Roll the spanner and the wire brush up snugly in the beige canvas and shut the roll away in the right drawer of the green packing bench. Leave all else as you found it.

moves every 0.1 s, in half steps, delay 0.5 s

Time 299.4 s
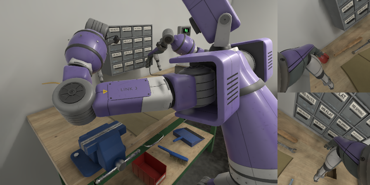C523 R522561507500600500432500574096t515488623i521606624m504606625r487607622e605548494 L449549419500600500568500427096t515512623i521394624m504394625r487393622e462540337

hold
R500494500e502490500 L500494500
R500478500e508468499 L500478500e501498510
R502458500502500502500e512446497 L502460498502500502500e503492518
R502444500e512434495 L502448498e505478518
R500440498e508430493 L502440498e505466518
R500448498e505438492 L500448500e507466516
R500454500e507442490 L500456500e509466509
R500460500e509444489 L500460500e510464505
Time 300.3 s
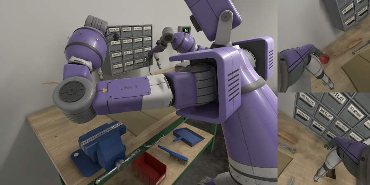C523 R522558507500600500433500574096t515488623i521606624m504606625r487607622e606545494 L449545419500600501568500427096t515512623i521394624m504394625r487393622e462540338

R500466500e509448487 L500464502e512468505
R500484500e509456485 L498482502e514476501
R498498502498500498500e507472490 L496498502498500498500e512492503
R498510502e502494496 L498510502e504506506
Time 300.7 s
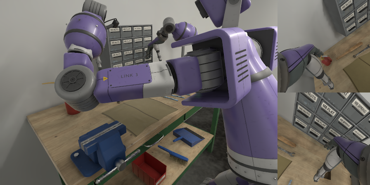C523 R522545506499600501432499574096t515488623i521606624m504606625r487607622e607530493 L449533418499600501568501427096t515512623i521394624m504394625r487393622e463534342

R498508500 L500506502
hold
hold
hold
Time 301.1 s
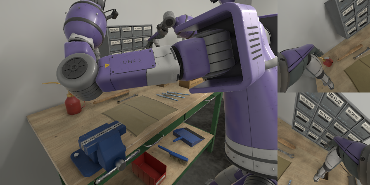C523 R522538506499600501432499574096t515488623i521606624m504606625r487607622e609519490 L449526419499600501568501427096t515512623i521394624m504394625r487393622e466527342

hold
Ri501500500m501500500r500484501
Ri502500500r500456492
Ri502500500m502500500r502439465
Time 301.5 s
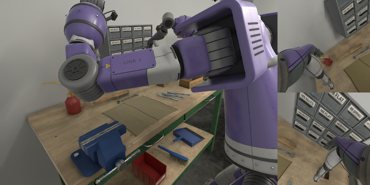C523 R522540507500600500432500574096t515488623i521606624m504606625r487607622e609518490 L449528419500600500568500427096t515512623i521394624m504394625r487393622e467527343

Rr503455448
hold
Rr501497482
Rr500499494
Rr500501496
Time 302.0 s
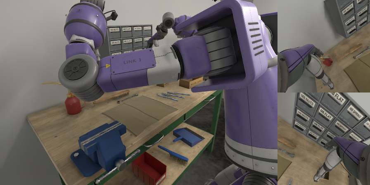C523 R522540507500600500432500574096t515488623i522605624m505606625r487585622e609518490 L449528419500600500568500427096t515512623i521394624m504394625r487393622e467527343

Rr500501497 Li499500500m500504500
Li498500500m500524497r500516501
Li496500500m501550480r500543492
Li495500500m502553456r502561465
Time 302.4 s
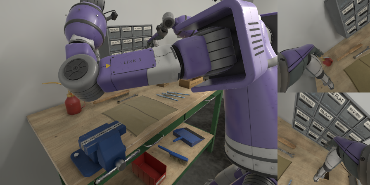C523 R522540507500600500432500574096t515488623i523606624m506606625r490540570e609518490 L449528419500600500568500427096t515512623i521394624m504394625r487393622e467527343

Lm502532458r503546448
Lm501511476
hold
Lm500501495r500500494
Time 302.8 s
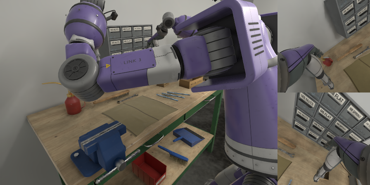C523 R522540507500600500432500574096t515488623i523606624m506606625r490540566e609518490 L449528419500600500568500427096t515512623i520394624m504403625r488398622e467527343

Lr500499496
R500500498498500502500
R495502492494502504500
R489504485489504509500e502500500
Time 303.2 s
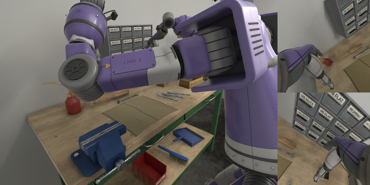C523 R522540507500600500432500574096t515488623i523606624m506606625r490540566e609518490 L449528419500600500568500427071t515512623i515396624m506455580r490460573e467527343

R482506473483504515500e506500500
R478506463473506520500e508502499
R473506452463510524500e508506501
R470502444456514527500e510508501
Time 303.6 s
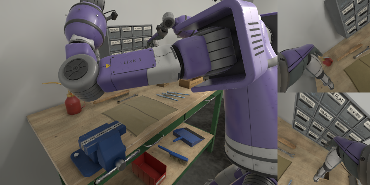C523 R522540506500600499432500574096t515488623i523606624m506606625r490540566e610518490 L449528419500600500568500427071t515512623i515396624m506456575r490460567e467527343

R470496436448516527500e512508499
R467488428438520530500e514508499
R469484422428522529500e514510499
R473474420417526525500e516512499
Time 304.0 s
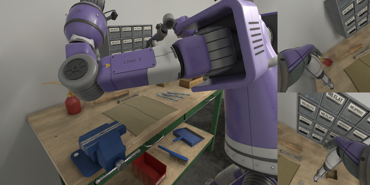C523 R518541500489598486435504576096t515488623i523606624m506606625r490540566e610518489 L449528419500600500568500427071t515512623i515396624m506456575r490460566e467527343

R477460425407530522500e518510499
R480454431397532517500e518512499
R484446445392534511500e518512499
R489440457386534505500e520512499
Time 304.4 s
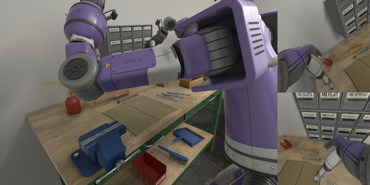C523 R510540485466581453442522579096t515488623i523606624m506606625r490540566e613520490 L449527419500600500568500427071t515512623i515396624m506456575r490460566e467527343

R492442472380532500500e520512499
R495444488371532492500e522510497
R498454504371528486500e520512497
R501464518371526484500e520512497
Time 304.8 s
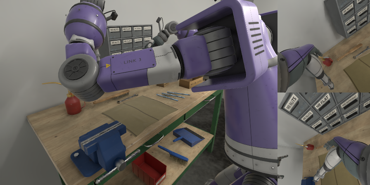C523 R504530467442528424452564560096t515488623i523606624m506606625r490540566e616522489 L449528419500600500568500427071t515512623i515396624m506456575r490460566e467527343

R502478530366524481500
R504490536368522478500
R505504540370520478500
R507516540374518480500
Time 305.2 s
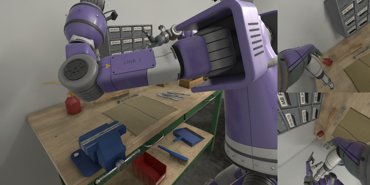C523 R501514461423465447461592495096t515488623i523606624m506606625r490540566e621525489 L449528419500600500568500427071t515512623i515396624m506456575r490460566e467527343

R508526536383518481500
R510536533387518481500
R512542529397516483500
R514542525407516486500e514504495
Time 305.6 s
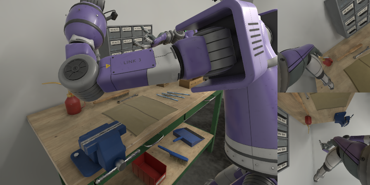C523 R501509469411455509465553423096t515488623i523606624m506606625r490540566e625527488 L449528419500600500568500427071t515512623i515396624m506456575r490460566e467527343

R513540519415516489500e512502497
R511538513427514491500
R511538509437512490500
R510528507449512493500
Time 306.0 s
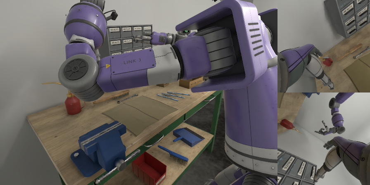C523 R502516479412497547455478413096t515488623i523606624m506606625r490540566e629528487 L449528419500600500568500427071t515512623i515396624m506456575r490460566e467527343

R510524505462510494500
R508518503472508496500e506496498
R504508502484504497500
R500504500
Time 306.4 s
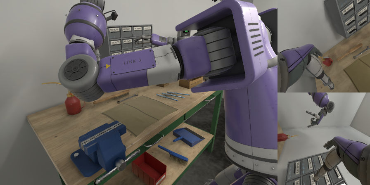C523 R506527483419538545442436449096t515488623i523606624m506606625r490540566e632529487 L449528419500600500568500427071t515512623i515396624m506456575r490460566e467528343

hold
hold
hold
hold
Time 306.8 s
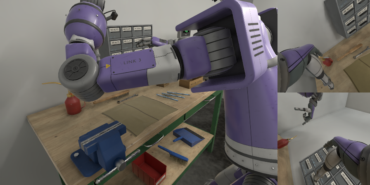C523 R508533484424554536436427476096t515488623i523606624m506606625r490540566e633530486 L449528419500600500568500427071t515512623i515396624m506456575r490460566e467527343

L498502504
L497510512500498502500
L498524524502498506500e500498496
L496538534505498508500e499494490
L495548542505498510500e499494490
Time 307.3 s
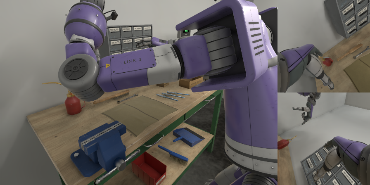C523 R508533484425556535435427478096t515488623i523606624m506606625r490540566e633529486 L449528419500600500568500427071t515512623i515396624m506456575r490460566e467527343

L495562546507500512500e499496492
L499576546507504510500e499498488
L503586542507506508500e499498486
L508590534507508508500e501496486
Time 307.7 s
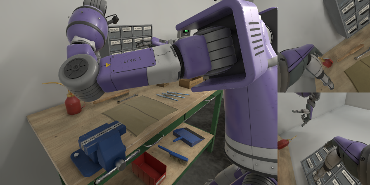C523 R508533484425556535435427478096t515488623i523606624m506606625r490540566e633529486 L448531423497600501569502427071t515512623i515396624m506456575r490460566e467527343

L512594523506508504500e501496484
L517588515506510502500e501498484
L518584507506510500500e501500484
L516566499504508498500e501498486
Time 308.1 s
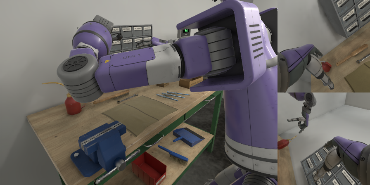C523 R508533484425556535435427478096t515488623i523606624m506606625r490540566e633530486 L448546433490599505567510427071t515512623i515396624m506456575r490460566e467526341

L514552495502508496500e501498490
L510528497e502500494
L504512500e500500498
L502504500
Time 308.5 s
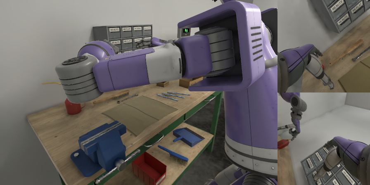C523 R508534484425556535435427478096t515488623i523606624m506606625r490540566e633530486 L450566438488599509562515423071t515512623i515396624m506456575r490460566e467526339

hold
hold
R481524489492512497500t500502500i500495501m500498500 Lt500498501i500502501
R461550480482522493500t500507501i500490501m500493500 Lt500493501i500507501
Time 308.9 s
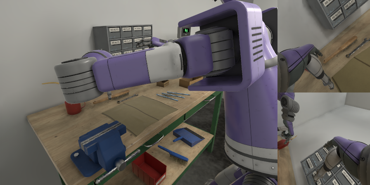C523 R508533484425556535435427478096t515488623i523606624m506606625r490540566e633529486 L453575437490599511559515420071t515512623i515396624m506456575r490460566e467526337

R452560475479526491500t500512501i500486501m500488500 Lt500488501i500512501
R454560475479526491500t500514501i501488500m500488500 Lt500487501i500512497
R454560475479528491500t500511500i501489500m500488500e419544489 Li500511491
R454556477479526491500t500509500i500490500m500488500 Li500511484
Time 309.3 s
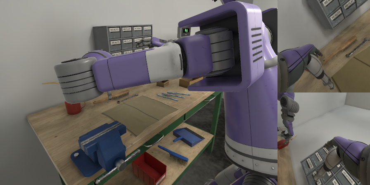C523 R508534484425556536435427479096t515488623i523605624m506606625r490540566e633530486 L453575437490599511559515420071t515512623i515396624m506456575r490460566e467525337

R454558475479526491500i500495500m500489500 Lt500499497i501510486
R454560475479526491500t500505500i500496500m500495500 Lt500495493i501510492
R454558477479526489500t500504500m500497500 Lt500489485i501510497
R454558477479526489500t500504500i500499500e421528463 Lt501489484i501506499
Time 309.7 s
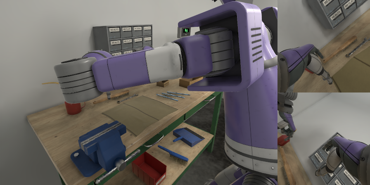C523 R498548479437567539429430504074t515502625i524589626m506593625r490540566e619540486 L453575437490599511559515420049t515498627i515412624m506456575r490460566e467525337

R454558477479526491500t500506500i500497500m500496500r500500499e425526457 Lt501490489i501505500
R455558479481526491500t500501500i500500499m500499500r500500499e429524452 Lt501491495
R453560479479526491500i500501500r500499500e429522448 Lt501492499
R453558483481524491500t500499500r500500501e433516448 Lt500496499i501505498m500500499r500500499
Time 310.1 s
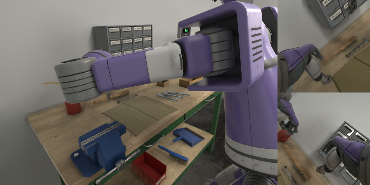C523 R488561474450577539427438529056t515510624i524581626m506582625r490540566e601549480 L453575437490599511559515420036t516492621i516426608m506456575r490460566e467525337

R452554497486520493500m500501500e443508454 Lt500502500i500501500
R455546513490514497500e456500465 Lt500498500
R454542529494506498500 Lt500496499i500503499
R456536539 Lt501488496i502510495m500500497r500500497
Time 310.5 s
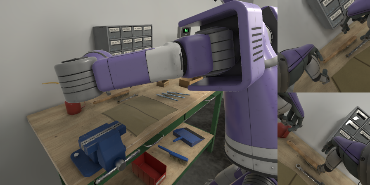C523 R479574469463586535431450553050t515514624i524579625m506579625r490540565e584555471 L453575437490599511559515420019t517479607i517432608m506456575r490460566e467525337

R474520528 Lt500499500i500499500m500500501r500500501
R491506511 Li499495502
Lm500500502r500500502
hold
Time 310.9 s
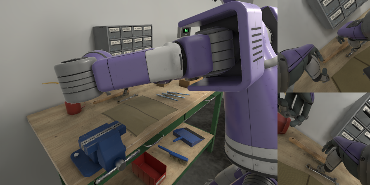C523 R469586469472591530437459566052t515513624i524581626m506580625r490540566e571558461 L453575437490599511559515420016t517476607i518434608m506456574r490460566e467525337

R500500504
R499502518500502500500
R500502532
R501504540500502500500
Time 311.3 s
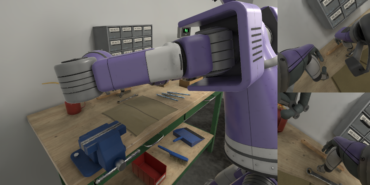C523 R464590473472591529437460566052t515513624i524581626m506580625r490540567e567556458 L453575437490599511559515420012t517472606i518435607m506457574r490460566e467525337

R499504540500504500500
R499502540
R498502538500504502500
R500506538
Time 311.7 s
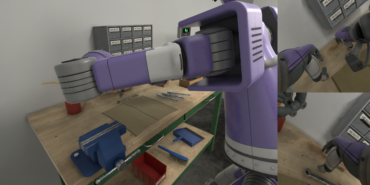C523 R464590476472591530438459567052t515513624i524581626m506580625r490540567e568556458 L453575437490599511559515420013t517473606i518434607m506457574r490460566e467525337

R498510532502502500500
R497520522
R497528510
R498520502
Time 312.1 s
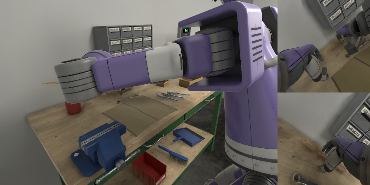C523 R463591485473591530439460568052t515513624i524581626m506580625r490540567e567555459 L453575437490599511559515420013t517473606i518434607m506457574r490460566e467525337

hold
R500506498
Rt500503500i500497500m500497500
Rt500505500i500495500m500495500
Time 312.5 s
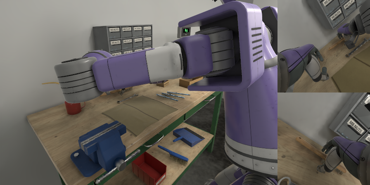C523 R463595491473591531440459569052t515513624i524581626m506580625r490540567e566554459 L453575437490599511559515420013t517473606i518434607m506457574r490460566e467525337

Rt500505500i500495500
Rt500504500i500499500
Rt500504500i500501500m500495500
Rt500504500
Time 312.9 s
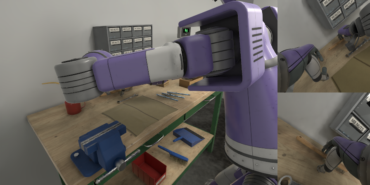C523 R463596491473591532441458569053t515513624i524581626m506581625r490540567e566555458 L453575437490599511559515420013t517473606i518434607m506457574r490460566e467525337

Rt500504500
Rt500504500m500495500
Rt500504500
Rt500504500
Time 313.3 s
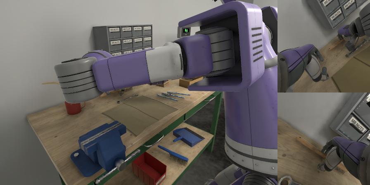C523 R463596491473591532441458569045t515519624i524578626m506580625r490540567e566555458 L453575437490599511559515420013t517473606i518434607m506457574r490460566e467525337

Rt500504500m500499500
Rt500504500
hold
Rt499503500m500499500
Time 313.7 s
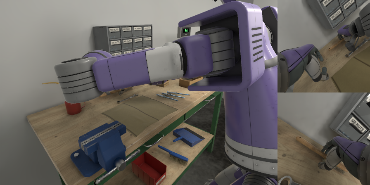C523 R463595491473591532441458569040t515524624i524578626m506580626r490540567e566555458 L453575437490599511559515420013t517473606i518434607m506457574r490460566e467525337

Rt499503500
Rt500503500
Rt500503500m500499500
Rt500503500
Rt500503500
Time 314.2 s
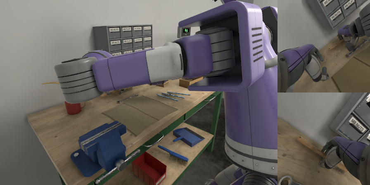C523 R463596491473591532441458569035t516529624i524578626m506580626r490540567e566555458 L453575437490599511559515420013t517473606i518434607m506457574r490460566e467525337

Rt500503500m501500500
Rt500503500
Rt500503500
Rt500503500
Rt500503500
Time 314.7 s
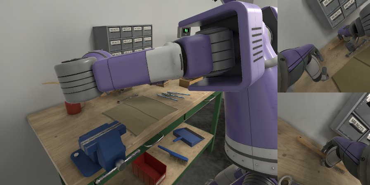C523 R463596491473591532441458569031t515533624i524579626m506581625r490540567e566555458 L453575437490599511559515420013t517473606i518434607m506457574r490460566e467525337

Rt500503500
Rt500504500
Rt500501500i500498500m500499500
Rt500505498i499495499m500496500r500500499
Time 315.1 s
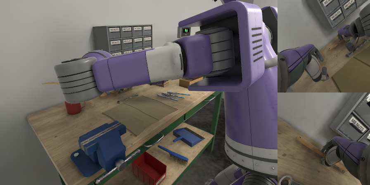C523 R463596491473591532441458569028t515537625i524579626m507581625r490540567e566555458 L453575437490599511559515420013t517473606i518434607m506457574r490460566e467525337

Rt501508496i499493499m500494499r500500497
Rt500505498i499495500m500495500
R502506500r500500497
Ri500498500r500500497
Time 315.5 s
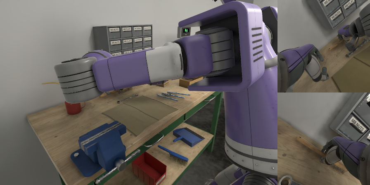C523 R463596491473591532441458569024t515541625i524579626m507581625r490540567e566555458 L453575437490599511559515420013t517473606i518434607m506457574r490460566e467525337

Rr500501498
hold
hold
hold
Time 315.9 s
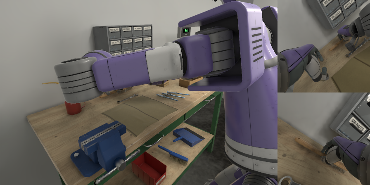C523 R462596491473591532441458569014t516548622i523575625m507579625r490540564e566555458 L453575437490599511559515420013t517473606i518434607m506457574r490460566e467525337

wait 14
R504504498
R516490493e515498515
R531474486e532500528
R555466484t500502500i500497500m500498500e553508539
R575472485t500503499i500497499m500498499r500500499e571516544
R586474498498504500500t499495502i500499500m500498500r500499505e577514541
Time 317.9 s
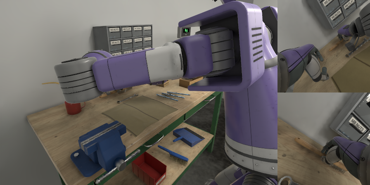C523 R463595491472591532441458569015t516547622i524575625m507579625r490541561e566555458 L453575437490599511559515420013t517473606i518434607m506457574r490460566e467525337

R589480510498506500500i500496500m500496500e574510535 L504502506
R590486526500508498500e576504533 L520512535498496496500
R591496538500512498500i500496500m500496500e576502529 L538526568493492492500
R591496546500512500500i500496500m500496500e578498527 L546528585492490493500
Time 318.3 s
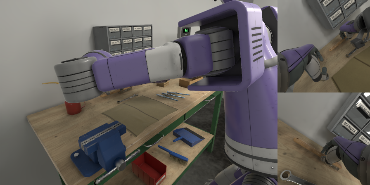C523 R469591489473591532441458569012t516548622i523573625m507576625r490541561e573555463 L453575437490599511559515420013t517473606i518434607m506457574r490460566e467525337

R591498546498512500500i500496500m500496500e580496523 L545528583492490493500
R589496544498512500500i500496500m500496500e577492519 L545528579494490494500
R591494542500512498500t500499500i500496500m500496500e579488515 L547530579494490494500
R591496544500512498500i500496500m500496500e579484513 L543530573494492494500
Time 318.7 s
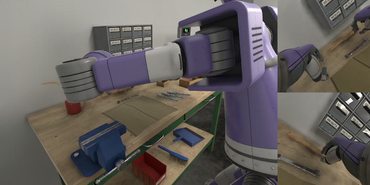C523 R489586490474591532443459571012t515543624i523568625m507572625r490540566e590558472 L455577440491599511560514421013t517473606i518434607m506457574r490460566e467526340

R583496543500512500500i500496500m500496500e573482509 L536530564494492494500
R552498525i500496500m500496500 L536538554
R514500507i500496500m500496500 L531538546
R500500500t501499500i500496500m500496500 L527542542
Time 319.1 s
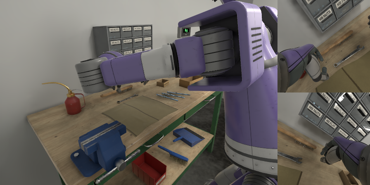C523 R508585501477591534450459576007t515543624i523564625m507567625r490540566e607557477 L465583458497600504566505425013t517473606i518434607m506457574r490460566e469530363

Ri500495500m500496500 L524540535
Rt500499500i500495500m500496500 L517524521
Ri500496500m500495500
Rt500499500i500497500m500495500 L500500500
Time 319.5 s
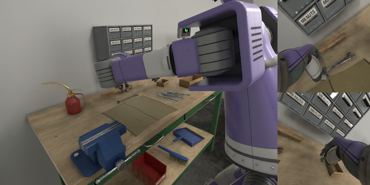C523 R525584509479591536456459580003t514542624i524559625m507562625r490540566e622554479 L474590472501600499570499429013t517473606i518434607m506457574r490460566e476534381

Rm500495500
Rt501505499i499497499m500499499r500500499 L500504500
Rt501512496i498494497m499497497r500500497 L500516498
Rt502518493i498491496m499494496 L500530496
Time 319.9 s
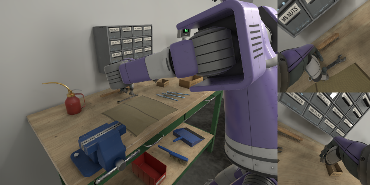C523 R525584509480591536456459580000t515541624i524553626m507557625r490540566e622554479 L479598480500600499570499429013t517473606i518434607m506457574r490460566e482538388

Rt501509497i499495498m500498499r500500497 L498530496
Rt501502500i499498500m500501501r500500497 L500520498
Rr500500497 L500510500
Rr500501498 L500504500
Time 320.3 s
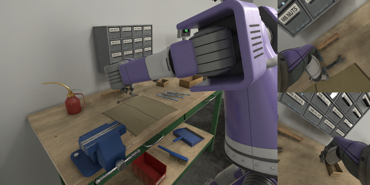C523 R525584509480591536456459580000t515540624i524550626m507552625r490540566e622554479 L479598480500600500570500429013t517473606i518434607m506457574r490460566e482539388

Rt501504499m500499500 L500502500
L500502500
L500502500
L500504500
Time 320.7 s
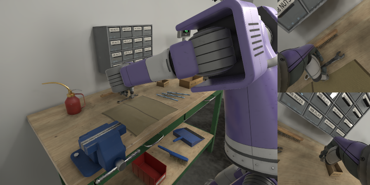C523 R525584509480591536456459580000t515543624i524550626m506552624r490540562e622554479 L479604479500600500570500429013t517473606i518434607m506457574r490460566e483542388

hold
L500502500t500497500i500502500
Lt500495500i500505500
Ri500498499m500498499
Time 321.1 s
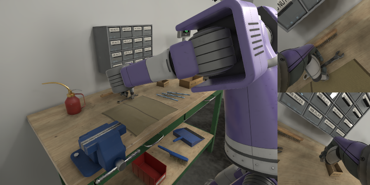C523 R525584509480591536456459580000t515543624i523550626m506553625r490541560e622554479 L479604479500600500570500429013t517473606i518434607m506457574r490460566e483542388

Li501505500
Rt500504498r500500501 Lt501498500i501505500
Rm500499500 Li500505500
Rt501504499i500501500 Lt500497500i500505500
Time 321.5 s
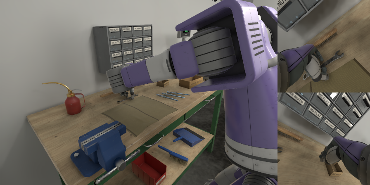C523 R525584509480591536456459580000t515543624i523550626m506552625r490541560e622554479 L479605479500600500570500429013t517473606i518434608m506457574r490460566e484542388

Rt501504499i500501500 Lt500497500i501505500
Lt500500499i500501499
Lt500498498i500503498m500500499r500500498
L500504500t500496497i501504497m500500497r500500497
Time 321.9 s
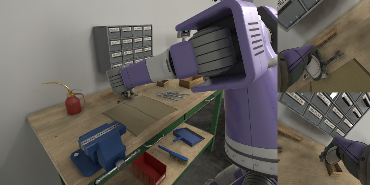C523 R525584509480591536456459580000t514542624i523549625m506552625r490541560e622554479 L479605479500600500570500429005t517468606i518440608m506457574r490460566e484542388

Ri501501500 Lr500500497
Lm500500497r500500497
Lm500500497r500500497
Rt500504498i500502500 Lm500500497r500500497
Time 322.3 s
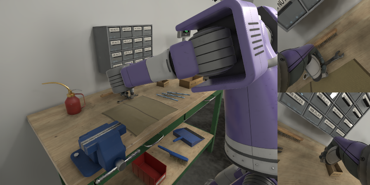C523 R525584509480591536456459580000t514541624i523548625m506552625r490541561e622554479 L479605479500600500570500429003t518467607i519443609m506457574r490460566e484542388

Rr500500501
Lm500500497r500499497
hold
Rr500500499 Lm500500497r500499498
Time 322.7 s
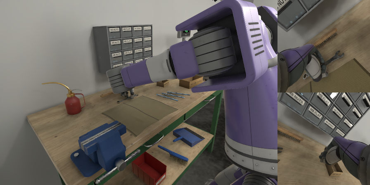C523 R525584509480591536456459580000t514541624i524548625m506552625r490541561e622554479 L479605479500600500570500429002t518467606i519443608m506457571r490460563e484542388

Ri502504501
Rt500496500i502510502m500506500r500500501 L500496500m500499498r500499498
Rt500482501i503524503m500515501r500499503 L502486498
Rt500472501i502529501m500526501r500499505 L507470492
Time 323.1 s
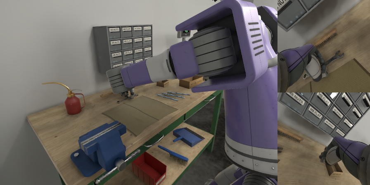C523 R525584509480591536456459580000t514541624i523548625m506551625r490541562e622554479 L479605479500600500570500429002t518467606i519442608m506456567r490459558e484542388

Ri500521499m500521500 L517462481
Ri498513497m500513500 L526468462
Rt501496499i499507498 L533482446
Rm500502500 L540494429500500500500e475500452
Rt501500500i499501499 L547498419e474502446
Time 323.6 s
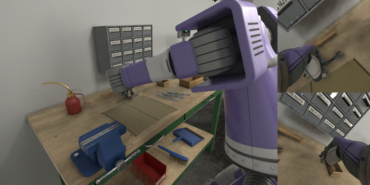C523 R525585509480591536456459580007t514536624i525556627m506558625r490541562e622554479 L479604479500600500570500429003t518467606i519442608m506456564r490458556e483542388

L547500415e481506447
L549502415e485508449
L543508427e489510461
L538516439498502500500e494514468
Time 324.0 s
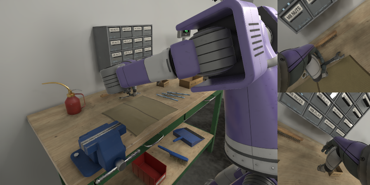C523 R525584509480591536456459580051t514514624i524580626m506580626r490540566e622554479 L484597471500600500570500429003t518467606i519442608m506456564r490458556e479541381

L531522456e501516480
L524526472e505516490
R500502500 L515526485e506514496
L506516496t500498499i500504498m500500499r500499500
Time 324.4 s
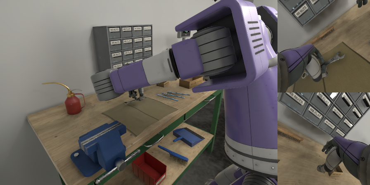C523 R525584509480591536456459580052t515514624i523581625m506580626r490540566e622554479 L494597453500600501570501429003t518467606i519442608m506456564r490458556e474541369

L500508500t500499499i500501499r500499500
Lt500501500i500499500m500500501r500501500
Lt500502500i500498500m500500501r500501500
L500500500t500503500i500498500
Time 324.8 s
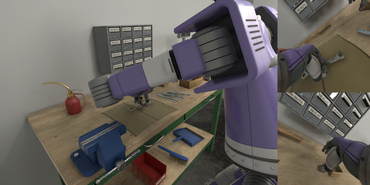C523 R525584509480591536456459580052t515514624i523581625m506580626r490540566e622554479 L502602443499600501570501428003t518467606i519442608m506456564r490458556e474545364

Lt499506500i499492500m500501504r500501504
Lt500504500i499493500m500500506r500501506
Lt500502500m500500506r500500507
L500496500m500500506r500501506
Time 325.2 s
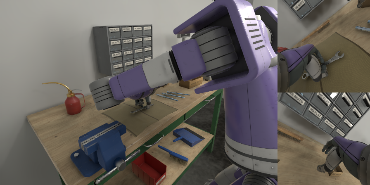C523 R525584509480591536456459580052t515514624i523581625m506580626r490540566e622554479 L502604443500600500570500428003t518467606i519442608m506456563r490457556e474546364

L498476500
L494456498500502500500r500501502
L482458493500516500500m500500501r500500501
L467472488500530500500
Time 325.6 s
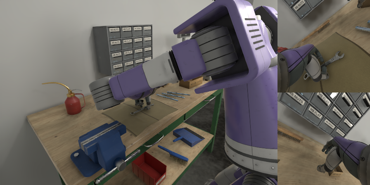C523 R525585509480591536456459580052t515514624i523581625m506580626r490540566e622554479 L502604443500600500570500428012t517472606i518435608m506456568r490459559e474546364

L459486485500534500500
L455490483502536500500e482462439
L455492483502538500500
R494500496 L455490483500538500500
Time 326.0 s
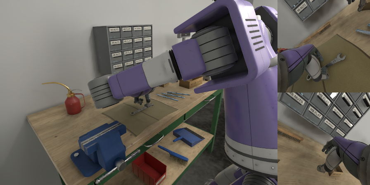C523 R525584509480591536456459580052t515514624i523581625m506580626r490540566e622554479 L502599442500600500569500428012t518472606i518434608m506456573r490460565e473544364

R463500480500494500500 L455492485500538500500
R427498463502488500500 L455492483500538498500
R411500454504484502500 L455492483500538498500
R409500452504484502500e427510489 L455490483500536500500
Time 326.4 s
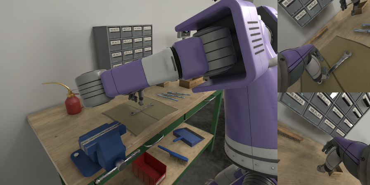C523 R525584509480591536456459580052t515514624i523581625m506580626r490540566e622554479 L493595439499600501549501413012t518472606i518434608m506456574r490460566e469536352

R413498451502484502500e427504489 L457492485500536502500
R413498453502484502500e429504485 L455492485500538500500
R413500453502484502500e431504480 L455492483500538500500
R413500457502484502500e432500478 L457490485502536500500
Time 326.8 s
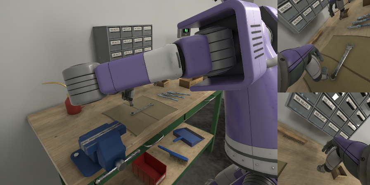C523 R517584505478591535452458577052t515514624i523581625m506580626r490540566e615556478 L484593436500600501522501402012t518472606i518434608m506456574r490460566e467529341

R420508475502488502500e438498478 L457490485500538500500
R430518498502492502500e446496477 L457492483500540500500
R439528524e453494479 L457492485500538500500
R452532537500498502500e461494482 L457492485500538500500
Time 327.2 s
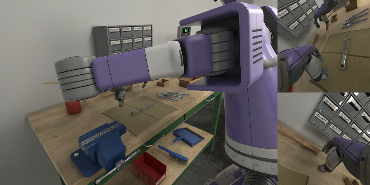C523 R497584494473590534444456570052t515514624i523581625m506580626r490540566e599558475 L474591432500600501494501400012t518472606i518434608m506456574r490460566e467524336

R474522528 L457492485500538500500
R493508512 L457490485502538500500
L457490485500538502500
L459492485500534502500
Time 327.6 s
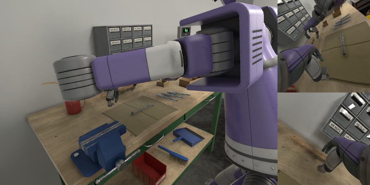C523 R479586488469589533438455564052t515514624i523581625m506580626r490540566e585557470 L464589428500600501466501406012t518472606i518434608m506456574r490460566e467524336

L475496492500522500500
hold
L500500500
hold
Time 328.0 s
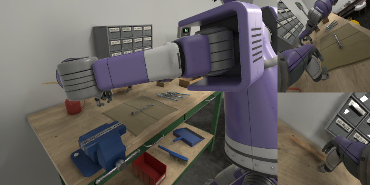C523 R472591493468589533437454563052t515514624i523581625m506580626r490540566e579556467 L454587425501600502441502419012t518472606i518434608m506456574r490460566e467526341

hold
R500500500 Lt500502504i499496505m500500504
Lt500513514i500484515m499495523
Lt499527517i502471516m498472544
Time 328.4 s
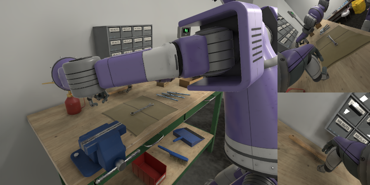C523 R472591494468589533438454563052t515514624i523581625m506580626r490540566e579556467 L449586423502600502428502431012t518472606i518434608m506456574r490460566e467527347

Lt498533512i505470509m498448543
Lt498526503i506480501m499446524
Li505491498m503468505
Lt499505499i502497499m502485500
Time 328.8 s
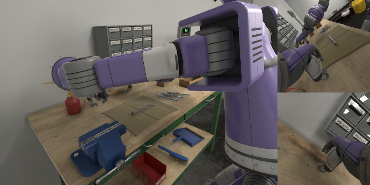C523 R472591494468589533438454563052t515514624i523581625m506580626r490540566e579556467 L449586423501600501428502430016t518474609i517430612m506457577r490460566e467527347

hold
hold
hold
hold
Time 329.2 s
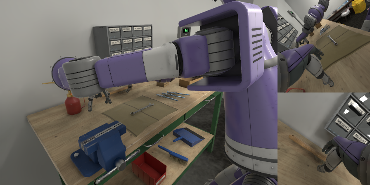C523 R472591494468589533438454563052t515514624i523581625m506580626r490540566e579556467 L449586423501600501428502430096t516510624i522396625m504403626r490460566e467527347

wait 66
R487508513
R474514526
R472516526
R475516522
R481516519
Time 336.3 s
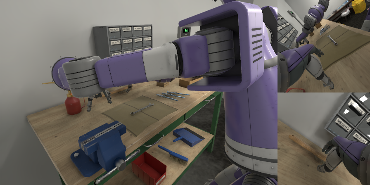C523 R472591494468589533438454563052t515514624i523581625m506580626r490540566e579556467 L449586423501600501428502430096t515512623i523396625m506394626r490460566e467527347

R485516515
R493510508
hold
R500500500
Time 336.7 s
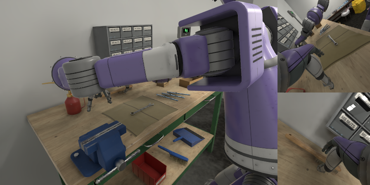C523 R467594498468589533438454563052t515514624i523581625m506580626r490540566e575555465 L449586423501600501428502430096t515512623i523396625m506394626r490460566e467527347

Rt500505500i500495500m500495500
hold
Rt500505500i500495500m500495500
Rt500504500i500496500m500495500
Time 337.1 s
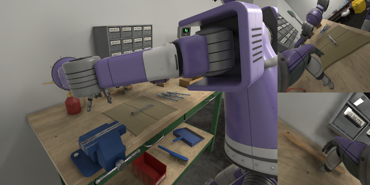C523 R465596501468589533438454563052t515514624i523581625m506580626r490540566e570554462 L449586423501600501428502430096t515512623i523396625m506394626r490460566e467527347

Rt500504500i500496500m500495500
Rt500504500i500496500m500495500
Rt500504500i500496500m500495500
Rt500504500i500496500m500494500
Rt500504500i500496500m500500499
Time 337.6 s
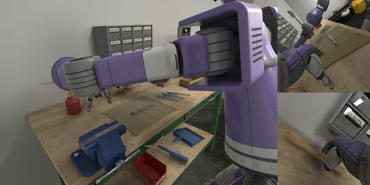C523 R465596501468589533438454563042t515518624i523576625m506575626r490540566e570554462 L449586423501600501428502430096t515512623i523396625m506394626r490460566e467527347

Rt500505500i500496500
Rt499500500i500496500
Rt500505498i500498499m500496499r500500499
Rt501512497i500495499m500492499r500500497
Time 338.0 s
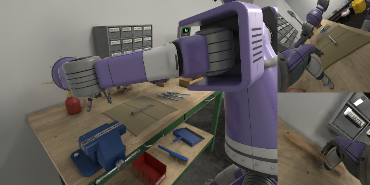C523 R465596501468589533438454563032t515523624i523571625m506569626r490540566e570554462 L449586423501600501428502430096t515512623i523396625m506394626r490460566e467527347

Rt502518495i499493498m500491498
Rr500500497
Ri499492498m499491498r500500497
Rm499491497r500500497
Rr500500497
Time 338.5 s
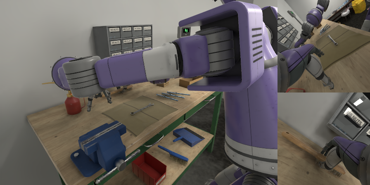C523 R465596501468589533438454563027t515526624i524567625m506568625r490540565e570554462 L449586423501600501428502430096t515512623i523396625m506394626r490460566e467527347

Rr500501497
hold
hold
Rr500501498
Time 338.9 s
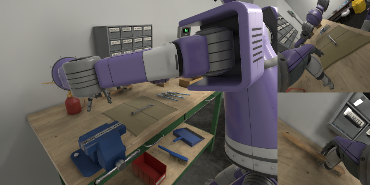C523 R465596501468589533438454563025t515527624i523567625m506567625r490540561e570554462 L449586422501600501428502430096t515512623i523396625m506394626r490460566e467527347

hold
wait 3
R513494489
R528484474
R539480459498500500500e546512525
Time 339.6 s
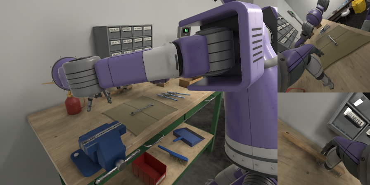C523 R465596501468589533438454563025t515527624i524567625m506567625r490542556e570554462 L449586422501600501428502430096t515512623i523396625m506394626r490460566e467527347

R547480449
R552486439498500498500
R552486433498500496500
R550486431496500496500e532514506
R551488427496502496500e528512504
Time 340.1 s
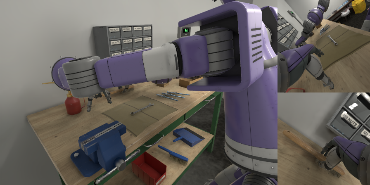C523 R469594497468589533438454563024t516527624i524567625m506566625r490542556e574556464 L449586423501600501428502430096t515512623i523396625m506394626r490460566e467527347

R552488429496502496500
R548490431496500496500
R540492433498500496500
R532498432498500496500e499514488
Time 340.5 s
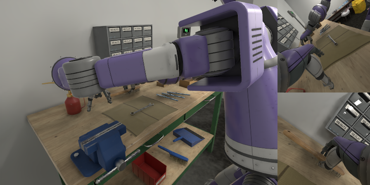C523 R480591483469590531437456564024t516527624i524567625m506566625r490542556e585560468 L449586423501600501428502430096t515512623i523396625m506394626r490460566e467527347

R520500433e491512483
R510506435e484516475
R504508438e480518473
R500510444e480516473
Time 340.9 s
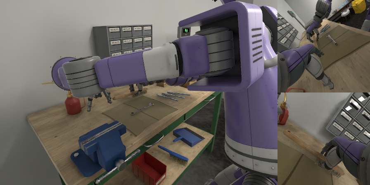C523 R492589468471591529437460566024t516527624i524567625m506566625r490542556e591564468 L449586423501600501428502430096t515512623i523396625m506394626r490460566e467527347

R500504466
hold
hold
Rt500516496r499501500
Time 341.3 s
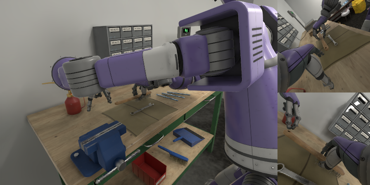C523 R496590453472592528436461566024t516527624i524567625m506566625r490542556e590567464 L449585423501600501428502430096t515512623i523396625m506394626r490460566e467527347

R500500500
hold
hold
hold
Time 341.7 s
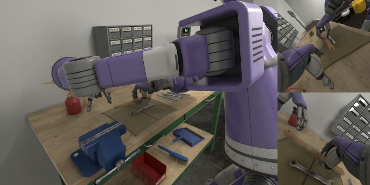C523 R496591447473592528436461566024t516527624i524567625m506566625r490542556e587569460 L449586422501600501428502430096t515512623i523396625m506394626r490460566e467527347

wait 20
Ri499492498m500491496
hold
hold
hold
hold
hold
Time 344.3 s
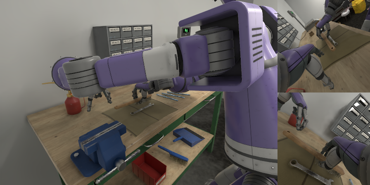C523 R496591447473592528436461566024t515527624i524566625m506566625r489543556e587570460 L449586423501600501428502430096t515512623i523396625m506394626r490460566e467527347

hold
hold
hold
hold
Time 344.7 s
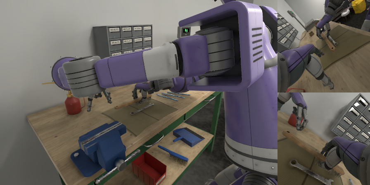C523 R496591447473592528436461566024t515527624i523566625m506566624r489543556e587570460 L449586423501600501428502430096t515512623i523396625m506394626r490460566e467527347

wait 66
R498514500
R496526502
R496524500
R498516500t501512497i499494498m500494498
R500508500t500504499i500498499m500498499
Rt500499500i500501500m500501500
Rt500499500i500501500m500501500
Rt500498500i500502500m500502500
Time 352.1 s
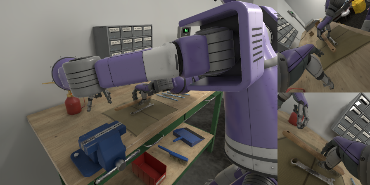C523 R496594448473592528436461566024t515527624i523566625m506566624r489543556e588570459 L449586423501600501428502430096t515512623i523396625m506394626r490460566e467527347

Rt500498500i500502500m500502500
Rt500494500i500506500m500505500r500499501
Rt500494500i500506501m500508501r500499505
Rt500496500i500504500m500505501r501497506
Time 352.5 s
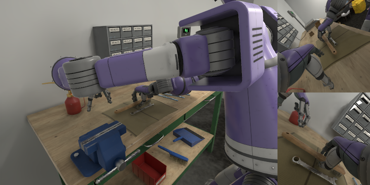C523 R495596448472592528436460566026t515525624i524567625m506567624r489543556e588571459 L449586422501600501428502430096t515512623i523396625m506394626r490460566e467527347

Ri500502500r501498506
R500494500r500499505 Lt500492502i500503501m500502500
R500468500r500500503 L500504504t500487502i500508501m500508500
R500444502t500503500i500498500m500497500r500500502e485480515 L503506510t500485501i500511500m500511500
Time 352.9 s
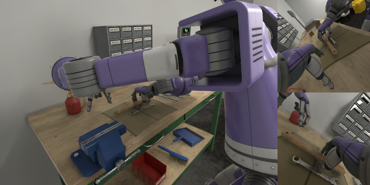C523 R495596448473592528436461566033t515522624i524570625m507570624r489543556e588571459 L449586423501600501428502430096t515512623i523396625m506394626r490460566e467527347

R500446506502490496500t500505500 L505508512t500489500m500511500
R503466512501478492500t500502500 L505508512t500491500i501504498m500511500
R503482520499470492500i500499500 L505508512t500489500i501506499m500512500
R504490528497466492500 L505506510t500487500i500512500m500512500
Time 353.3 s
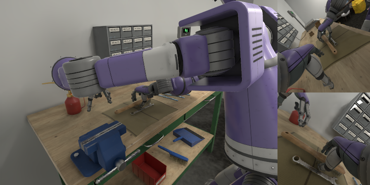C523 R495596448473592528436461566042t515518624i524575625m507575625r490540564e588571459 L449586423501600501428502430096t515511623i523397625m506394626r490460566e467527347

R504496530499466490500 L505506510t500490500i500512500m500512500
R504498528499466490500 L503508510t500493500i500512500m500511500
R504502526499464490500 L503508512t500499499i500501500m500502499
R506502526499464490500e532458536 L503508512t500493499i500503500m500503499r500500498
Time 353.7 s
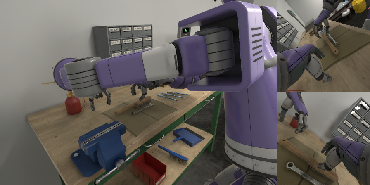C523 R496586449473593526430462560036t515522624i524573625m507572625r490540566e587566464 L449587425501600501428502430071t515494625i523408625m506408626r490460566e467527349

R506500526499466492500e528456534 L505506512t500499500i500504500m501502500r500500501
R504502526497466492500 L505506510t500499500i500503500r499500500
R504502526497466490500 L503508510i500502500r500500501
R504500526499466490500 L503508510t500501500i500501500
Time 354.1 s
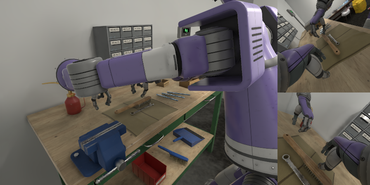C523 R496585454474595519414468540036t515521624i524573625m507572625r490540566e595560472 L450589427501600501428502430043t515481625i524423625m506424626r490460566e467528351

R504502526499466490500 L503508510
R504502526499466490500 L503506510
R504502526499466490500 L505506512
R502500524499464490500 L505508512
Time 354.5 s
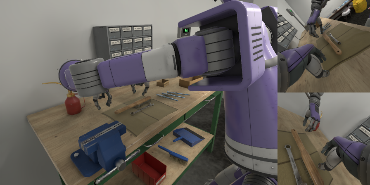C523 R497585460477596512404475516036t515521624i524573625m507572625r490540566e602551480 L451590429501600501428502430037t515478624i524427625m507427625r490460566e467529353

R502500526499464490500 L503508512
R504502524499466490500 L503508510
R504502526499466490500 L505508510
R504502528499464490500 L505506510
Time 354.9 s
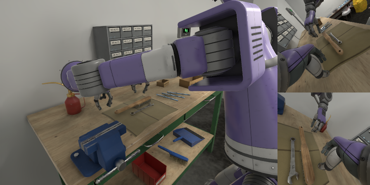C523 R498586465482598506402482490036t515521624i524573625m507572625r490540566e603542484 L452592432501600501428502430037t515479624i524427625m507427625r490460566e468530356

R502506528499464490500 L503506512
R500510528499466490500 L503508510e501496512
R498514524499466492500 L502504506
R495520520501470492500 L500500502
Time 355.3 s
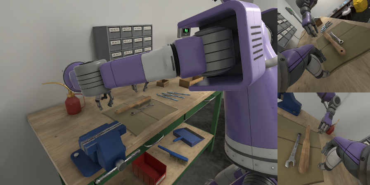C523 R499586471488599502407489465036t515521624i524573625m507572625r490540566e600537485 L452594434501600501428502430037t515479624i524427625m507427625r490460566e468531358

R491534517502482494500
R489542515
R493532508
hold
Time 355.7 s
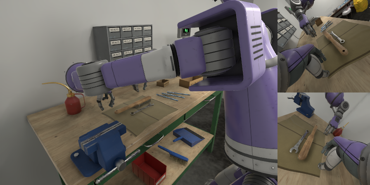C523 R500587477495600499419495442036t515521624i524573625m507572625r490540566e592537483 L453595437501600501428502430037t515479624i524427625m507427625r490460566e469532360

hold
hold
R502514502 L500516500500502500500
R504528500500500502500e504508500 L502530498
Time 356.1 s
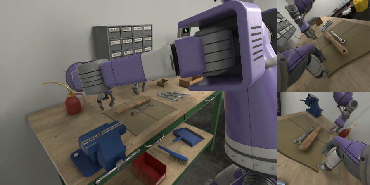C523 R498594481499600498428498430036t515521624i524573625m507572625r490540566e583538479 L453595437501600501428502430037t515479624i524427625m507427625r490460566e469531361

R504530500 L502530498
R502518500t500503500i500498500m500497500 L500518500t500498500i500503500m500503500
R498508498t500505500i500495500m500495500 L502510502t500496500i500505500m500505500
R496504496t500505500m500495500 L504504504t500496500i500505500m500505500
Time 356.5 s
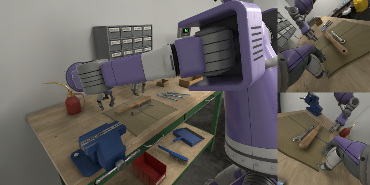C523 R498595481499600499428499431036t515521624i524573625m507572625r490540566e582539478 L453595437501600501428502430037t515479624i524427625m507427625r490460566e469531361

R494504494t500505500i500495500m500495500 L506504506498500500500t500496500i500505500m500505500
R494504494t500505500i500495500m500495500 L506504506t500495500i500505500m500505500
R494504494t500505500i500495500m500495500 L506504506i500505500m500505500
R496504494t500505500i500495500m500495500 L504504506t500495500i500505500m500505500
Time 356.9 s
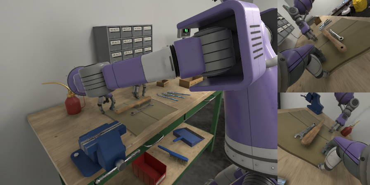C523 R499601481498600499428498431035t515522624i524572625m507572625r490540566e583541478 L453601437501600501428502431036t515479624i524428625m507428625r490460566e470534362

R496504494t500505500i500495500m500495500 L504504506t500494500i500505500m500505500
R494504496t500505500i500495500m500494500 L506504506t500494500i500506500m500505500
R494504496t500506500i500495500m500494500 L506504506t500493500i500506500m500505500
R494504494t500506500i500495500m500494500 L504504504t500493500i500506500m500506500
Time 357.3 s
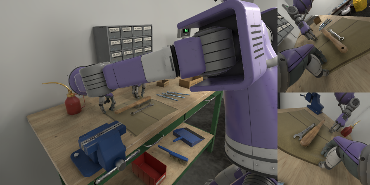C523 R498601480498600499428498431023t515527625i524565625m507565625r490540566e581541477 L454601437501600501428501431026t515476624i524435625m507435625r490460566e470534363

R494504494t500506500i500495500m500494500 L506504506t500492500i500506500m500506500
R496504496t500507500i500494500m500494500 L506506506t500492499i500506499m500506499
R496504496t500507499i500494499m500494499 L506506506t500491499i500507499m500506500
R494506494t500503499i500494499 L506506506t500491499m500505500
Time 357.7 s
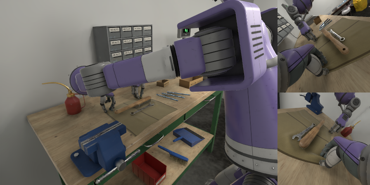C523 R497601479498600499428498431012t515532625i524559625m507558626r490540566e581541477 L456601439501600501428501431015t515471625i524442626m507441625r490460566e470534363

Rt501512496i499496498m499495497
R496506496t502524492i497492497m498490495r500501498 L504506504t501488497i498504499m499505498
Rt504533486i496489494m498487492r500500497 L504506504t502477492i496508497m498510495r500500498
R496504496t504534485i496487494m498485491r500500497 L504506504t504467485i495513494m497515491r500500497
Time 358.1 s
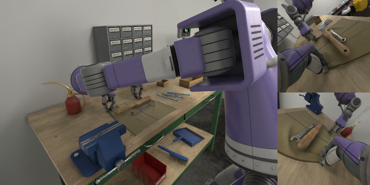C523 R495600478498600499428498431001t515536626i524553626m507552626r490540566e580541476 L456600440501600501428501431002t515466625i524449626m507448625r490460566e470534364

R496504496r500500497 L504506504t504465484i495514493m498516490r500500497
R496502496t504532485r500500497 L504504502i496515493r500500497
R501490492r500500497 L508492497r500500497
R509476485r500501497 L513476491t505467485r500500497
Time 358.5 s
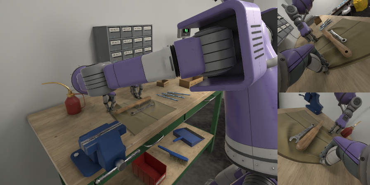C523 R495601477498600499428498431000t514537625i524550625m506550626r490540565e579541476 L457600440501600501428501431000t515464626i524452625m507451626r490460566e470534364

R515462481r500501497 L519464483i494512494m499514492r500500497
R519460479 L521462481t504473487r500499497
R513476485r500501498 L513476487
L506492496r500499498
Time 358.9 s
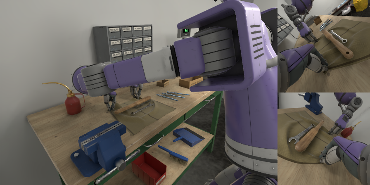C523 R494601477498600499428498431000t515539625i523550625m507550626r490541561e579541476 L458600441501600501428501431000t514462625i524452625m506451626r490460562e470534364

Rr500501499 Lr500499499
R498500500r500501499
Lr499499499
hold
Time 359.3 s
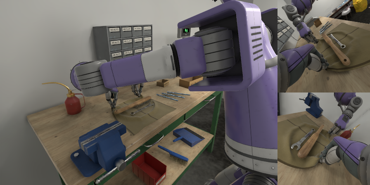C523 R497594473498600499428498431000t515539625i523549625m507550626r490541557e584539479 L462594438501600501428501431000t515456624i526454624m506455625r490459558e468531357

hold
R515486485 L513484487e495484478
R530470468e539484522 L526468470e491474456
R541470459e547482521 L537468460
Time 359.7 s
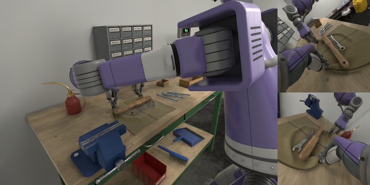C523 R497593472498600499428498431000t515539625i523549625m507550626r490543556e585539480 L463593438501600501428501431000t515455624i526453624m506455625r490458556e468531356

R543484457 L541484457
R541494455 L541494457
R541500455 L541502455
R543506455 L541508455
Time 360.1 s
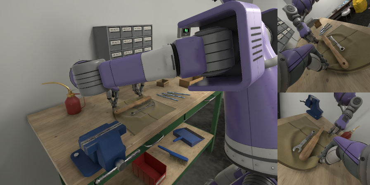C523 R498592471498600499428498431000t515539625i523549625m507550626r490543555e586538481 L464592437501600501428501431000t515455624i526453625m506455625r489457556e467529355

R543514457 L539512457
R541520457e532504504 L539518457
R538520462t503531486m498486492 L536522462t503475487i493512494m499511492
R525512478t502520491i498496497m499494495r500499502 L520514473t502486493i496505498m500502497r501500502
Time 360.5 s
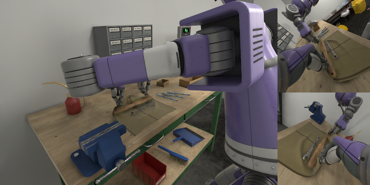C523 R507587462498600499428498431000t515539625i523549625m507550626r490543555e597536484 L472587428501600501428501431000t515455624i526453625m506455625r489457556e467526343

R514506497t501499498i501514502m500511499r500497506 L503506486t500507499i499490501m501485500r501502506
R508502507t500483499i501520500m500521500r500499507 L492500495t499524502i498477501m501472503r500501507
R507502510t499479500i500517500m500521501r500500507 L492500495t499529503i499478501m500479502r500501506
R507500508i500512499r500499505 L492500493t499519501i500484499m500487500r500501505
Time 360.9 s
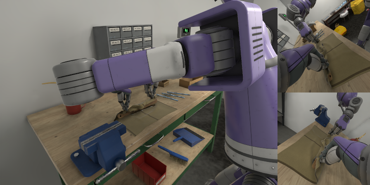C523 R517590452498600499428498431000t515539625i523549625m507550626r490543555e605537486 L481590418501600501428501431000t515455624i526453625m506455625r489457556e468526332

R506500506t500494500i500505500r500499503 L492500493t500506500i499494500
R507498508m500501500 L492500493
R508498505 L495498490i499499500
R516486497 L505486482
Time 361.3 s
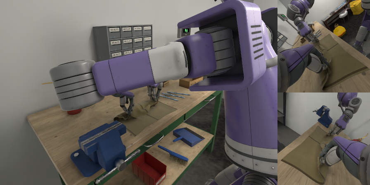C523 R521591450498600499428498431009t516537624i524561626m507560625r490541561e608538486 L483591414501600501428501431004t516461623i525443626m506441625r490459561e469526328

R527476484 L516476471
R538484469 L531484458
R547500457 L543498447
R549510453498500498500 L547510445
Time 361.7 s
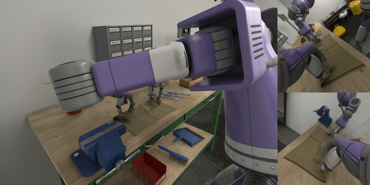C523 R522591452498600499428498431037t515521624i524572625m506573626r490540566e610537486 L482591412501600501428501431037t515479625i524428626m506428625r490460566e469526327

R547516453 L545518447
R538530462e522506497 L537528458
R528536472 L528536468
R515524485 L515526485
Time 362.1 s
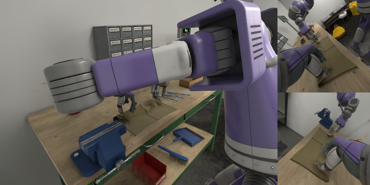C523 R528588448498600499428498431037t515521624i524572625m506573626r490540566e615536487 L485588406501600501428501431037t515479625i523427625m506428625r490460566e471524320

L506508496502500500500
hold
hold
R500516500502500500500 L492516501498500498500
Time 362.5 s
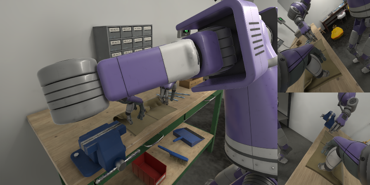C523 R538592439499600498428498431037t515521624i524572625m506573626r490540566e622537486 L495592395501600501428501431037t515479625i523427625m506428625r490460566e475522310

R500530502 L486530501
R500530502 L492528501
R500520500t500502500i500497500m500497500 L498520500t500496500i500503500m500503500e496502506
R498510496t500505500i500495500m500495500 L502510502t500494500i500505500m500505500e496496504
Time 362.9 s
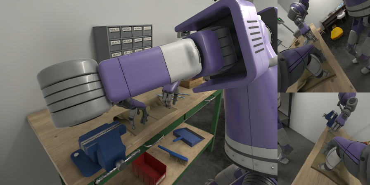C523 R540595437499600498428498431037t515521624i524572625m506573626r490540566e623538486 L497595393501600502428502431037t515479625i523427625m506428625r490460566e476523308

R496502496i500495500m500495500 L504504504i500505500m500505500
R496502496i500495500m500494500 L504504506t500494500i500505500m500505500
R496502494t500503500i500495500m500494500 L504504506i500505500m500505500
R496502494t500503500i500495500m500494500 L506504506t500494500i500505500m500505500
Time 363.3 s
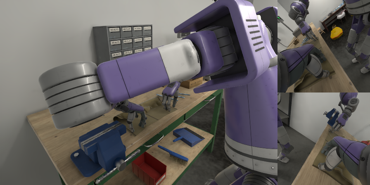C523 R540600437499600499428499431037t515521624i524572625m506573626r490540566e623541485 L495600393502600501428502431037t515479625i523427625m506428625r490460566e475524310

R494502496t500504500i500494500m500494500 L506504506t500493500i500505500m500505500
R494502496t500504500i500494500m500494500 L506504506t500493499i500505500m500505500
R496502496t500504500i500494500m500494500 L506504506t501492499i500505500m500505500
R496502496t500504500i500494500m500494500 L506504506t501493499i500505500m500505500
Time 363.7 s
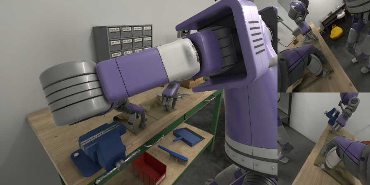C523 R539601436499600499428499431027t515525624i524567625m506567626r490540566e622541485 L496601393501600501428501431027t515475625i523433625m506433625r490460566e475524311

R496504494t500505500i500494500m500494500 L506504506i500506500m500505500
R496504494t500505500i500494499m500494499 L506504504t500495500i500506500m500505500
R496504496t500505500i500494499m500494499 L506504504t500495500i500506500m500506500
R496504496t501505500i500495499m500495500 L506504506t500494500i500506499m500506500
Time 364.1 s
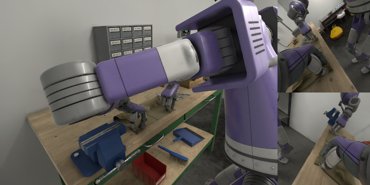C523 R538601435499600499428499431016t515528624i524560626m506559626r490540566e621542485 L497601394501600501428501431015t514470625i523439626m506440625r490460566e474524312

R494504496t501506500 L504504506t501492499i500506498m500506499
R494504496t501507498i499498499m499497498 L504504506t501492499i500503499m500503499
R496504496t502519493i497493497m499492495r500500498 L504506504t502483495i498506498m499507496r500500499
R496504496t504529489i495488495m498487493r500500497 L504506504t503473489i496510496m498512493r500500497
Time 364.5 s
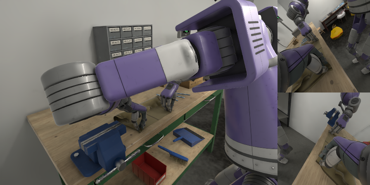C523 R537601434499600499428499431004t514533624i524552626m507552626r490540566e619542485 L498601396501600501428501431003t515465625i524446626m506446626r490460566e474525313

Rt504532487i495486494m498486492r500500497 L504506504t504465484i495515493m497516491
R498504498r500500497 L504504506r500500497
R496502498m498486492r500500497 L504502506r500500497
R490490503r500500497 L499490510i497515493m497515491r500500497
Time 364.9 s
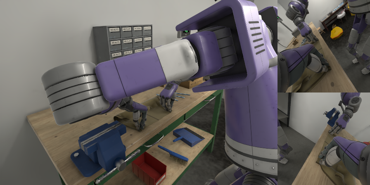C523 R536601433499600499428499431000t514533625i524549625m506548626r490540566e618543484 L499600396501600500428501431000t514465626i524451625m507450626r490460566e474525314

R487474509t504528487r500501497 L491476515r500500497
R481462515i496488494r500501497 L485464519r500499497
R479462517 L483462521r500499497
R487476511r500501498 L489476515
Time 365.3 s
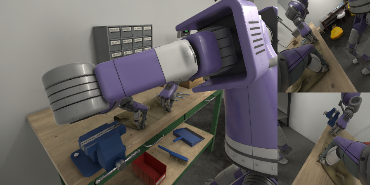C523 R536601432499600499428499431000t515539624i523546624m506546625r490540562e617543484 L500601397501600500428501431000t513464626i522451625m507451626r490460563e473525314

R496492504 L496494504r500499498
Rr500501499
Rr500501499 Lr500498499
L500500500
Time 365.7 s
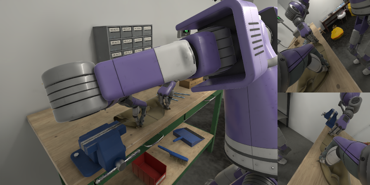C523 R533596434499600499428499431000t515539624i523546624m506546625r490541558e615541485 L498596400502600501428502431000t514463626i524453625m507451626r490459559e473525316

R498498504 L498498502
R487484515 L487482513
R476468526 L476468526
R468466532 L468466534
R464470536 L464470538
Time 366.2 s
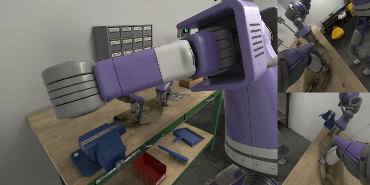C523 R531593436499600499428499431000t515539624i522547624m506546625r490543556e614540486 L496593402502600501428502431000t514463626i524453625m507451626r490458556e472524317

R462474538 L464474538e488492535
R464482538 L464480538e488492537
R462496538 L461494541
R462512538e472500498 L462512538
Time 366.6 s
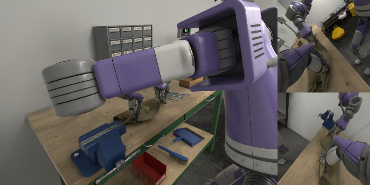C523 R528589439499600499428499431000t515539624i522547624m506546625r490543556e612538486 L494589405502600501428502431000t514463626i524453625m507451626r490457556e471524319

R462522538e472504496 L464524538
R466530536e473510492 L466532536
R468536534 L466536534
R472536530m499488492 L470536528t505466485i495512494
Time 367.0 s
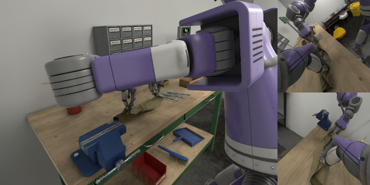C523 R520583447499600499428499431000t515539624i522547624m506546625r490543556e607535487 L486583413502600501428502431000t514463626i524453625m507451626r490457556e469522326

R485524521t503517493i499496498m500497496r500499502 L479526515t504477491i497504498m498506495r500501502
R499506514t501497499i502511502m501514500r500499505 L486508503t502498497i501488501m499490498r500503506
R505500510t500483500i503521501m501525500r500498509 L492500495t502514499i502479501m500482500r500502506
R507500508t500479501i501523500m500523501r500498508 L492500493t502519499i501480500m501479500r500502507
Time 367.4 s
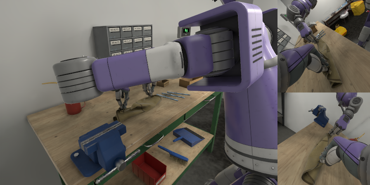C523 R512588455499600499428499431000t515539624i522547624m506546625r490543556e601536485 L478588421502600501428502431000t514463626i524453625m507451626r490457556e467525336

R505500510 L490500495t500516501i499485500r500501505
R505500510t500494500 L490500497
R507502510t500499500i500501500m500501500 L492500497t500501500m500499500
R505500512 L490498497
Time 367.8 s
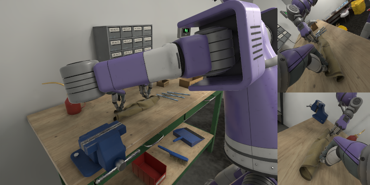C523 R509593460499600499428499431000t515541623i523550625m506550624r490542558e597539484 L473593425502600501428502431000t513461624i523449625m506448625r490458558e467528341

R493492520 L480494505
R482484529500498500500 L473488516500498500500
R486468531500492500500 L473480516502492498500
R498450530502486500500 L476472508504484498500
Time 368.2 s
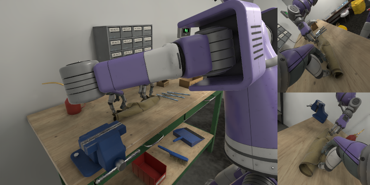C523 R510592462499600499428498431037t515521624i524573625m506573625r490540566e599539484 L470593424502600501428502431037t515479624i523428626m507427625r490460565e467528340

R510432527502480500500 L482468497506476498500
R516428523502478498500e491460509 L487464491508472495500e499480460
R511456513502486498500e492470507 L487464491508472495500
R502486504 L487466491508472495500
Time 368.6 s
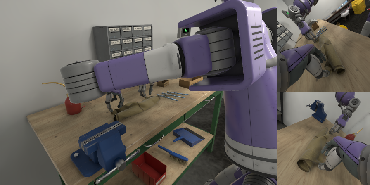C523 R508591467499600499428498430037t515521624i524572625m506573625r490540566e597538484 L467591425502600501428502430036t515478624i523427626m507428625r490460566e467528342

L487462491508470495500
L489466491508474495500
L494480494504484498500
hold
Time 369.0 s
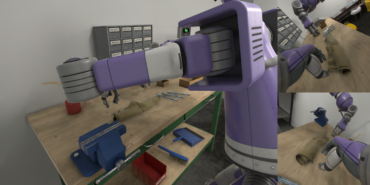C523 R510577473499600500439499421037t515521624i524572625m506573625r490540566e595531485 L462584425504600506441507420036t515478624i523427626m507428625r490460566e467525337

R500502502
hold
R500500500
B499498500
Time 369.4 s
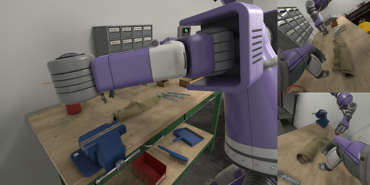C523 R510575473500600500440500420037t515521624i524572625m506573625r490540566e594530485 L460576424505599512460513409036t515478624i523427626m507428625r490460566e468522328

L500500500 B497494500
B494490501
B492486501
B490482501
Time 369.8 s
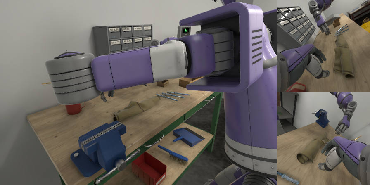C523 R510576473500600500440500420037t515521624i524572625m506573625r490540566e594530485 L459576424505599513462514408036t515478624i523427626m507428625r490460566e468522328

B489479501
B487476502
B485472502
B483470502
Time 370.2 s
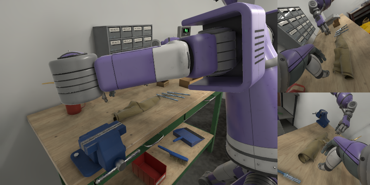C523 R512576474500600500440500420037t515521624i524572625m506573625r490540566e597530486 L462576424505599513462514409036t515478624i523427626m507428625r490460566e471522328

B482468502
B481466502
B481464502
B480463502
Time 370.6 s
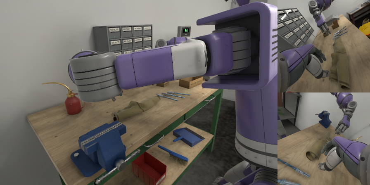C523 R522576476500600500441500419037t515521624i524572625m506573625r490540566e606530489 L471576426505599513462514408036t515478624i523427626m507428625r490460566e481522330

B479463503
B479463503
B480462502
B480463502
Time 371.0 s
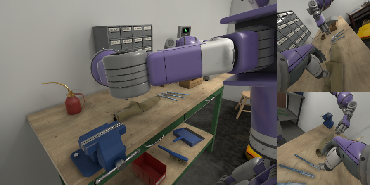C523 R537576479500600500441500419037t515521624i524572625m506573625r490540566e621530493 L487576429505599513463514408036t515478624i523427626m507428625r490460566e497522333

B480464502
B481466502
B482468502
B484470502
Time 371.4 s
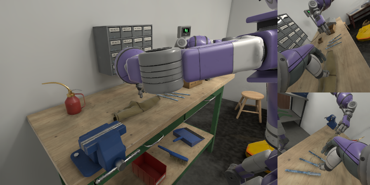C523 R555576483500600500442500419037t515521624i524572625m506573625r490540566e638530497 L505576433505599513464514408036t515478624i523427626m507428625r490460566e516522337

B485473502
B487476502
B488479501
B490483501
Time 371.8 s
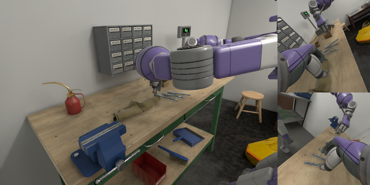C523 R572576488500600500442500418037t515521624i524572625m506573625r490540566e655530502 L522576437505599513464514408036t515478624i523427626m507428625r490460566e534522341

B493486501
B495490501
B497494500
hold
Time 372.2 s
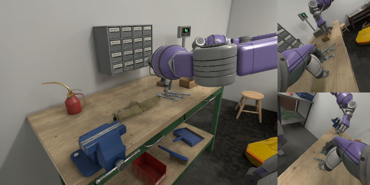C523 R585576491500600500443500418037t515521624i524572625m506573625r490540566e668530506 L536576440505599513465514407036t515478624i523427626m507428625r490460566e547522344

hold
hold
Rt508504501i500507500m500502500
Rt533519496i501524499m500515502r500499510
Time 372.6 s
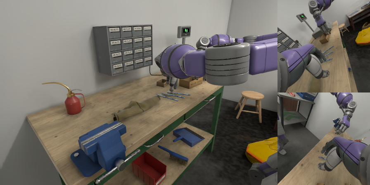C523 R591576493500600500443500418037t515521624i524572625m506573625r490540566e675530508 L542575441505599513465514407036t515478624i523427626m507428625r490460566e554522345

Rt549539483i502548489m500544500r498514540
Rt542556466i502554478m499563487r494560552
Rt512561457i501539478m498558476r493601519
Rt488545467m498529483
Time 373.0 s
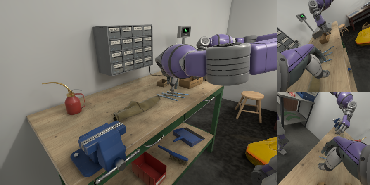C523 R592576493500600500443500418037t515521624i524572625m506573625r490540566e675530508 L543576441505599513465514407036t515478624i523427626m507428625r490460566e555522346

Rt488521483i500508493r499534486
Rt492508495i500499501m500498501r500509493
Rt499501500i498480510m500486508r500497501
Rt503497503i497456511m500463512r502478509
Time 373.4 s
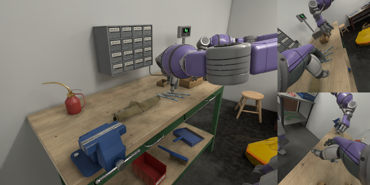C523 R592576493500600500443500418046t567558608i526620616m506618625r488557610e675530508 L543576441505599513465514407036t515478624i523427626m507428625r490460566e555522346

Rt503495504i498453502m500452506r503454508
Rt505495502i499467494m500457494r503453499
Rm500477493r502467492
Rt503498501i500494496
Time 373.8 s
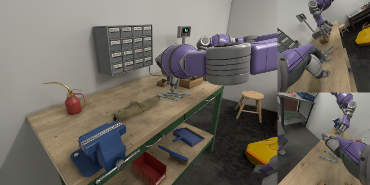C523 R592576493500600500443500418026t559602575i526639601m504646609r483637605e675530508 L543576441505599513465514407036t515478624i523427626m507428625r490460566e555522346

Rm500497498r500495497
R502500500i500499499 Lt500502500m500499500
R532506504508496501500m500498498 L488500503498490500500t500507500i500494499m500493500
R575516511520488503500 L472500506498474500500t500513500i500488499m500488500
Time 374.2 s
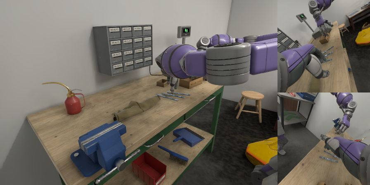C523 R592576493500600500443500418000t562598578i524586609m505594617r486593612e675530508 L543576441505599513465514407036t515478624i523427626m507428625r490460566e555522346

R599522516526484502500 L464500508496466498500t500516500i500484500m500484500
R607522515528484500500 L462500508496466498500t500517500i500483500m500483500
R605520515528484500500 L460502509496466500500t500513500i500488500m500488500
R601522516528484502500e596484500 L460502507496466500500t500507500
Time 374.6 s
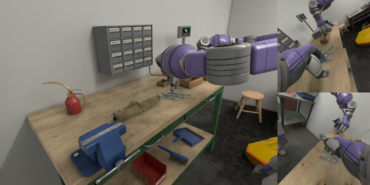C523 R592576493500600500443500418000t565596579i523581605m505585612r487578606e676530508 L543576441505599513465514407037t515479624i523427626m507427625r490460566e555522346

R595524514528482502500 L460500507496464500500
R581524511526482500500 L460500509496464500500
R569530508528484500500 L460502509496466500500
R561536506530484502500 L460502509496466498500
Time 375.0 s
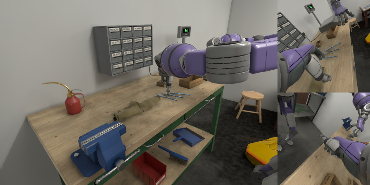C523 R611580497497598519452515414000t565596579i523581605m505584611r487578606e694530511 L536576443503599511487511402072t515496624i523409625m507410625r490460566e555521346

R556546502530482502500 L460500509496466498500e495486520
R548554501530482502500 L462500508496466500500
R544558499532482502500 L456502509494464500500
R536554498532482502500 L454506507494466500500
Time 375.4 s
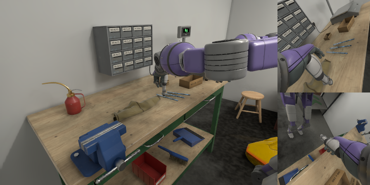C523 R632585500491592539463533413000t565596579i523581605m505584611r487578606e714527510 L527576444501600508514508401085t515503624i523403625m507404625r490460566e554520348

R528546500530482502500 L454506505496466500500
R522542501532482502500 L456508503496466500500
R516536503532482502500 L464512498496472500500
R510536505532480502500 L470518494498478500500
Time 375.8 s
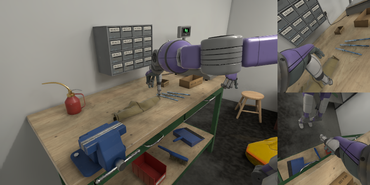C523 R644594502483580557473552419000t565596579i523581605m505584611r487578606e726528507 L518576446500600505539505408085t515503624i523403625m507404625r490460566e553518353

R507536510532480502500 L473528486498488500500
R503534514532482504500 L475536478
R497534516532482504500 L481528481
R493532518532482502500 L491510491
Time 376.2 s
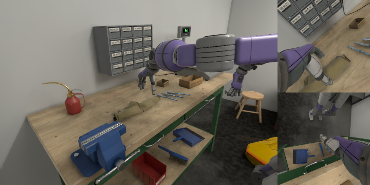C523 R650604503473564572482570431000t565596579i523581605m505584611r487578606e731531504 L508577447500600501561501421085t515503624i523403625m507404625r490460566e552518359

R489530521532482502500
R487528523532480504500
R487526521530480502500e486522497
R489526521532482502500e484524497
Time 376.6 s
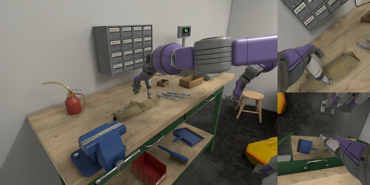C523 R651611505461544581489585448000t565596579i523581605m505584611r487578606e731537502 L502583444500600500569500428085t515503624i523403625m507404625r490460566e552520361

R487524521532482504500
R487524521530482502500
R487524521530482502500
R489524521532482502500
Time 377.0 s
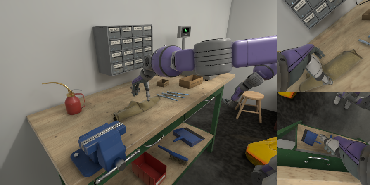C523 R649617510448523582493595469000t565596579i523581605m505584611r487578606e729543501 L501585443500600500569500428085t515503624i523403625m507404625r490460566e552521361

R493516514522488501500
R496506506508494499500
hold
R500500500
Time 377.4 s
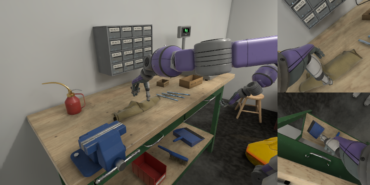C523 R645622514437502577494599492000t565596579i523581605m505584611r487578606e726549500 L501585443500600500569500428085t515503624i523403625m507404625r490460566e552521361

L500502500
R485502517 L500526500
R464504538500502502500 L502560500500498500500e501518512
R455504545 L502570498e501522514
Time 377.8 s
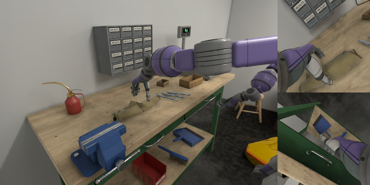C523 R643625517430490570493599507000t565596579i523581605m505584611r487578606e724553498 L500585443500600500569500428085t515503624i523403625m507404625r490460566e552521361

R459502543 L500558500e503522512
R472498530 L500532500
R483494519 L502512498
R491480511 L502502500
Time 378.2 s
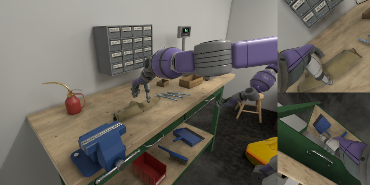C523 R641625519430490570493599507000t565596579i523581605m505584611r487578606e723553499 L501588443500600500569500428085t515503624i523403625m507404625r490460566e552522361

R496468502
R500474500
R500488500
hold
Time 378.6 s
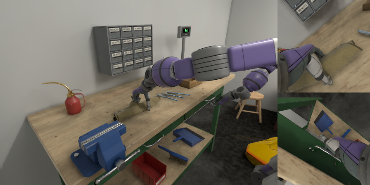C523 R633626527430489571492599508000t565596579i523581605m505584611r487578606e717554500 L501599442500600500570500428085t515503624i523403625m507404625r490460566e553526364

Ri500497499m500496499r500496499 Lt500498500i500502500m500501500
Ri499494495m500494495r500494495 Lt500494500i500506500m500505500
Rt498500500i499493495m500493495r501494495
Rt497501500i500494497m500494497r501495497 Lt500494500i500506500m500505500
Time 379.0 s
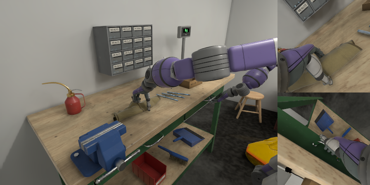C523 R632620528430489571492599507000t565596579i523581605m505584611r487578606e718551501 L501599443500600500570500428085t515503624i523403625m507404625r490460566e553526364

Rt496502500i500495498m500495497r500495498 Lt500495500i500506500m500505500
Rt494503499i500496498m500496498r500496498 Lt500495500i500506500m500505500
Lt500495500i500506500m500505500
Ri500499499 Lt500495500i500505500m500505500
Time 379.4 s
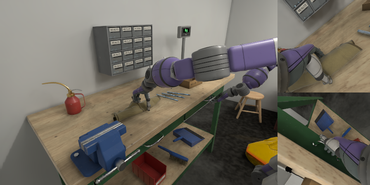C523 R632620528430489571492599507000t565596579i523576602m505579607r487573602e718551501 L501599443500600500570500428077t515499624i523407625m507407625r490460566e553526364

Rt499500500 Lt500495500i500505500m500505500
Rt501499500 Lt500495500i500505500m500505500
Rt502499501r500499500 Lt500496500i500505500m500505500
Rt503499501 Lt500496500i500505500m500505500
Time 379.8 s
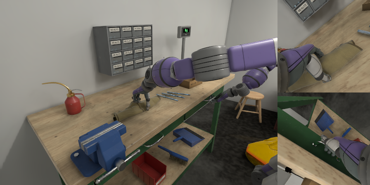C523 R632621528430489571492599508000t559599579i523571599m505573604r487570600e718551501 L501599443500600500570500428064t515493624i523415625m507413625r490460566e553526364

Rt503499501 Lt500496500i500505500m500505500
Lt500496500i500505500m500505500
Rt502499500 Lt500496500i500505500m500505500
Lt500496500i500505500m500505500
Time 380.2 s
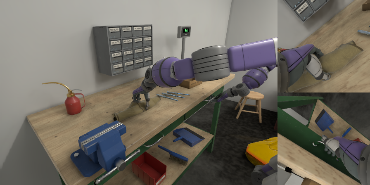C523 R632621528430489571492599508000t558599578i523571599m505572604r487570599e718551501 L501599443500600500570500428052t515487624i523420625m507419625r490460566e553526364

Lt500496500i500505500m500505500
Rt501499500 Lt500496500i500505500m500505500
Lt500495500i500505500m500505500
Lt500494500i500506500m500506500
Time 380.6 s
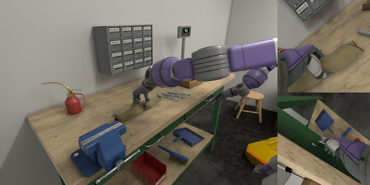C523 R632621528430489571492599508000t561598580i523571599m505572604r487570600e718551501 L501599443500600500570500428042t515483624i523426625m507425625r490460566e553526364

Lt500498500i500507500m500506500
Li500508499m500507499
Lt500497499i500509499m499508499
Li500509499m499508499
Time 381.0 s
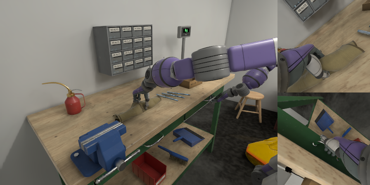C523 R632621528430489571492599508000t562597579i523571599m505572604r487570600e718551501 L501599443500600500570500428037t515481625i524430626m507429626r490460566e553526364

Lt500495499i499508499m500508499
Lt501495500i499503499m500508499
Li499505498m500504498
Lt502480497i498511497m499510495r500499499
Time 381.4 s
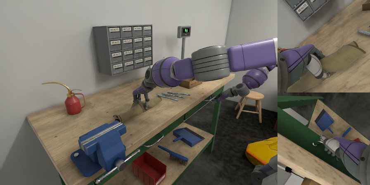C523 R632621528430489571492599508000t563596579i523571599m505572604r487570600e718551501 L501599443500600500570500428036t515485625i524434626m507433626r490460566e553526364

Lt502467492i497516494m499515492r500500497
Lt503459489i497520493m499518491
Ri500497498m500497498r500497498 Lt503459489i497520492r500500497
R504498498 L502482500m498519491r500500497
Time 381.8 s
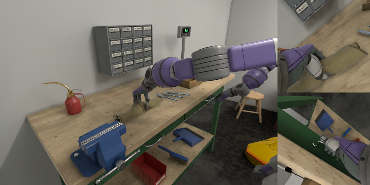C523 R632621528430489571492599508000t563596579i523571599m505572604r487570600e718551501 L501599443500600500570500428036t515489625i524438626m507437627r490460566e553526364

R506498496t499501500m500497498 L506460500t504457488i495521492m497520491r500500497
R508498493t497502500i500497498m500497498r500497498 L528448502r500500497
R509498489t496502499 L557448506500498498500t504456488i495522492m498521491r500499497
R517498483i500499500m500499500r500499500 L577448511t504456487i495523491m498521490
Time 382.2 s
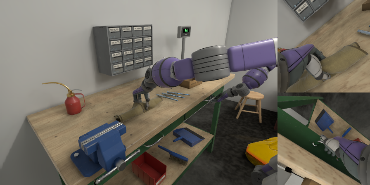C523 R632621528430489571492599508000t563596579i523571599m505572604r487570600e718551501 L501599443500600500570500428035t515488625i525439626m508438626r490460563e553526364

R526498474m500499500 L585452515t504455487m498522490r500499498
R541500457t501500500e524490498 L587462520i496524491m500522489r500499499e500482496
R558502440i500497498m500498498 L590470530500498500500r500499499e497486514
R568500432m500498498r500496498 L591482540r500499499e496494530
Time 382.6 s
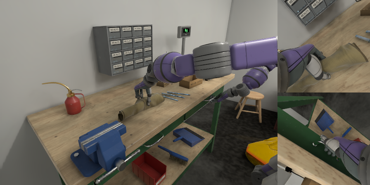C523 R632621528430488571492599508000t561597579i523570598m505568601r487569598e718551501 L505591443500600500570500428035t514488625i525439627m507438627r490460559e552523361

R568500432t499500500i500497498m500498498 L589492550t503453486m501522489r500499499e497500544
R566500432i500499499r500498499 L588496556i494523490e498502556
R568500430t500499500 L592498556e500504564
R568500430t502499500 L590498552t505453486i496524490e502504566
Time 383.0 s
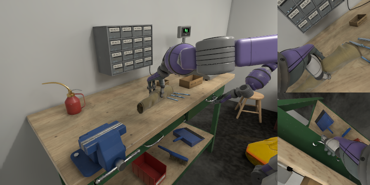C523 R637620523431487571491599509000t559598579i523572599m505566601r487571600e720551500 L523582448500600500571500429034t515489625i524440627m503440627r490458557e552519357

R569500427 L594496556e507504576
R570500429t502499501 L592498558i501525490e513504581
R566500432 L590496558e519504583
R558500438t501500500 L592496556500502498500e523506585
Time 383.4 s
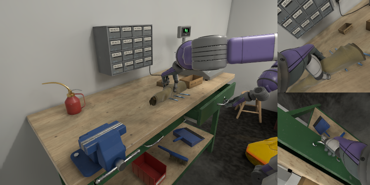C523 R652621509430488571492599508000t559598579i523571598m505564598r487569599e729550498 L543581460500600500571500430034t514489625i521441627m508440627r490457556e552519366

R551500447t501500500 L592498554t505452486m496523488e529508584
R532500466 L590496554e535506584
R515500483 L588496556t506452486m496524488e541504584
L590500552e547506581
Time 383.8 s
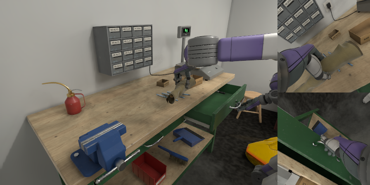C523 R666620495430488571492599508000t561597579i523571598m505564598r487570599e735551494 L563580472500600500571500430034t515489625i523441627m508440627r490457556e553520382

L593500546e553506577
Rt501499500 L596500534e555508569
L596504522e554510561
L599506508e553510553
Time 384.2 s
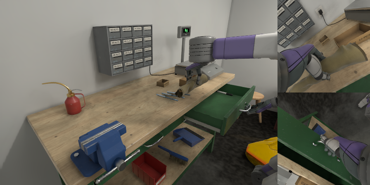C523 R674621486430489571492599508000t562597579i523570598m505564598r487569599e739552491 L583580485500600500571500429033t512489625i526442627m509439628r490457556e560521401

L598508496e551512547
L597510486e551522541
L597514480500500500500e554544533
L586522472502498502500e553564521
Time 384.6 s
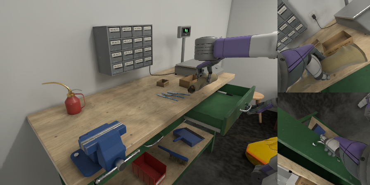C523 R674621486430489571492599508000t563596579i523570598m505564598r487569599e739552491 L604581494500600500571500429033t512489625i526442627m506439628r490457556e570523417

L576536465504496506500e553574511
L562548460507496508500e548580501
L551552459508496507500e546582491
L534538470506496506500e531560490
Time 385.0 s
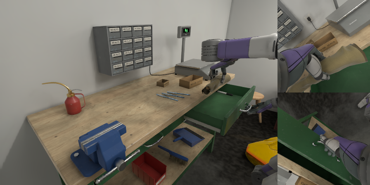C523 R674621486430489571492599508000t564596579i523570598m505564598r487569599e739552491 L625583493500600500571500429033t512489625i526442627m506439628r490457556e582526428

L515514487
hold
hold
hold
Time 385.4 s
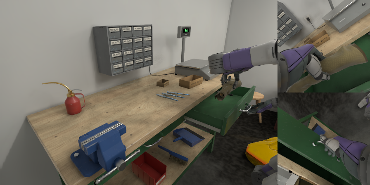C523 R674621486430489571492599508000t564596579i523570598m505564598r487569599e739552491 L641592486496600504572506431033t512489625i526442627m506439628r490457556e593541431

hold
hold
hold
hold
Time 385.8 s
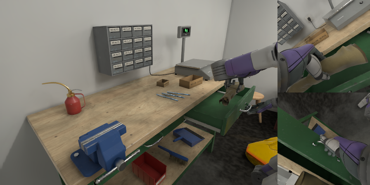C523 R674621486430489571492599508000t564596579i523570598m505564598r487569599e739552491 L644595483494600506573509432033t512489625i526442627m506439628r490457556e598549430

hold
hold
L493534510498502498500e503534480
L485568521494504496500e510566461
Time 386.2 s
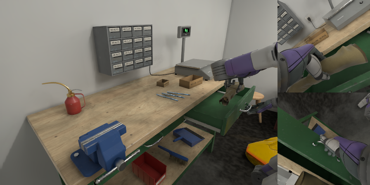C523 R674621486430489571492599508000t564596579i523570598m505564598r487569599e739552491 L644595483494600506573508432033t512489625i526442627m506439628r490457556e598549430

L481580521494502494500e513570459
L483578519496502494500e518560461
L485576515498502496500e518550465
L487574513498502496500e522542471
L489570511e522536475
L491562511500500498500
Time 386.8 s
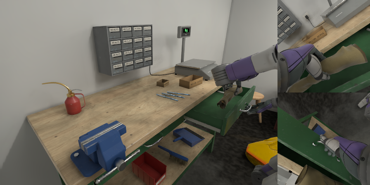C523 R674621486430489571492599508000t564596579i523570598m505564598r487569599e739552491 L642603486496600504572506431034t512489625i526442627m506439628r490457556e599556426

L494552506
L498542502
L500534500
L498532500t506454488i494521492
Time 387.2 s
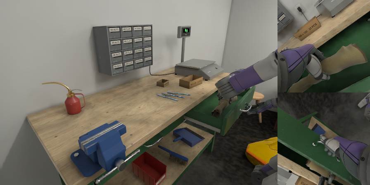C523 R674621486430489571492599508000t564596579i523570598m505564598r487569599e739552491 L639620489499600500572501430034t512489625i526442627m506439628r490457556e603567418

L498520500t505463492i496512495m500513492r500501502
L500506500t503485499i500489500m501491498r500502506
Lt502500500i501481499m500480498r500501507
Lt502506499i501479498m499479497r500500507
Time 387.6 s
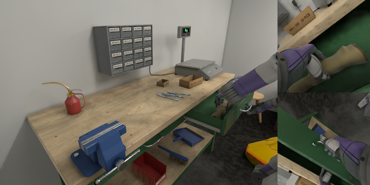C523 R674621486430489571492599508000t564596579i523570598m505564598r487569599e739552491 L637632491500600500572500430034t512489625i526442627m506439628r490457556e607571416

Lt501510499i499482497m499484497r500501505
Lt501505500i499491499m500494499
Lt500501500i499498500
L500492498m500501501
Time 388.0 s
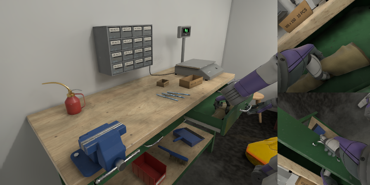C523 R674621486430489571492599508000t564596579i523570598m505564598r487569599e739552491 L637637491500600500572500430035t513486625i524437627m507435628r490459558e608573415

L502454496
L504414494m500501500e473480512
L503396490500502500500e467474514
L501394482500504502500e467474510
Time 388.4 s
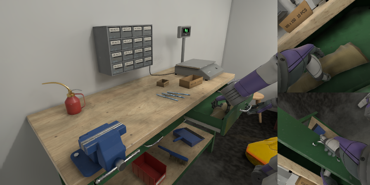C523 R674621486430489571492599508000t564596579i523570598m505564598r487569599e739552491 L637636491500600500572500430062t515491624i524414625m506414624r490460566e608573415

L494398470502510504500e458476501
L487402461504516504500e449476493
L483404453504518506500e447474489
L483412455504516506500e453472491
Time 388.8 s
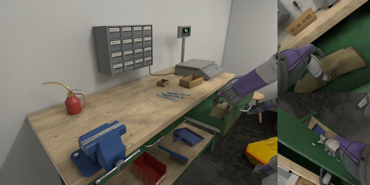C523 R674621486430489571492599508000t564596579i523570598m505564598r487569599e739552491 L638627490500600500572500430061t515491624i524415625m506415625r490460566e605571416

L488444471502510504500
hold
hold
L502500500
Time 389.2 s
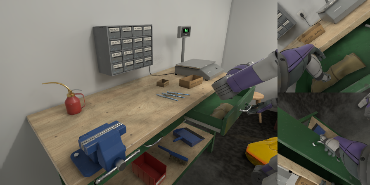C523 R674621486430489571492599508000t564596579i523570598m505564598r487569599e739552491 L636604484498600503566504425061t515491624i524415625m506415625r490460566e596565416

R498500500
R487500513i500502502m500504504r500502502
R474498528i500506505m500511508r500506505
R457498545t501500500i500508505m500515509r500509506
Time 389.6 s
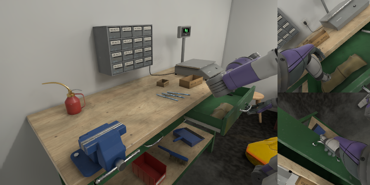C523 R674621486430489571492599508000t564596579i523570598m505564598r487569599e739552491 L634592478496600506560507420061t515491624i524415625m506415625r490460566e589562415

R442498560t500500501i500508505m500512507r500507505
R430498571m500513506r500504502 L498500502
R429500573t499500501m500513505
R430500571m500513505e463498522
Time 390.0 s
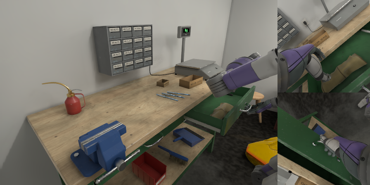C523 R673621487430489571492599508000t564596579i523571598m505565599r487569599e738552491 L634592478496600505560507420061t515491624i524415625m506415625r490460566e589562415

R432498568m500512505
R432498570
R432500570
R436500568m500505503
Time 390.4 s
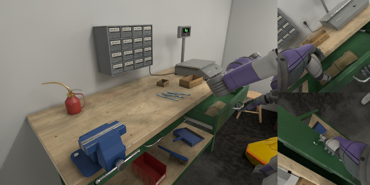C523 R663621497430490571493600507000t565596579i523580605m505578608r487578606e735550494 L634592478496600505560507420061t515491624i524415625m506415625r490460566e589561415

R444498560m500503502
R451498551
R461500543m501500501
R468498534m501499501
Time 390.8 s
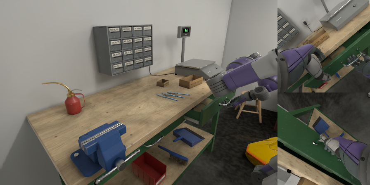C523 R649621511430490571492599507000t564596580i523581605m505587611r487579606e728550498 L634592478496600505560507420061t515491624i524415625m506415625r490460566e589561415

R476498526m500498501e479498509
R487500515m500498500
R496502504m500497498
Rm500497498
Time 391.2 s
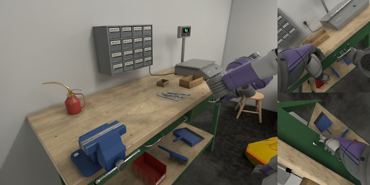C523 R637621524430490571492599507000t564596580i523581605m505589612r487579606e721551500 L634592478496600505560507420061t515491624i524415625m506415625r490460566e589561415

hold
hold
hold
R502522498
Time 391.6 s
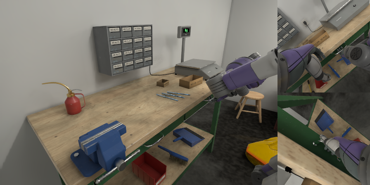C523 R631621529430489571492599507000t564596580i523581605m505587613r487579606e717551502 L634592478496600505560507420061t515491624i524415625m506415625r490460566e589562415

R506542494500498498500
R523534477
R541516457
R555504446
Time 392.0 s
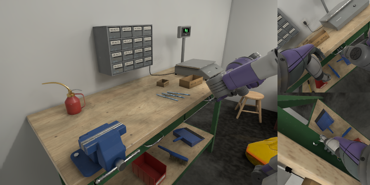C523 R631620529430489571492599507000t564596580i523581605m505584611r487579606e717551502 L634592478496600505560507420061t515491624i524415625m506415625r490460566e589562415

R560498438
R566498434e539494487
R562498440e531494488
R538498462
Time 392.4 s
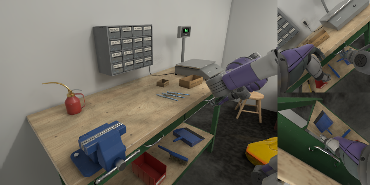C523 R635627525430490570493599507000t564596580i523581605m505584611r487579606e717554500 L634592478496600505560507420061t515491624i524415625m506415625r490460566e589562415

R511500487
hold
hold
hold
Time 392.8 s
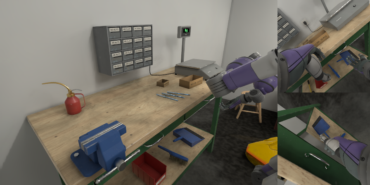C523 R649627512430490570493600507000t564596580i523581605m505584611r487579606e725554497 L634592478496600505560507420061t515491624i524415625m506415625r490460566e589562415

hold
hold
hold
hold
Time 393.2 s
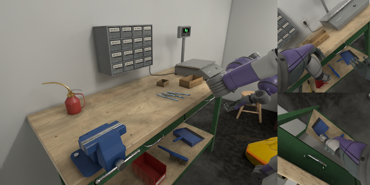C523 R652627509430490570493599507000t564596580i523581605m505584611r487579606e728553496 L634592478496600505560507420061t515491624i524415625m506415625r490460566e589561415

hold
hold
hold
hold
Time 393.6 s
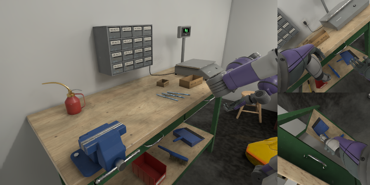C523 R652627509430490570493599507000t564596580i523581605m505584611r487579606e728553496 L634592478496600505560507420061t515491624i524415625m506415625r490460566e589561415

hold
hold
hold
hold
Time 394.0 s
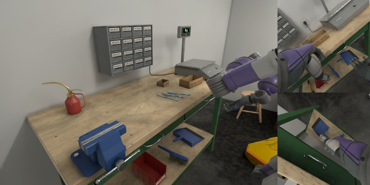C523 R652627509430490570493599507000t564596580i523581605m505584611r487579606e728553496 L634592478496600505560507420061t515491624i524415625m506415625r490460566e589561415

done
